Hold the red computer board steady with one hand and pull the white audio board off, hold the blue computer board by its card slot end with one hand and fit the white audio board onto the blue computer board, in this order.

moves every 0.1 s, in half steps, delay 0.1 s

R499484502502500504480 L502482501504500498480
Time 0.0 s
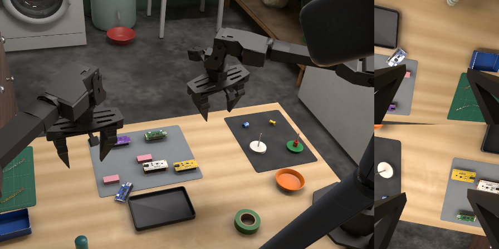C539 R527656451502600499413501451066 L456656405499600498412498452066

R493484505498504506500 L503486510504496495500
R487482510493512509500 L508492522502490491500
R475480516485524513500 L514502534500480487500
R466478524476536517500 L518510542498470483500
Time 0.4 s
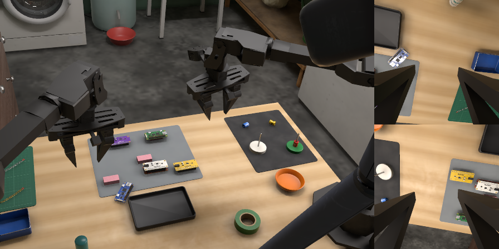C539 R526655450501600496412499453046 L457656406501600497413500450046

R456478527470544519500 L516512535497464478500
R452476529466550521500 L511506521498460473500
R449476529464552523500 L505506507498458473500
R451476527463552524500 L499512492495456473500
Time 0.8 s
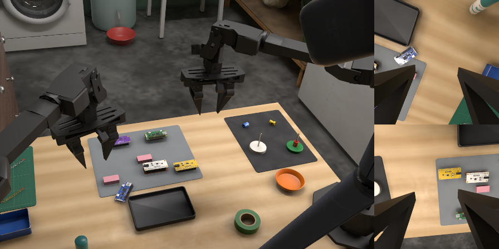C539 R520655454490598480404486477046 L460661411513599495425506435046

R453478527463552524500 L498512483495456473500
R457482522462552523500 L499508482497456472500
R461478520463552524500 L505516491494456472500
R464470517463552527500 L510526503493456474500
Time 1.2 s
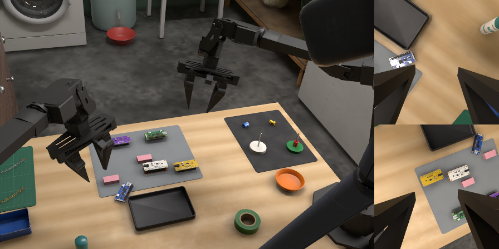C539 R513654457473590466404474509046 L461668408527596493443510418046

R469470514462552526500 L520526523493456474500
R470472512462552526500 L531522545494456472500
R473472512463552524500 L545524566493458474500
R473472509465552526500 L560522582493458474500
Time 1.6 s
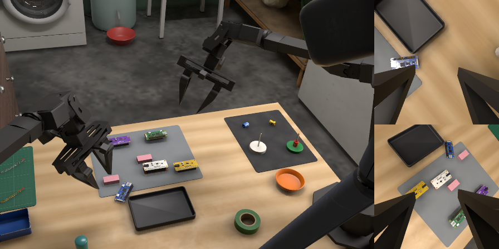C539 R508654459453577458414470542046 L464674411541591495466510407046

R475474506465552526500 L569516600495460473500
R478476506466552524500 L575514609495460473500
R479478504464550523500 L577512613495462473500
R482478501464550523500 L581508614495462473500
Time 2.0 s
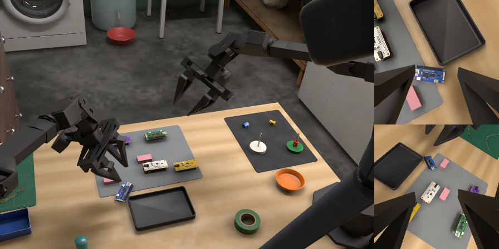C539 R504654460434563459432474569046 L473681426552585500490507401046

R481480498464550523500 L583506608495462473500
R483482499463550524500 L579504600495462473500
R486484499466548524500 L568506581497464475500
R487484495471542521500 L554504560497468478500
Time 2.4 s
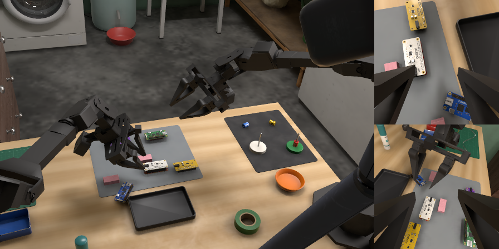C539 R501655460418548468456485589046 L484686442562578508513500401046

R491482493478534518500 L539490541499474482500
R492478491483524515500 L527466527504482485500
R495478493491516511500 L520452516507488488500
hold
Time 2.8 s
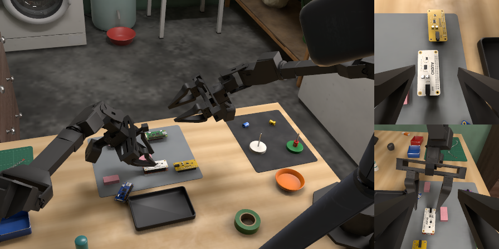C539 R499657460411539478474495596046 L489689448566574515526496404046

R499474494
hold
R501472493502500507500
hold
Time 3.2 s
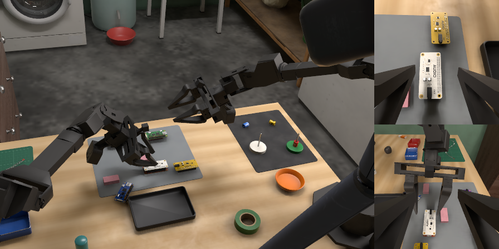C539 R499657460410538480477497597046 L489689448567573516528495404046

hold
L511460509507498495500
L509474515505496494500
L510488520505494491500
L510508520503492490500
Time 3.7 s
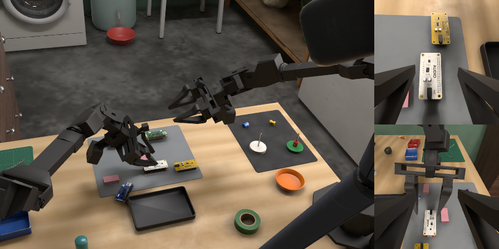C539 R499657460410537480477497597046 L489689449567572516529495404046

L506518518504490488500
L503516512505490491500
L499516507503492492500
L498508506
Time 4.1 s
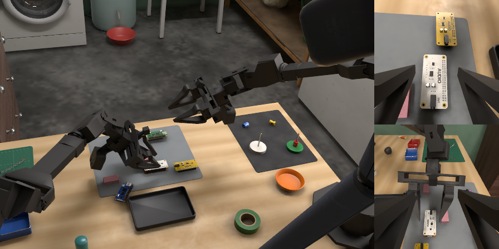C539 R499657460410537480477497597046 L491694450569569519532494406046

L499496507504496495500
hold
hold
hold
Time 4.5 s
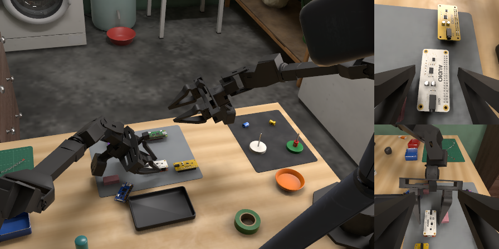C539 R499657460410537480477497597046 L491697450570568520534493406046

L498480506
L497468508505498497500
L497456510508498496500
L496452512
L495450513
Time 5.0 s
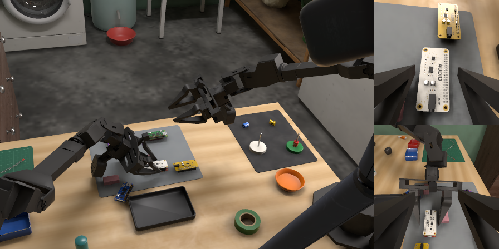C539 R499657460410537480477497597046 L491698450570568520535493406046

hold
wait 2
L495450513508498496460
L496450512508498496460
L496450512510498497460
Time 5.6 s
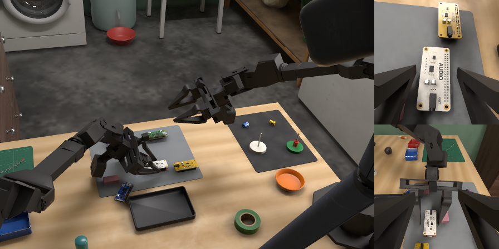C539 R499657460410538480477497597046 L491698450570568521535493407040

L496450512510498497465
hold
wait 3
R494480495499498504500 L496430512
R491484495498498503500 L493410512511498493500
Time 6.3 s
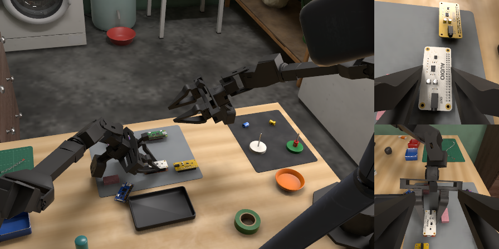C539 R499657460410538480477497597046 L490698450570568521535493407029

R485486496496498502500 L490388513515498481500
R480488500496498502500 L484366518522496469500
R469484501496498502500 L474358517526496460500
R462484500 L464356517527494455500
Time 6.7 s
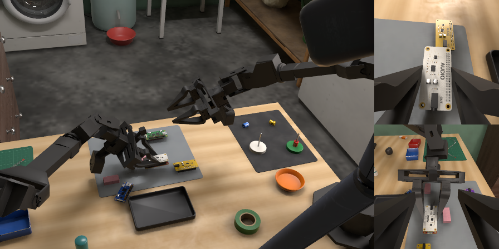C539 R498658460410538478477500597046 L490690450575562523534493406029

R452486503497498500500 L451354520527492453500
R446486504 L443356521525492451500
R442486506499500502500 L440366522526492454500
R444484504499500504500 L442380523522494459500
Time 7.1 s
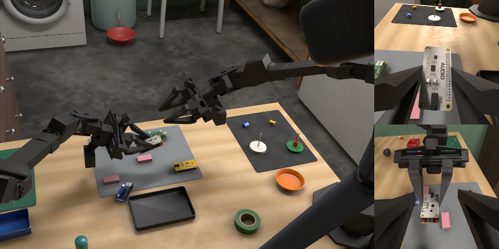C539 R492659461411539477476504597046 L484677452587540530534495406029

R452482503499498504500 L454408520517496468500
R463480502 L466434517513496477500
R474478500 L481452511508498486500
L489464507
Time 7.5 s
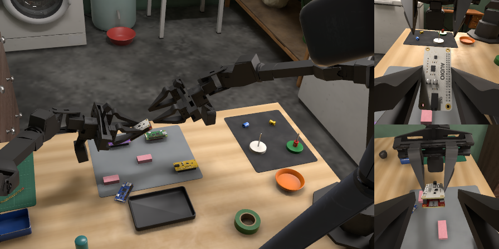C539 R486660462411539476476505597046 L477669455591525534536495407029

hold
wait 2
R495486493502500504500
R499498492500500503500
R498512486
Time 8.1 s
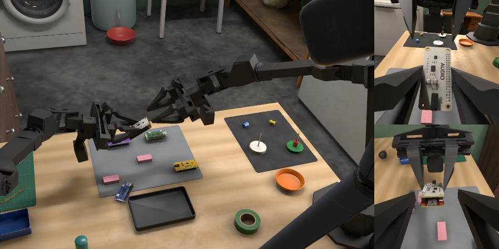C539 R486660462411539476476505597046 L476668455591524533535494407029

R496524482499500502500
R483524479499502502500
R469518478500502503500
R460510479
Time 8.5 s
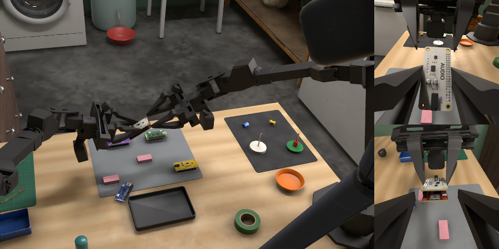C539 R485664460411539477477506597046 L476668455591523533535494407029

R459504481
R461492488
R469486494502500507500
R477482497
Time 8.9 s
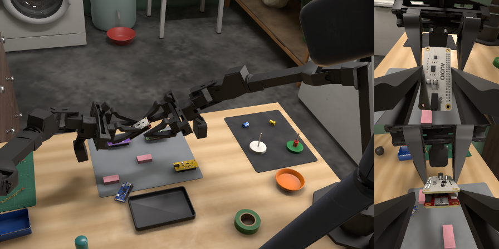C539 R481669457411540477478507597046 L476668455591523533535494407029

hold
hold
hold
R491476505502502504500
R493478512
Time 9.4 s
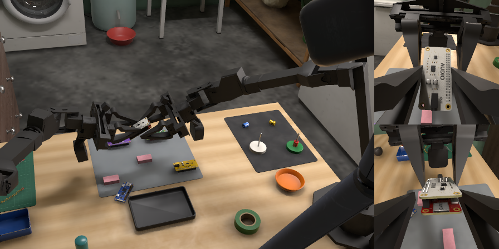C539 R479670457411540477478507597046 L476668455591523533535494407029

R493478512
R493478512502502504500
hold
hold
R493476512
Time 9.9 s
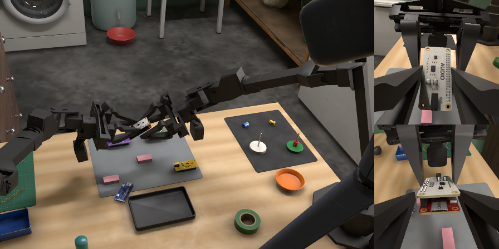C539 R479671458411541478478507597046 L476668455591523533535494407029

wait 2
R493476512501502506460
R493476512501502506460
R493476512501502506460
hold
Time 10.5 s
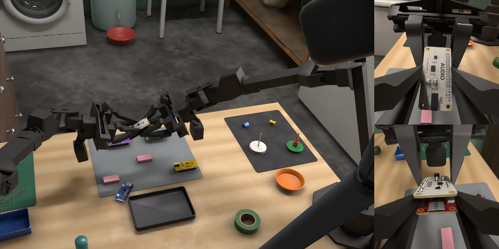C539 R479671458411541478479507597030 L476668455591523533535494407029

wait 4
R502488514502504501500 L483446512509496495500
R507502521504504498500 L472420516513494490500
R512516527504506495500 L463404522516492490500
R517528534505506491500 L453392524518490486500
R520538536 L446382527520488485500
R525544540504508488500 L441372527520486485500
R526552541505508487500 L437368529521486483500
R530556543 L434364529
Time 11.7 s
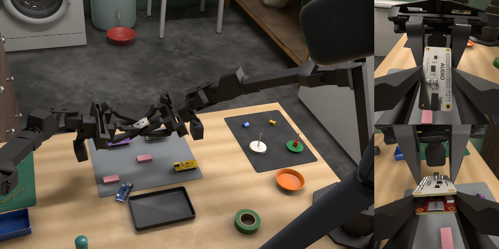C539 R479671458411541478479507598029 L476668455591523533535495407029

L435364528
hold
hold
hold
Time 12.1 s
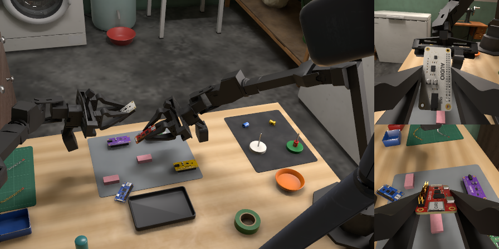C539 R483679463414547482483507598029 L467659459590517540541496409029

R492488497503500500500 L505436494506492502500
R485488490504498498500 L503438490498484509500
R480494484508496493500 L497444475491472518500
R475498480510494490500 L492452455485464526500
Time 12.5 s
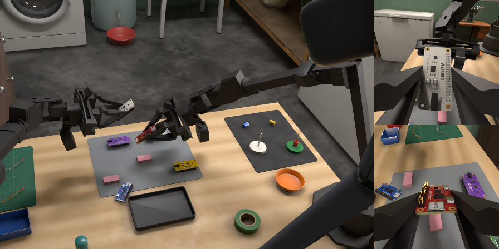C539 R483680464415549482484507598029 L466658459588519543545495411029

R475504480511492489500 L479462436481460531500
R478508486513492487500 L467474419481460531500
R480508490511494489500 L459488410485462529500
R483506492510494490500 L454498406486466527500
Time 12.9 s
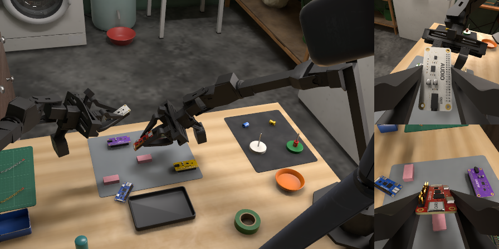C539 R481684461420557482481505598029 L463658452573539556563491423029

R484504495509494492500 L454504406487470523500
R485502496508494493500 L456506407490474520500
R485500496509496495500 L457508408492478519500
R485498496508496496500 L458510411494480518500
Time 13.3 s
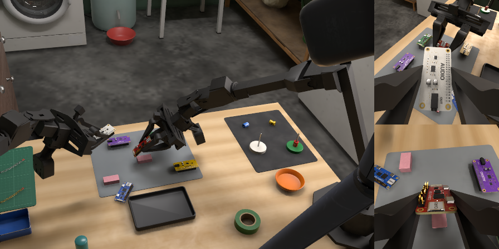C539 R480689460425564482479504598029 L455664437556555562577493437029

R485494496508496496500 L465508422495482513500
R487492497 L471506434497486510500
R487488500504498501500 L480498451499490507500
R486486499503498502500 L487492465503494505500
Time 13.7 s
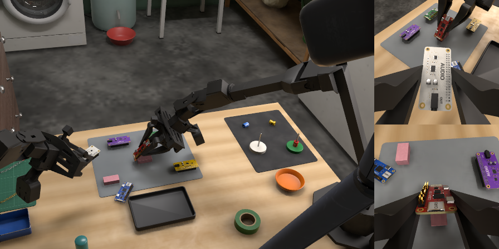C539 R480692459429568482478502597029 L448670425544564563584496446029

R486482499 L494484478505496504500
hold
hold
hold
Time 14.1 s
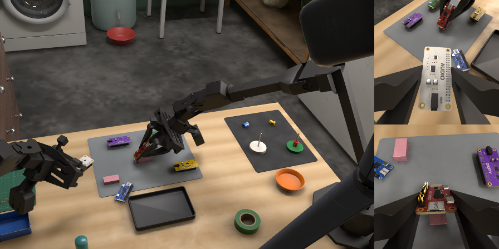C539 R480693459430569482477502597029 L446672420540566563586498448029

R493488505502500504509
R501498508
R504502511
R509504515
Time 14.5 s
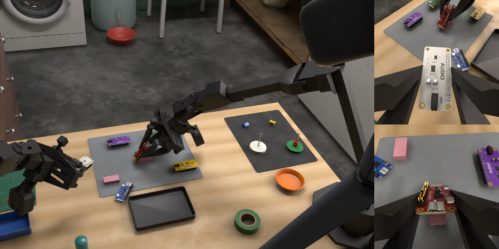C539 R480693459430569482477501597029 L446672420540566563586498448029

R510504516
R512502514
R513506515500504500500
R512506514500504500509
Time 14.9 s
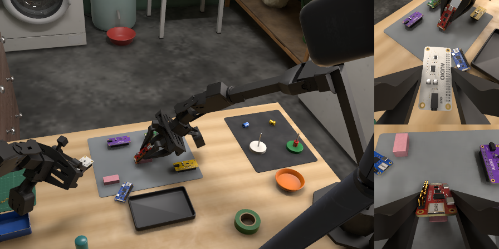C539 R481695460429568482476501597030 L446672420540566563586498448029

R510506513
R507504513502502501500
R506500512
hold
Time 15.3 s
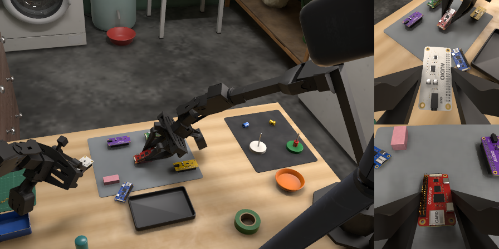C539 R483697460429569482477501597030 L446672420540566563586498448029

hold
hold
R495482509502502504516
R489474507502502507500
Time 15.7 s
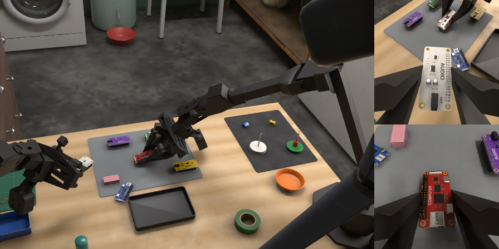C539 R483698460429569482477501597030 L446672420540566563586498448029

R488472506
R488472506
hold
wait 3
R484450500502500507496
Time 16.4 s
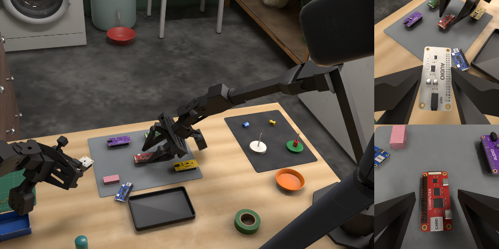C539 R483697460429568482477501597046 L446672420540567563586498448029

R479426491504496508500
R473406473512482501500
R467394454521464496500
R465410432530446485500
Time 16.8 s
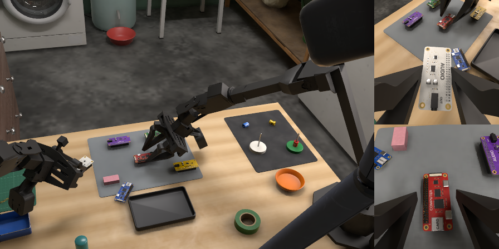C539 R482695460431570481476502597042 L446672420540567563586498448029

R464432419534434476500
R464452413538428471500
R462476409539426467500
R462488409539424467500
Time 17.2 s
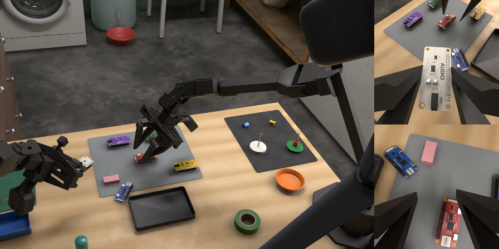C539 R478687448448581473447494585042 L446672420540567563586498448029

R461492414537426468500
R466494430534432473500
R473496451528442477500
R481494472521458486500
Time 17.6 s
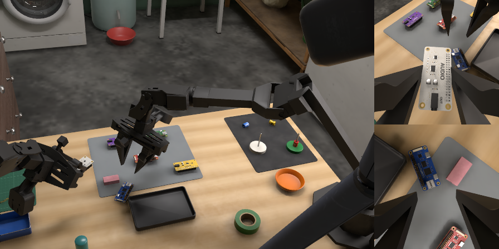C539 R473689435477594474417495555042 L446672420540567563586498448029

R485492486513474493500
R488486496508486499500
hold
hold
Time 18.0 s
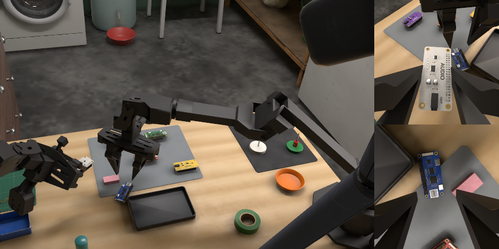C539 R472692431491597479408499539042 L446672420540567563586498448029

hold
hold
R489472489501496508500
R489472481500496510500
R489484471497494508500
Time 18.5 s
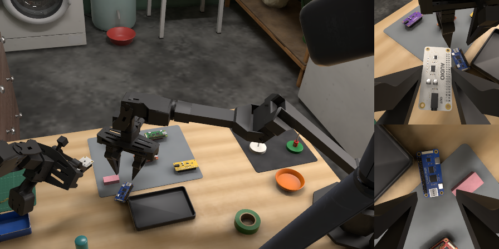C539 R472692431491598480407500538042 L446672420540567563586498448029

R493498467496492505500
R493508474493490505500
R494520485493490505500
R495526493493492502500
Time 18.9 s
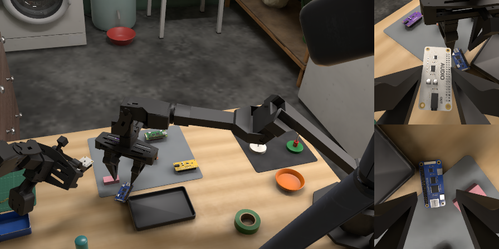C539 R471694428491597477406499534042 L446672420540567563586498448029

R497522500
R496512505498498503500
R494502508498498506500
hold
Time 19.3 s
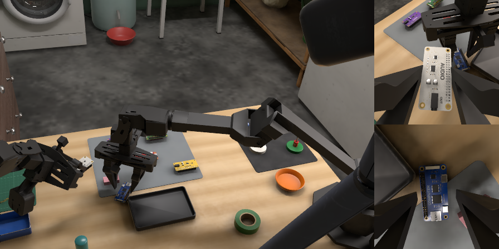C539 R471699427492596475405500531042 L446672420540567563586498448029

R497494508
hold
hold
hold
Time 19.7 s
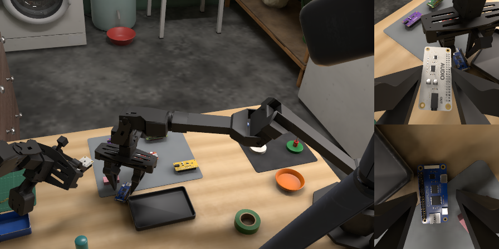C539 R471701427492596474405500531042 L446672420540567563586498448029

hold
R495484506500500503460
R495484506500500503460
R495484506500500503460
hold
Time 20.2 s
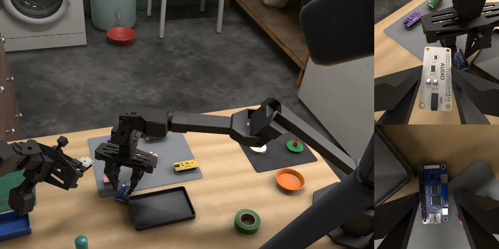C539 R471701427492596474405500531032 L446672420540567563586498448029

hold
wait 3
R489460507502502507500
R488436509501502508500
R495420506501504508500
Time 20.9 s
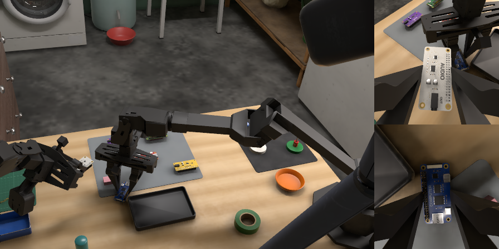C539 R471700427493596474405501530029 L446672420540567563586498448029

R502414507499508507500
R498414516497526513500
R489420527495544516500
R471444543494556518500
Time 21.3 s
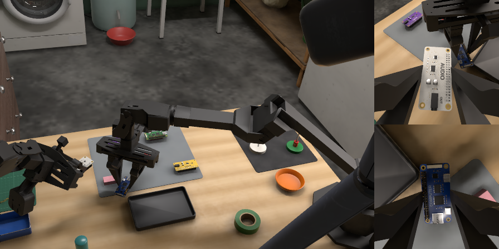C539 R472695427491596474407501537029 L446672420540567563586498448029

R457464555492556517500
R455478551493546515500
R460490542496534512500
R472504526
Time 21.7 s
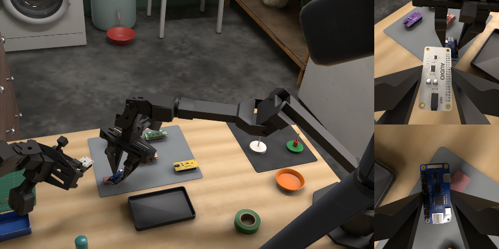C539 R467693434479594474421499562029 L446672420540567563586498448029

R482506514499510504500
R489496507
R491486505501502506500
hold
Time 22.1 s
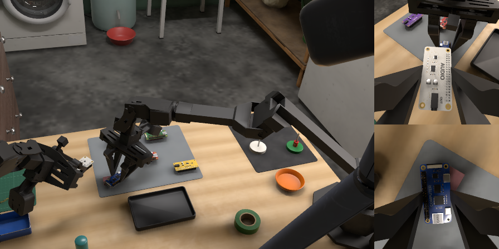C539 R466698435478594475425500566029 L446672420540567563586498448029

R492480507
R493480505
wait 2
R491476508501500506500
R489472511
R486472512501500508500
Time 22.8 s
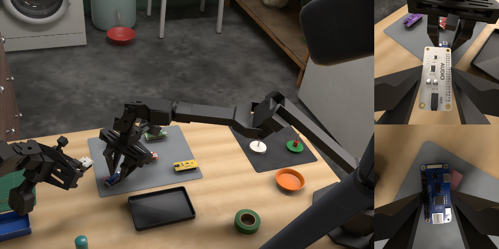C539 R466698435477594475425500566029 L446672420540567563586498448029

R486474512
R491480511502502507500
R495486509501502506500
hold
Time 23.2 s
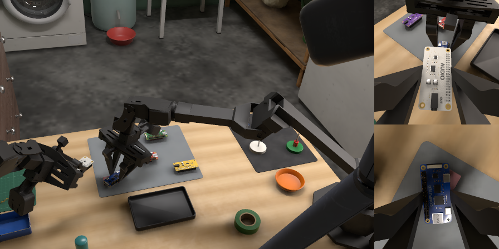C539 R465698436477594475425499566029 L446672419540567563586498448029

R497486510
hold
hold
R492474507502500504515
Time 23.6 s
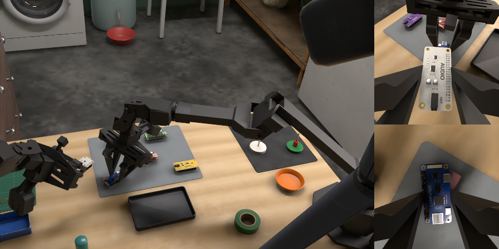C539 R465698436476594475425499566029 L446672419540567563586498448029

R490464503
R489462501502500507500
R486462502
hold
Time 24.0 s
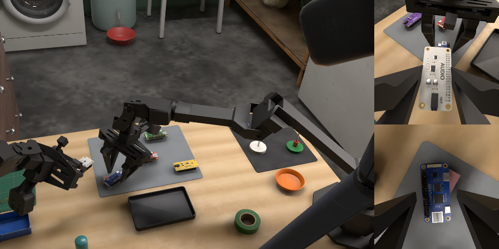C539 R465697436477594475425499566044 L446672419540567563586498448029

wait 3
R492462507497500510500
R494458511492500517500
R499460517484502520500
R502454524479502527500
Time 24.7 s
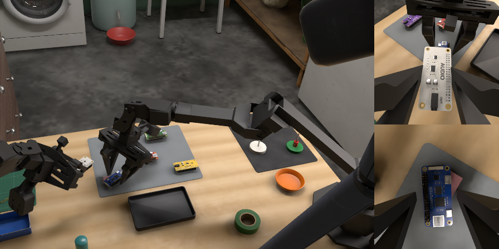C539 R465698435476593472424500565044 L446672419540567563586498448029

R505454527474504530500
R503456525470504532500
R503456522470504532500
R504458521468504531500
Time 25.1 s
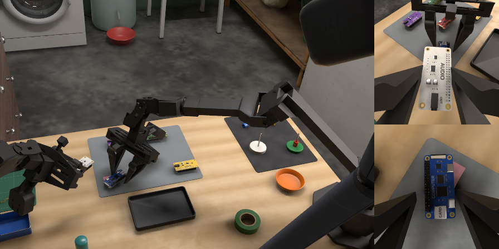C539 R467699438466584458424501565044 L446672419540567563586498448029

R505466519471504528500
R505476517473504525500
R506480515480504520500
R506482515485502513500
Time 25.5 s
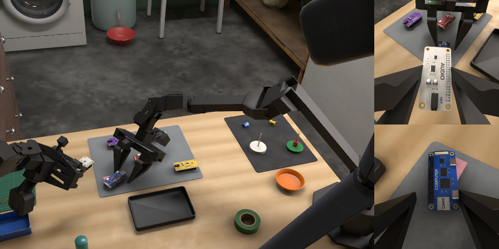C539 R468699440455571446424502565044 L446672419540567563586498448029

hold
hold
hold
hold
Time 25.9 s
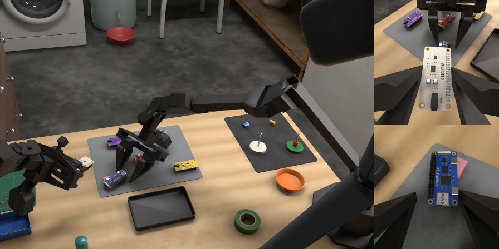C539 R469698440453567442424503565044 L446672419540566563586498448029

hold
R499474512501506506500
R496464515502510507500
R495460519503514505500
R496458525505516507500
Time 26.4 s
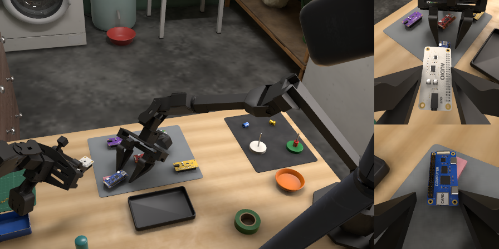C539 R469698440451566443426503567044 L446672419540566563586498448029

R494458523505516507500
R496456522504514508500
hold
hold
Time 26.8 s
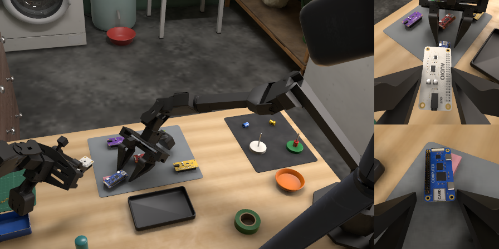C539 R469699442448567447430503572044 L446672419540566563586498448029

R493454515
hold
hold
hold
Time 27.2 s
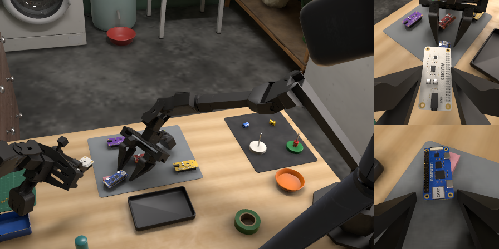C539 R469699442448567448431503572044 L446672419540566563586498448029

R487448507504502508500
R483440505507500511500
R481438505
hold
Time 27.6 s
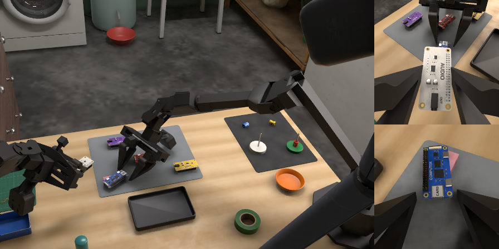C539 R469699443448568448431503573044 L446672419540566563586498448029

R480438502506500512500
hold
hold
R486452502503500510496 L511488511504500498506
R489460504502500507500 L518502519503502500500
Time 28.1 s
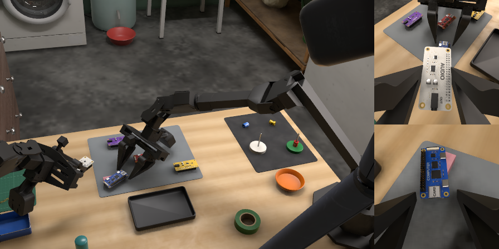C539 R469698443448568449431502573044 L446672419540566563586498448029

R489462504502500507496 L531516532
L541524542503504500500
R488462506501500508496 L549526548503504500500
L553528552503504500500
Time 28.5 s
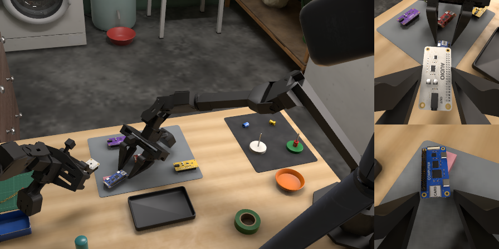C539 R469698443448568449431503572033 L449678423540568562585498448029

R488462506503502510496 L554530555503506500500
L554532555501506498500
R488464506504502508496 L549532548501506498500
R491464505 L540528539501506498500
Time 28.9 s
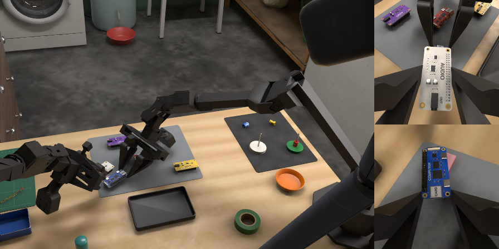C539 R469698443448568449431502572030 L457686430541569559584497446029

L524518531501504498500
L510508526
hold
hold
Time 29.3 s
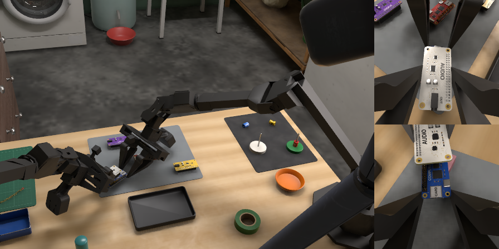C539 R469698443448568449431502572029 L460692433543570557583495444029

hold
hold
R490468510502500507500 L506480518506500499500
R490470513501498506500 L514482521
R490472513502496504500 L520486526
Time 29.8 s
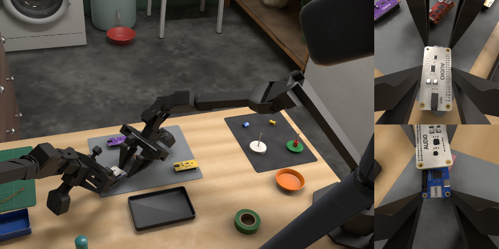C539 R469698443448568449431502572029 L460693433543570557583496444029

R489474514500494503500 L526486528506502499500
R490476515 L527486527
R490476513502496504500 L524484524508502499500
L518482519
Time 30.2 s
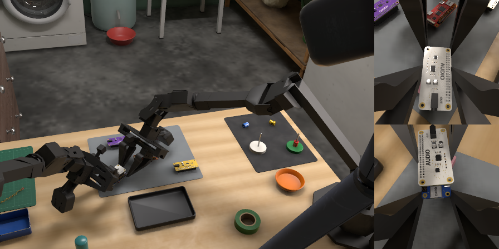C539 R469697443451569446428503570029 L462694436542570557582496444029

hold
R490474513501500506500
L511478511
hold
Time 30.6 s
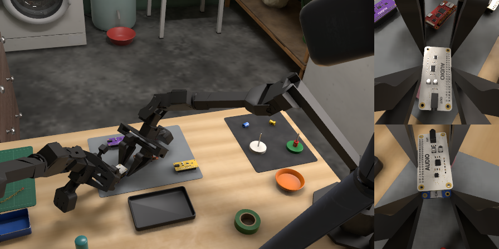C539 R469697444452569446427503569029 L463695437542570558583496444029

hold
L507474511506502499490
L504474511
L504482508504500498500
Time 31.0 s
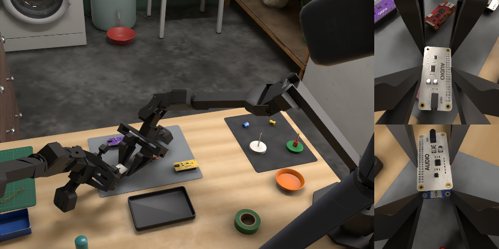C539 R469697444452569445427503568029 L463695437542570557582497443029

L503492505501500498500
L503496505
L505500504
L508496506
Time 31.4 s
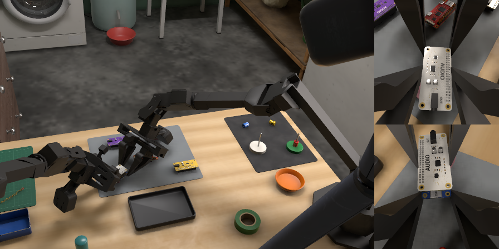C539 R469697444452569445427503568029 L463695437542570557582496443029

hold
L509486507
R490474510
L509484507
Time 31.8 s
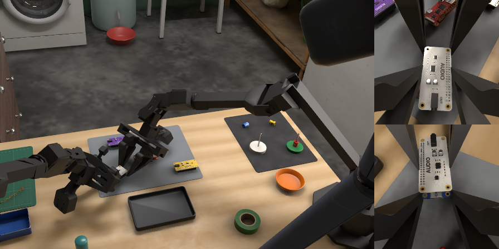C539 R469697444452569445427503568029 L463696437542571557582496444029

hold
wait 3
L507466511507500498500
L506450515510500497500
L506444515
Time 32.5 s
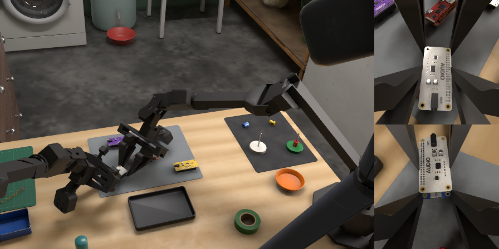C539 R469697444452569445427503568029 L463696437542571557583496444029

L505440514
L502438517
L499438517
hold
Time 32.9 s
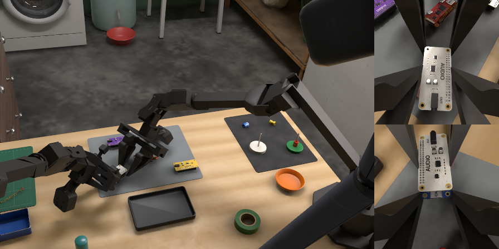C539 R469697444452569445427503568029 L463695437542571556582496443029

L498448519511498496500
L498464516509498495500
L497478513
L496482512
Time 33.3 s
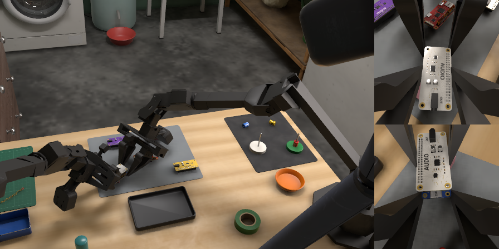C539 R469697444452569445427503568029 L463694437543570557582496443029

hold
hold
R490464503502500507500 L501476506504498498500
R491456495504500508500 L506466505507500498500
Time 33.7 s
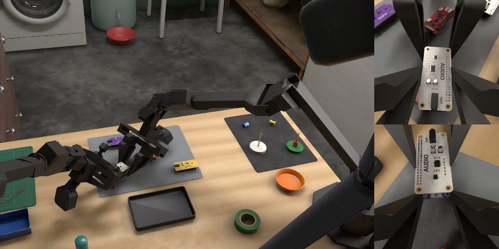C539 R469697444452569445427503568029 L463694438544569558582496443029

R491454495 L508464503
hold
R491454493
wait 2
L499478504506500499500
L491490505503498500500
L491492505
L489492507
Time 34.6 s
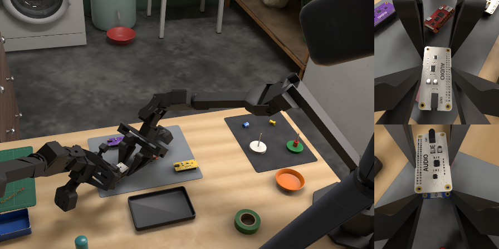C539 R468697444452569446427503569029 L463694437544569558582496443029

hold
hold
hold
L491492505
L491494505
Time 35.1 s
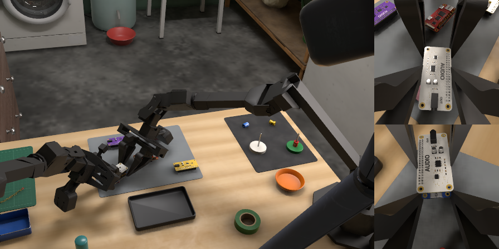C539 R468697444452569446427503569029 L463694438544569558582496443029

hold
L492494504
L496496502502500501500
L500498500
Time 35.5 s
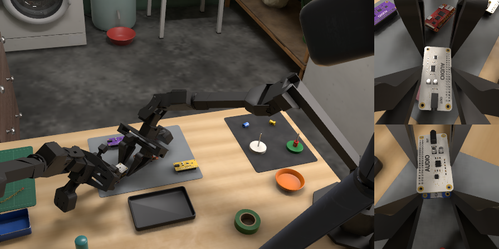C539 R468697444452569446427503569029 L463694437544569558582496443029

L500502500499502502500
L500506497
hold
hold
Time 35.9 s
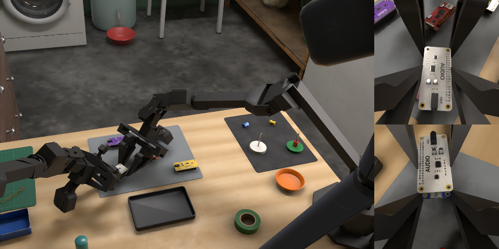C539 R468697444452569446427503569029 L463695437543569558582496443029

hold
L500510497499502502500
L499514494
L498520493496502502500
L497524490
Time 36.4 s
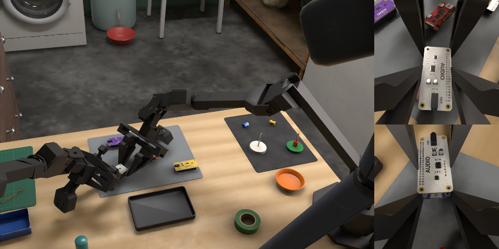C539 R468697444452569446427503569029 L463695437544569558582496443029

L497524490495502503500
L497522490
L498510496498502503500
L499496502502502501500
L501482506503500500500
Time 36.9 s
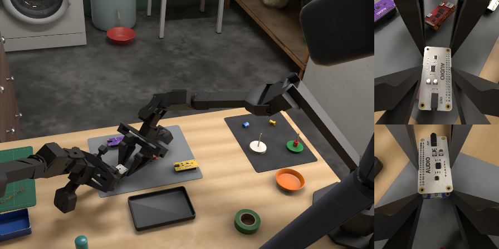C539 R468697444452569446427503569029 L463695437544569558582496443029

L503472510506500499500
L503470510507500498500
L503470510507500498510
R491454495501498508500 L503470510507500498509
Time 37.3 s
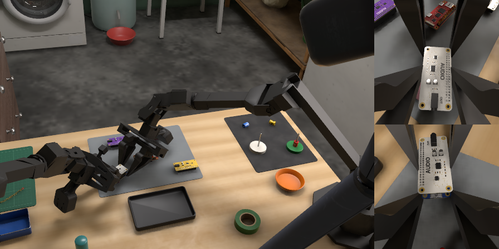C539 R468697444452569446427503569029 L463695437543569558582496443029

hold
hold
hold
hold
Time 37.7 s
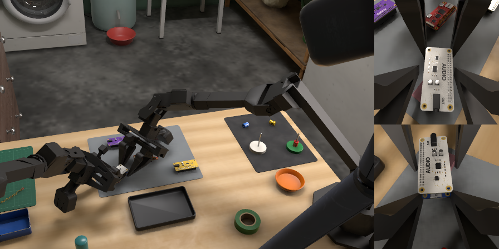C539 R469697443452569445427504568029 L463695437544569558582496443038

L500452513507500495500
L496436515506498492500
L495428516506498489500
L494422518509498489500
L495430516509498492500
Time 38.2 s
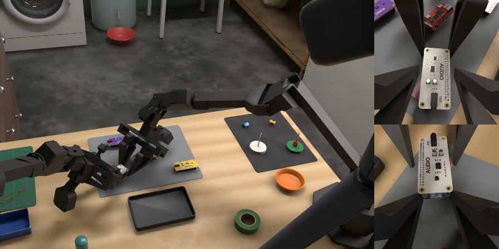C539 R469697443452569445427504568029 L463693437545569556582492443038

hold
hold
hold
hold
L499450517511498496484
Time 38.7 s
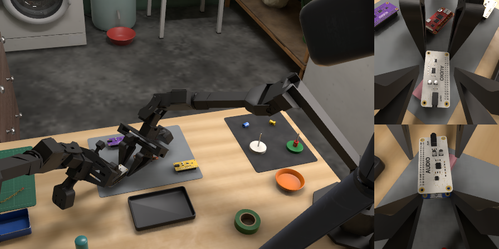C539 R469697443452569445427503568029 L463692437546569556582491443038

hold
hold
L498450516510498497500
hold
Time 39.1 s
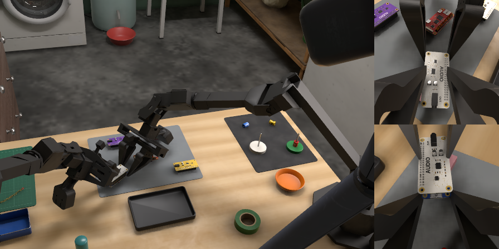C539 R469697443452569445427503568029 L463692437547569556582490443022

hold
hold
hold
L504474508507500498500
L507496501504502498500
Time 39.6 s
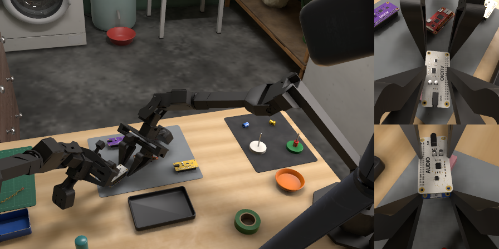C539 R469697443452569445427503568029 L463692437546569556582490443022

L506504499503502500500
L501512498500500500500
L501522493496500502500
L500534487495502503500
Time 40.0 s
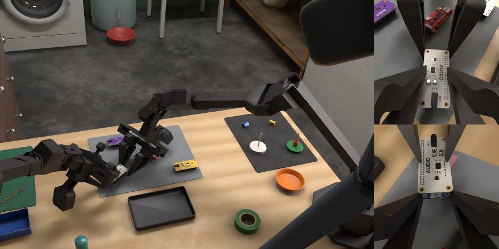C539 R469697443452569445427503568029 L463693437547569556582490443022

L498548480491504505500
L497560472488504506500
L496564469487506507500
R488456499503500510506 L496570466
hold
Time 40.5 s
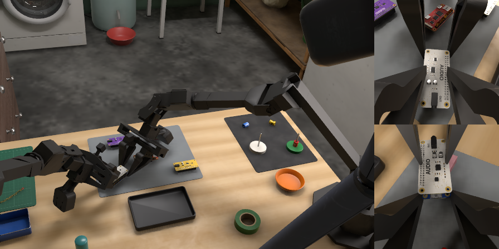C539 R469697443452569445427503568029 L463694437547569555582490443022

L495566468
L497544478489504504500
L499516489496502502500
L500494497500500500500
L501472506504500498500
L500450510508498496500
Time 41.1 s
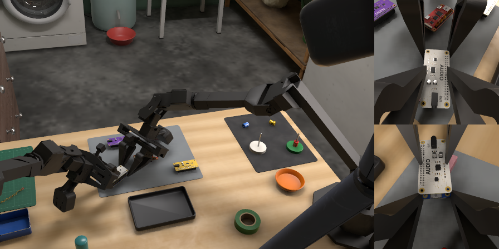C539 R469697443452569445427503568029 L463694437547569556582490443022

L499432514
L500430516511498496500
L499432517
L499440517512500497500
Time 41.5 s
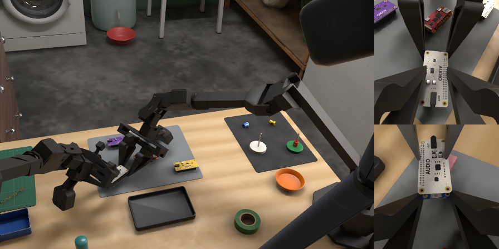C539 R469697443452569445427503568029 L463692436547569555582490443022

hold
hold
L501478508507498501500
L503504500504496501500
L501512498502496501500
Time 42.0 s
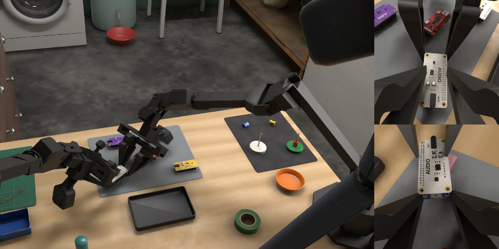C539 R469697443452569445427503568029 L463691437547568556582490443022

L504520495499498502500
L503530490495502503500
L502544484492504504500
L501562476488506506500
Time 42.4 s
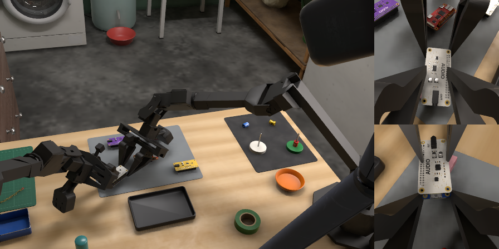C539 R469697443452569445427503568029 L462694436545569556583491445022

L500576467485506509500
L498584463483506509500
L498590458
L498592458480508510500
L498586460483506509500
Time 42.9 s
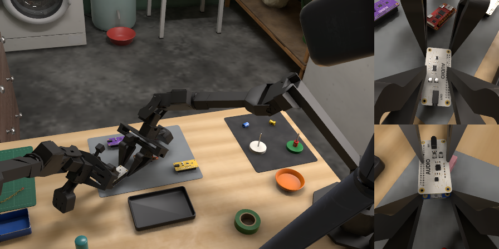C539 R469697443452569446427503568029 L462694436546569557583491445022

L500560474488504506500
L503528490495504503500
L504500501500502500500
L507474511506500499500
L507452513510500497500
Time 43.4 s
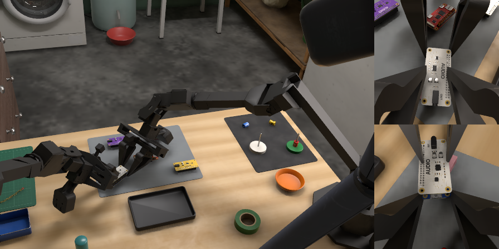C539 R469697443452569446427503568029 L462694436546569557583491445022

L508434516
L508432516
hold
hold
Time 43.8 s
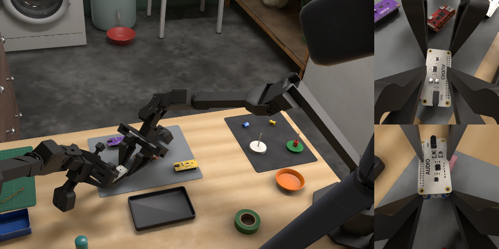C539 R469697443452569445427503568029 L462692437545569556583490445022

hold
L507448513511500496500
hold
hold
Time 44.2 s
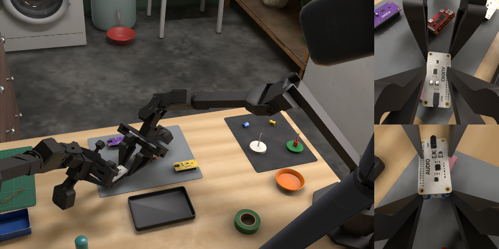C539 R469697443452569445427503568029 L462691437545569556583491445022

L508476503508502499500
L508498496506502499500
L507508495503500500500
L504514495500500500500
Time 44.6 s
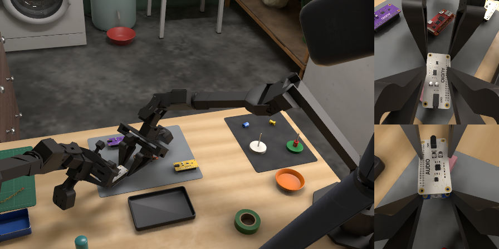C539 R469697443452569445427503568029 L462692437546568557583491444022

L503534490495502503500
L499556482491504505500
L498576473485504506500
L498592463481506508500
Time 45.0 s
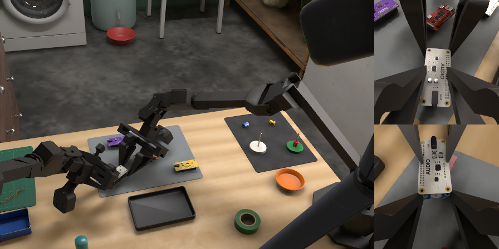C539 R469697443452569446427503568029 L462694436546569557583491445022

L496602456480506510500
L494610452477508510500
L495612451
L496606454479506511500
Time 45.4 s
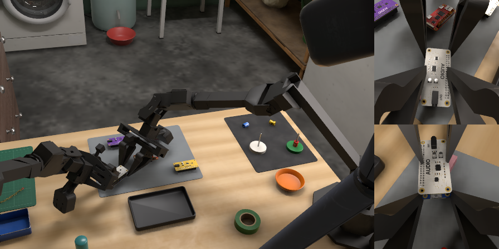C539 R469697443452569446427503568029 L463694436546568557583491444022

L499576469484504508500
L503540487492502504500
L504508498499500502500
L505478509506500499500
L506456512508500499500
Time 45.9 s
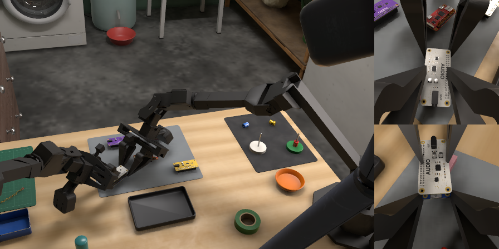C539 R469697443452569446427503568029 L462694437546568557583490445022

L505438517510500497500
L505436517
hold
L503442515512500497500
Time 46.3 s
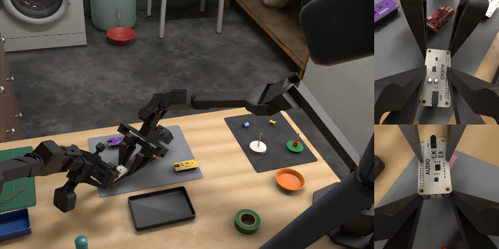C539 R469697443452569446427503568029 L463693437546569557583490445022

hold
hold
hold
R488458499502500507500
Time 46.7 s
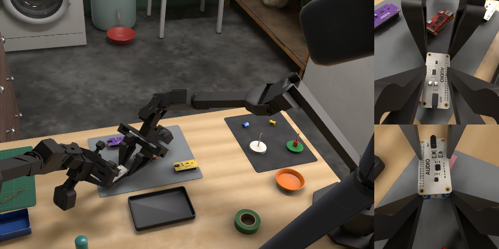C539 R469697443452569446427503568029 L463692437546568557583491445022

R489462501502502507510 L503452512
R489462501502500507508
R489462501502500507500
hold
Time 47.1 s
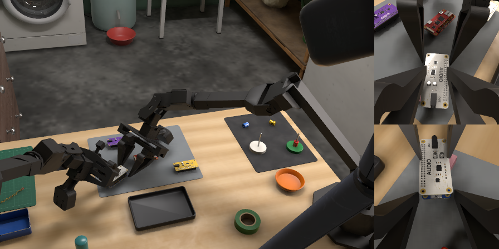C539 R469697443452569446427503568037 L463692437546568557583491445022

R489462501
R489472501502500507500
R490480500501500506500
R492482501
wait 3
R492474501501500506494 L497476508506500499500
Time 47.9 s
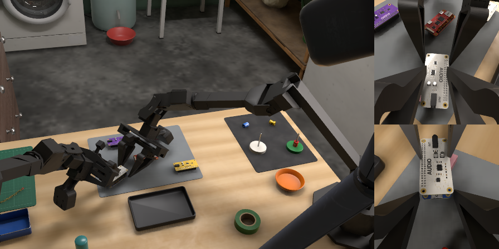C539 R469697443453569445427504568037 L463691437546568557583491445022

R492468504 L493494502503502500500
R492466504502500507494 L493500499500502500500
L493502499
R490466503502502507500 L492500501500500500500
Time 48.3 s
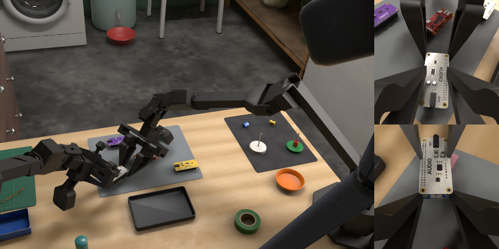C539 R469697443453569445427504568029 L463692437546568556582491444022

R490466503502502507494
hold
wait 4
L496494502500500500500
L498502499500502500500
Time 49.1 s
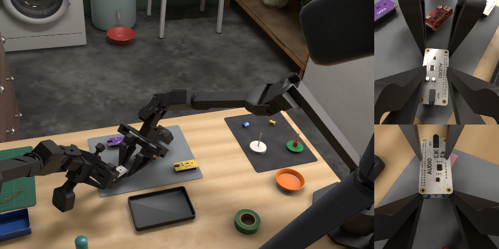C539 R469697443453569445427504568029 L463693436546569556582491443022

L499518494496502502500
L497538488495502503500
L496552482491504505500
L494564475488504506497
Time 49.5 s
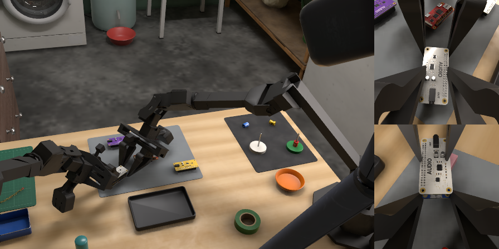C539 R469697443453569446427504568029 L463694436547569555582490443022

L492574468484504508496
L490582464483506509509
L490584464483506509490
L492578465
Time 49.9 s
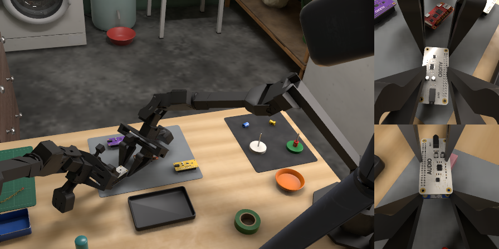C539 R469697443453569446427504568029 L463694436547569555581491443022

L494554475489504507500
L497526488495502503500
L500500497502500501500
L501478506506500499500
L502474507507498498500
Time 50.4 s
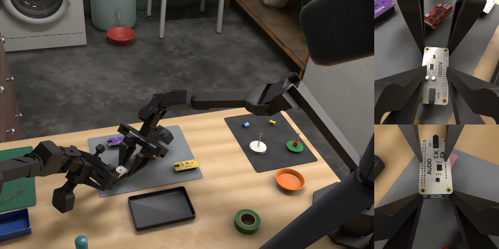C539 R469697443452569446427504568029 L463694436547569555581491443021

hold
L502474507
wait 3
L505468504509500502500
L508464503513502505500
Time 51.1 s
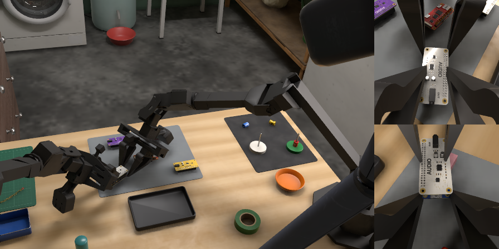C539 R469697443452569446427504568029 L463694436547568556582491443021

L508462503517502511500
L508462503517502511500
L509462505515502510500
L509464505513502505500
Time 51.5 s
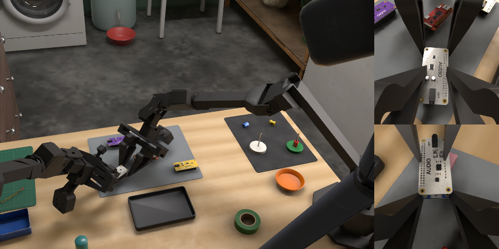C539 R469697443452569446427504568029 L463694436544568558582496443021

hold
R492466501
hold
hold
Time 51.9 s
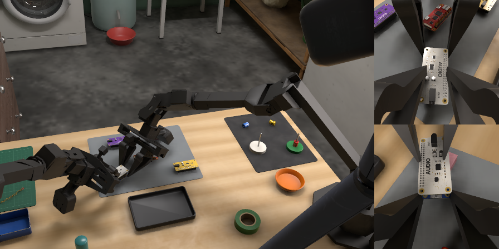C539 R469697443452569446427504568029 L463694436542568560582500442021

L505480504504502501500
L501498498500502500500
L499518492496502502500
L497536485493504502500
L494552478489504504500
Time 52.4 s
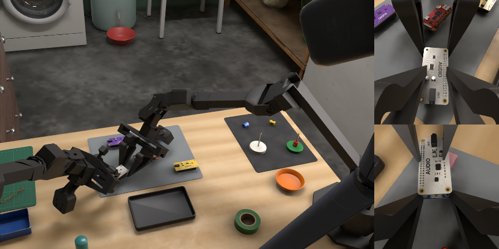C539 R469697443452569446427504568029 L463694436542568559582500442021

L492568471487504507500
L493578467484506508500
L491586463483506509500
L492586461
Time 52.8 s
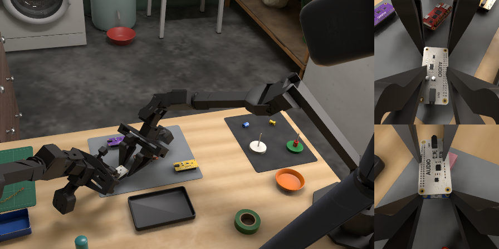C539 R469697443452569446427504568029 L463695436543568559581500442021

L493578464
L494552475488502506500
L497522490495500503500
L500498500500500500500
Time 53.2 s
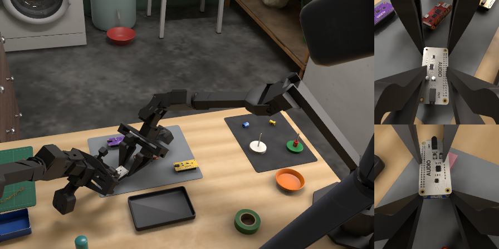C539 R469697443452569446427504568029 L463695436542568559581500442021

L501478508504500498500
L501474511507500498500
hold
L503474510
hold
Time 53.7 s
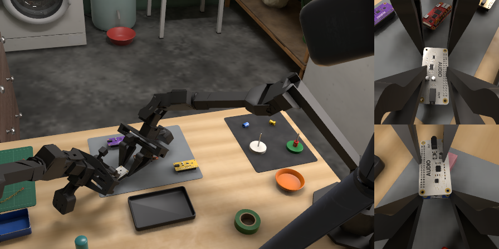C539 R469697443452569446427504568029 L463694436543568559581500441021

R492466501502500507490 L501472508
L496456505
L492436497
L485410480
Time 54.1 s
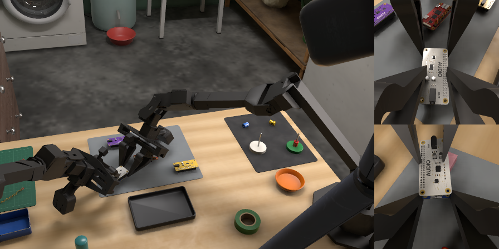C539 R469697443452569446427504568029 L463694436543568559581500442021

R492466507503502505517 L477386464508500499525
L467372454
L459382448
L462416448
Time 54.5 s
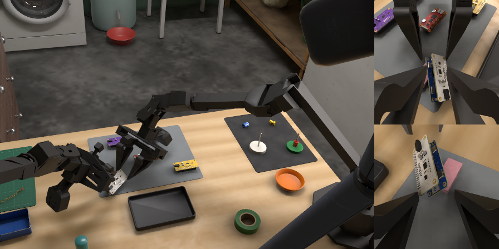C539 R468697441453569445426504568043 L461685430543569559581500441026

L469436455
L479452471
hold
hold
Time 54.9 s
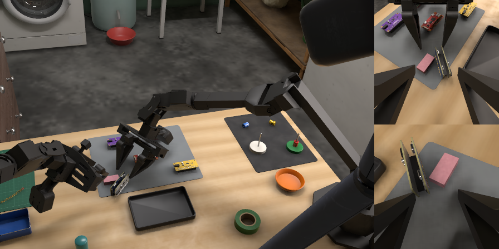C539 R469697443453569446427504568046 L456677422543568559581501441046

hold
R499454514 L499476512510512503490
R507436521502502507500 L502480517513526510500
R519414530501502508500 L504482524518546519500
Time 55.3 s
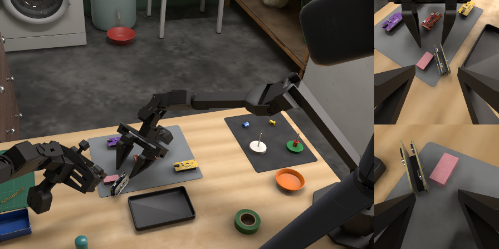C539 R469697443453569446427504568046 L456677421543569559580501440041

R529392538500502513500 L506484528522562527500
R539376541496502515500 L506484528524574531500
R548368535494502518500 L506484528526582535500
R560368524491502518500 L506486528526584538500
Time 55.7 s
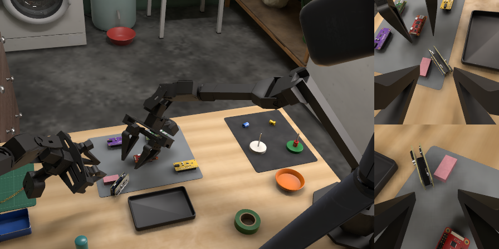C539 R473689446452568445427504568046 L457677423551570550555518418036

R571372510491500518500 L509486527526586538500
R580382499492500517500 L516486522526588538500
R586394491493500515500 L521488519526590538500
R582408486495502513500 L521488519528590539500
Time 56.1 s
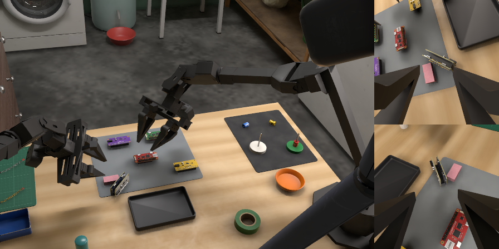C539 R484675448448562441427504568046 L459678426555577532505536407036

R575422485496502512500 L524490518528590539500
R560436486 L524490518528592539500
R543448490500500510500 L524492518528590539500
R527458495 L519492518528590539500
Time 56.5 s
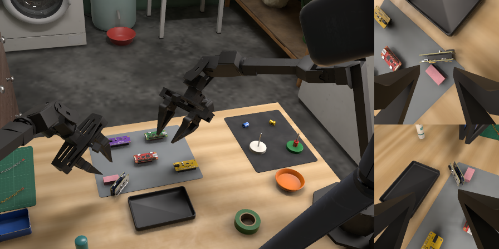C539 R496666446446558439427504568046 L461679428549585516452542423036

R514466498 L519494518528590539500
R506470502502502507500 L520494516528590539500
L522494517526590538500
L522494517528588539500
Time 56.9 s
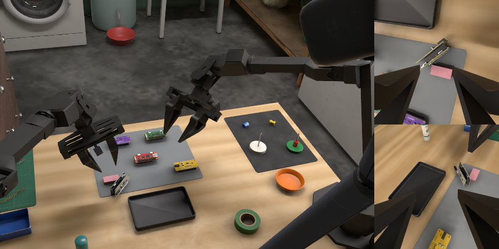C539 R499664445446557438426504568046 L463682430535594506414535463036

L520496516527588537500
L519494515527578534500
L519492515523568528500
L516492515520548520500
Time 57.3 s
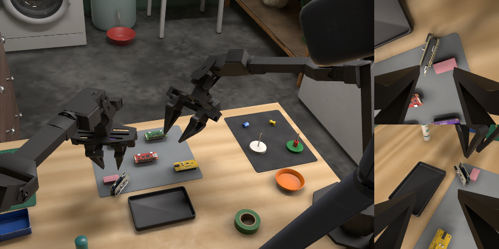C539 R499665445446557438426504568046 L465684431517598505402517513036

L515492517515532514500
L512488514
hold
hold
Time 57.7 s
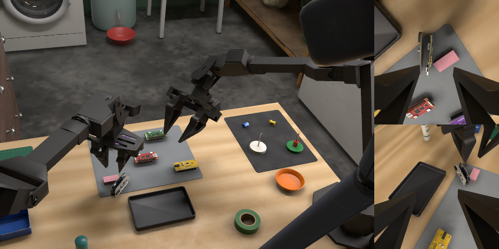C539 R499664445446557438426504568046 L467687433509599508406505535036

hold
hold
L514474501508504496500
L521472496511504493500
L529480492516506490500
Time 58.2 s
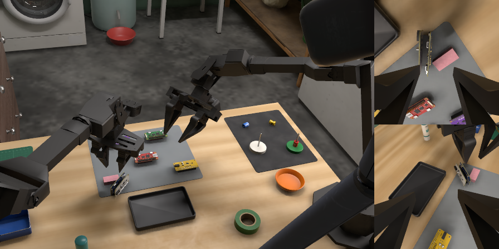C539 R499664445446557438426504568046 L467687433508599509407505535036

L533484493523508487500
L531500496
L525520497513506493500
L518524499
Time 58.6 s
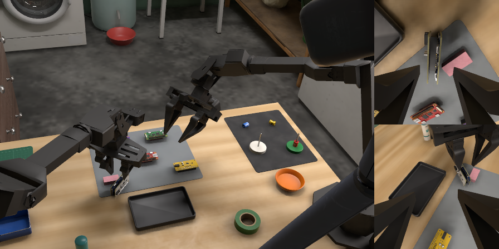C539 R499664445446557438426504568046 L470693432512598514408506538036

L512516501
L509514502
L509512502
hold
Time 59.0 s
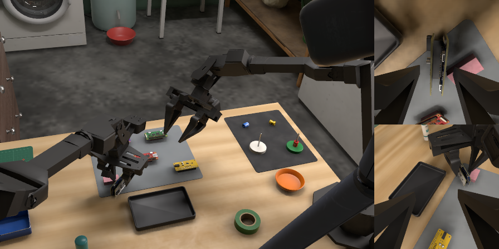C539 R499664445446557438426504568046 L471697431514598516408507539036

hold
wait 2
L508480509507500498500
L509474517510498497497
L509472517
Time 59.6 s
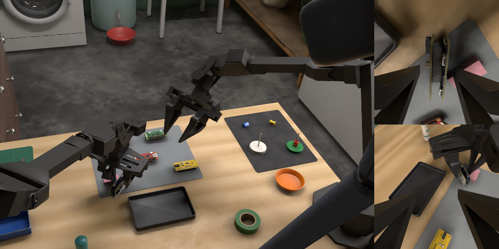C539 R499664445446557438426504568046 L471699432514598516408507539036

L510474516507498498497
L510474513
L510476510507500498497
hold
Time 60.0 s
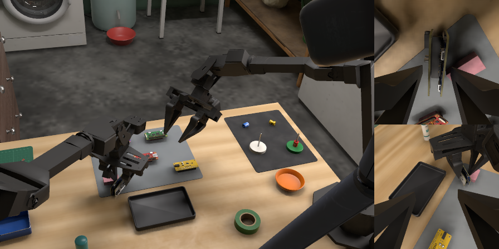C539 R499664445446557438426504568046 L471698433513598517408506538030

L509478507507500498497
hold
L509478505504500498497
L509478505
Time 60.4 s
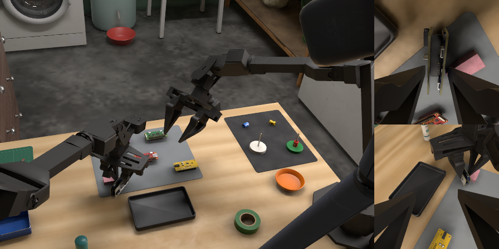C539 R499664445446557438426504568046 L471698433513597518407506537024

L509478505504500498497
hold
L509478507505500497497
hold
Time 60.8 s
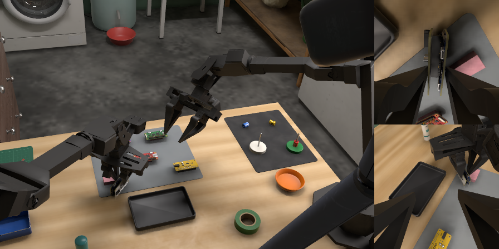C539 R499664445446557438426504568046 L471698433513598517407506537018

L509478507505500497497
R500470503
hold
hold
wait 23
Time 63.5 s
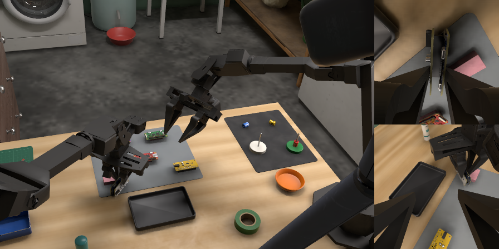C539 R499664445446557438426504568046 L471698433513598518407506537014

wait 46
L508476506
L506466505
L504454501505500497500
L500444500504498488500
L495438496500496477500
L491434495495494461500
L485438493491490447500
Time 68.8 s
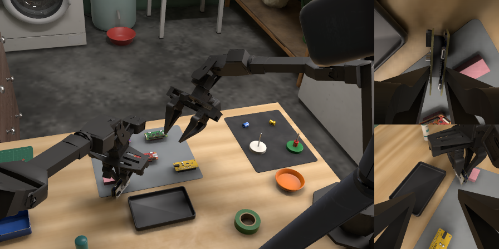C539 R499664445446557438427504568046 L472697431519597514408512537014

L485446490485488438500
L490452487483488434500
L495466486481488434500
L498480486479488436500
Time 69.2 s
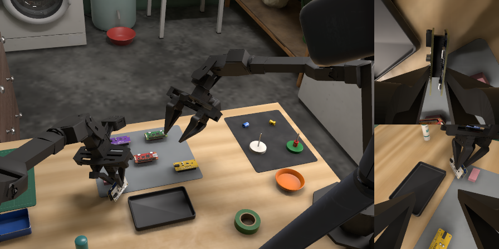C539 R499664445446557438427504568046 L470695428547588504415544529014

L500486490481488440500
L501494493481488447500
L501496498485490458500
L500490503490492467500
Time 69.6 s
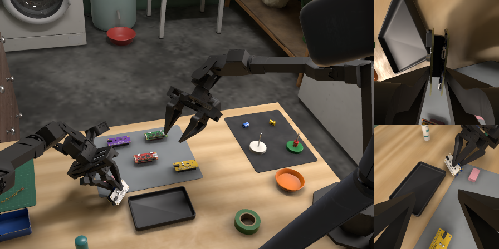C539 R499664445446557438427504568046 L470695425572570498432571518014

hold
hold
hold
hold
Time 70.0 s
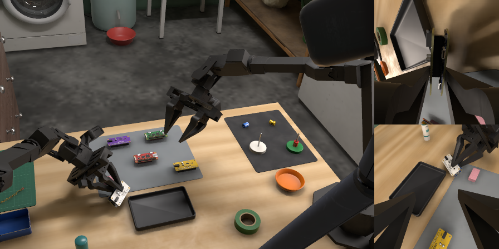C539 R499664445446557438427504568046 L470695425578562497439578513014

hold
L499488504502500497500
hold
hold
hold
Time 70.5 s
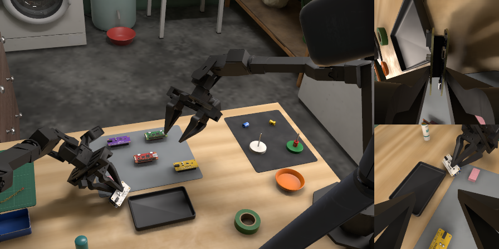C539 R499664445446557438427504568046 L470696425579562497439578513014

hold
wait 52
L499478514
L498474522507498498500
L496476528
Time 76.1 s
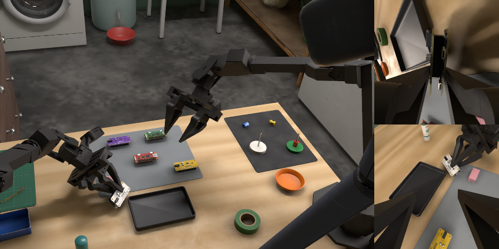C539 R499664445446557438427504568046 L470696425579562496439578513014

L493478528
L493484525
L494486521
L495486519507498498500
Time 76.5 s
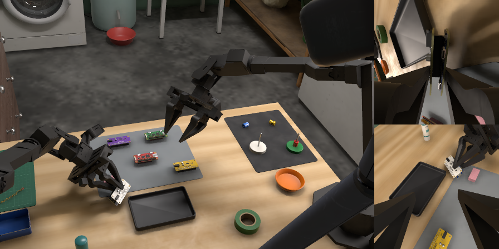C539 R499664445446557438427504568046 L470696427579562497439578514014

L495486516
hold
hold
hold
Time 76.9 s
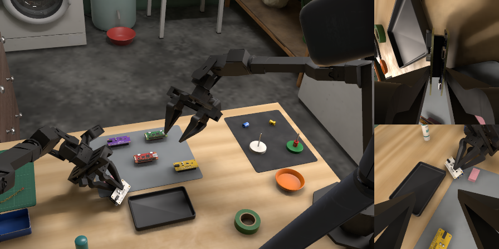C539 R499664445446557438427504568046 L470697428579562497439578514014

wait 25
L501482511504500498486
L505486507504500498508
hold
hold
hold
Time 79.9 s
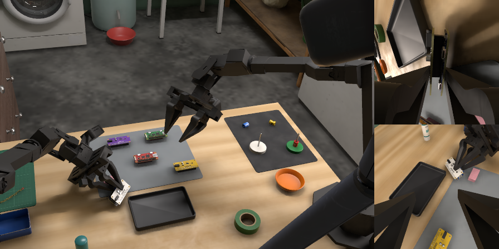C539 R499664445446557438427504568046 L470697428579562497439578514014

hold
hold
L505482507504500498506
L501480508505500497500
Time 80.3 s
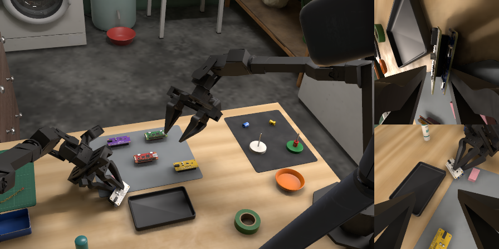C539 R499664445446557438427504568046 L470697428579562498439578514022

L496478512
L492476514507500498500
L486478515
L482478516
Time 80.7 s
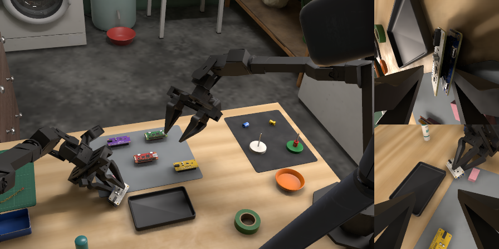C539 R499664445446557438427504568046 L470697428579561497440578514028

L480478520
L480478520
L480480520
L481480518
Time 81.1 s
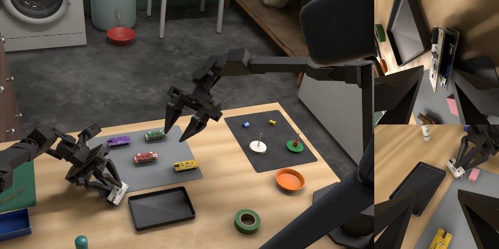C539 R499664445446557438427504568046 L468697428579561498440578514028

L481478518
L478464518507500498500
L474448520510498497500
L467436520
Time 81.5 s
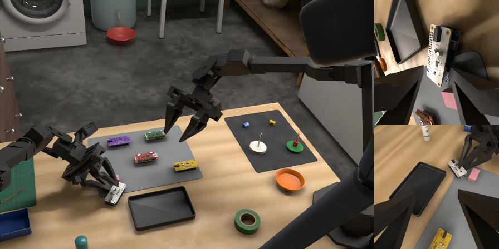C539 R499664445446557438427504568046 L465696429579561497440578514028

L460422519
L459396516
L463376514
L470364512
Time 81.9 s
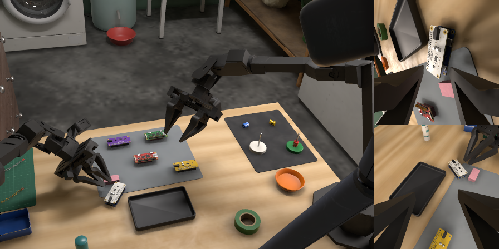C539 R499664445446557438427504568046 L460693430579561497440579513028

L477364510
L483378509
L488396509
L491420508
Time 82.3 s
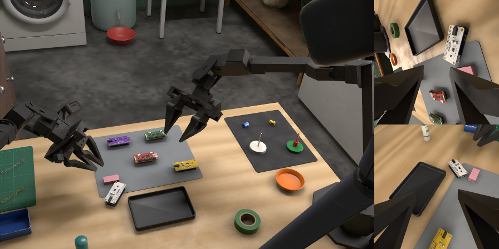C539 R499664445446557438427504568046 L457679430579561497440579513028

L494436508
L494446508
hold
L494452508511498499518
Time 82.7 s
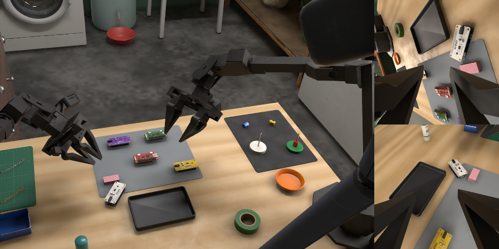C539 R499664445446557438427504568046 L456675430579561497440579514028

hold
hold
hold
hold
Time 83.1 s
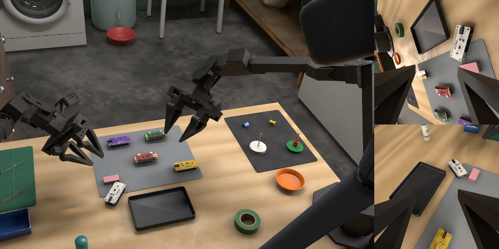C539 R499664445446557438427504568046 L456675430579561497440579514046

hold
hold
hold
hold
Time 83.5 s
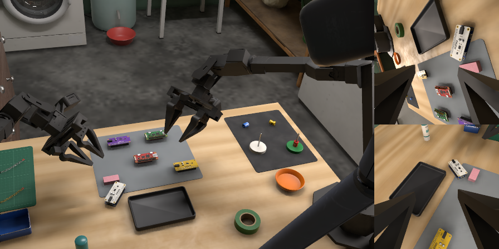C539 R499664445446557438427504568046 L456675430579561497440579514046

hold
L495454509
hold
hold
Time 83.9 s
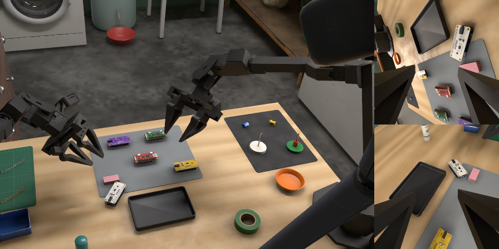C539 R499664445446557438427504568046 L456675430579561497440579514046

done
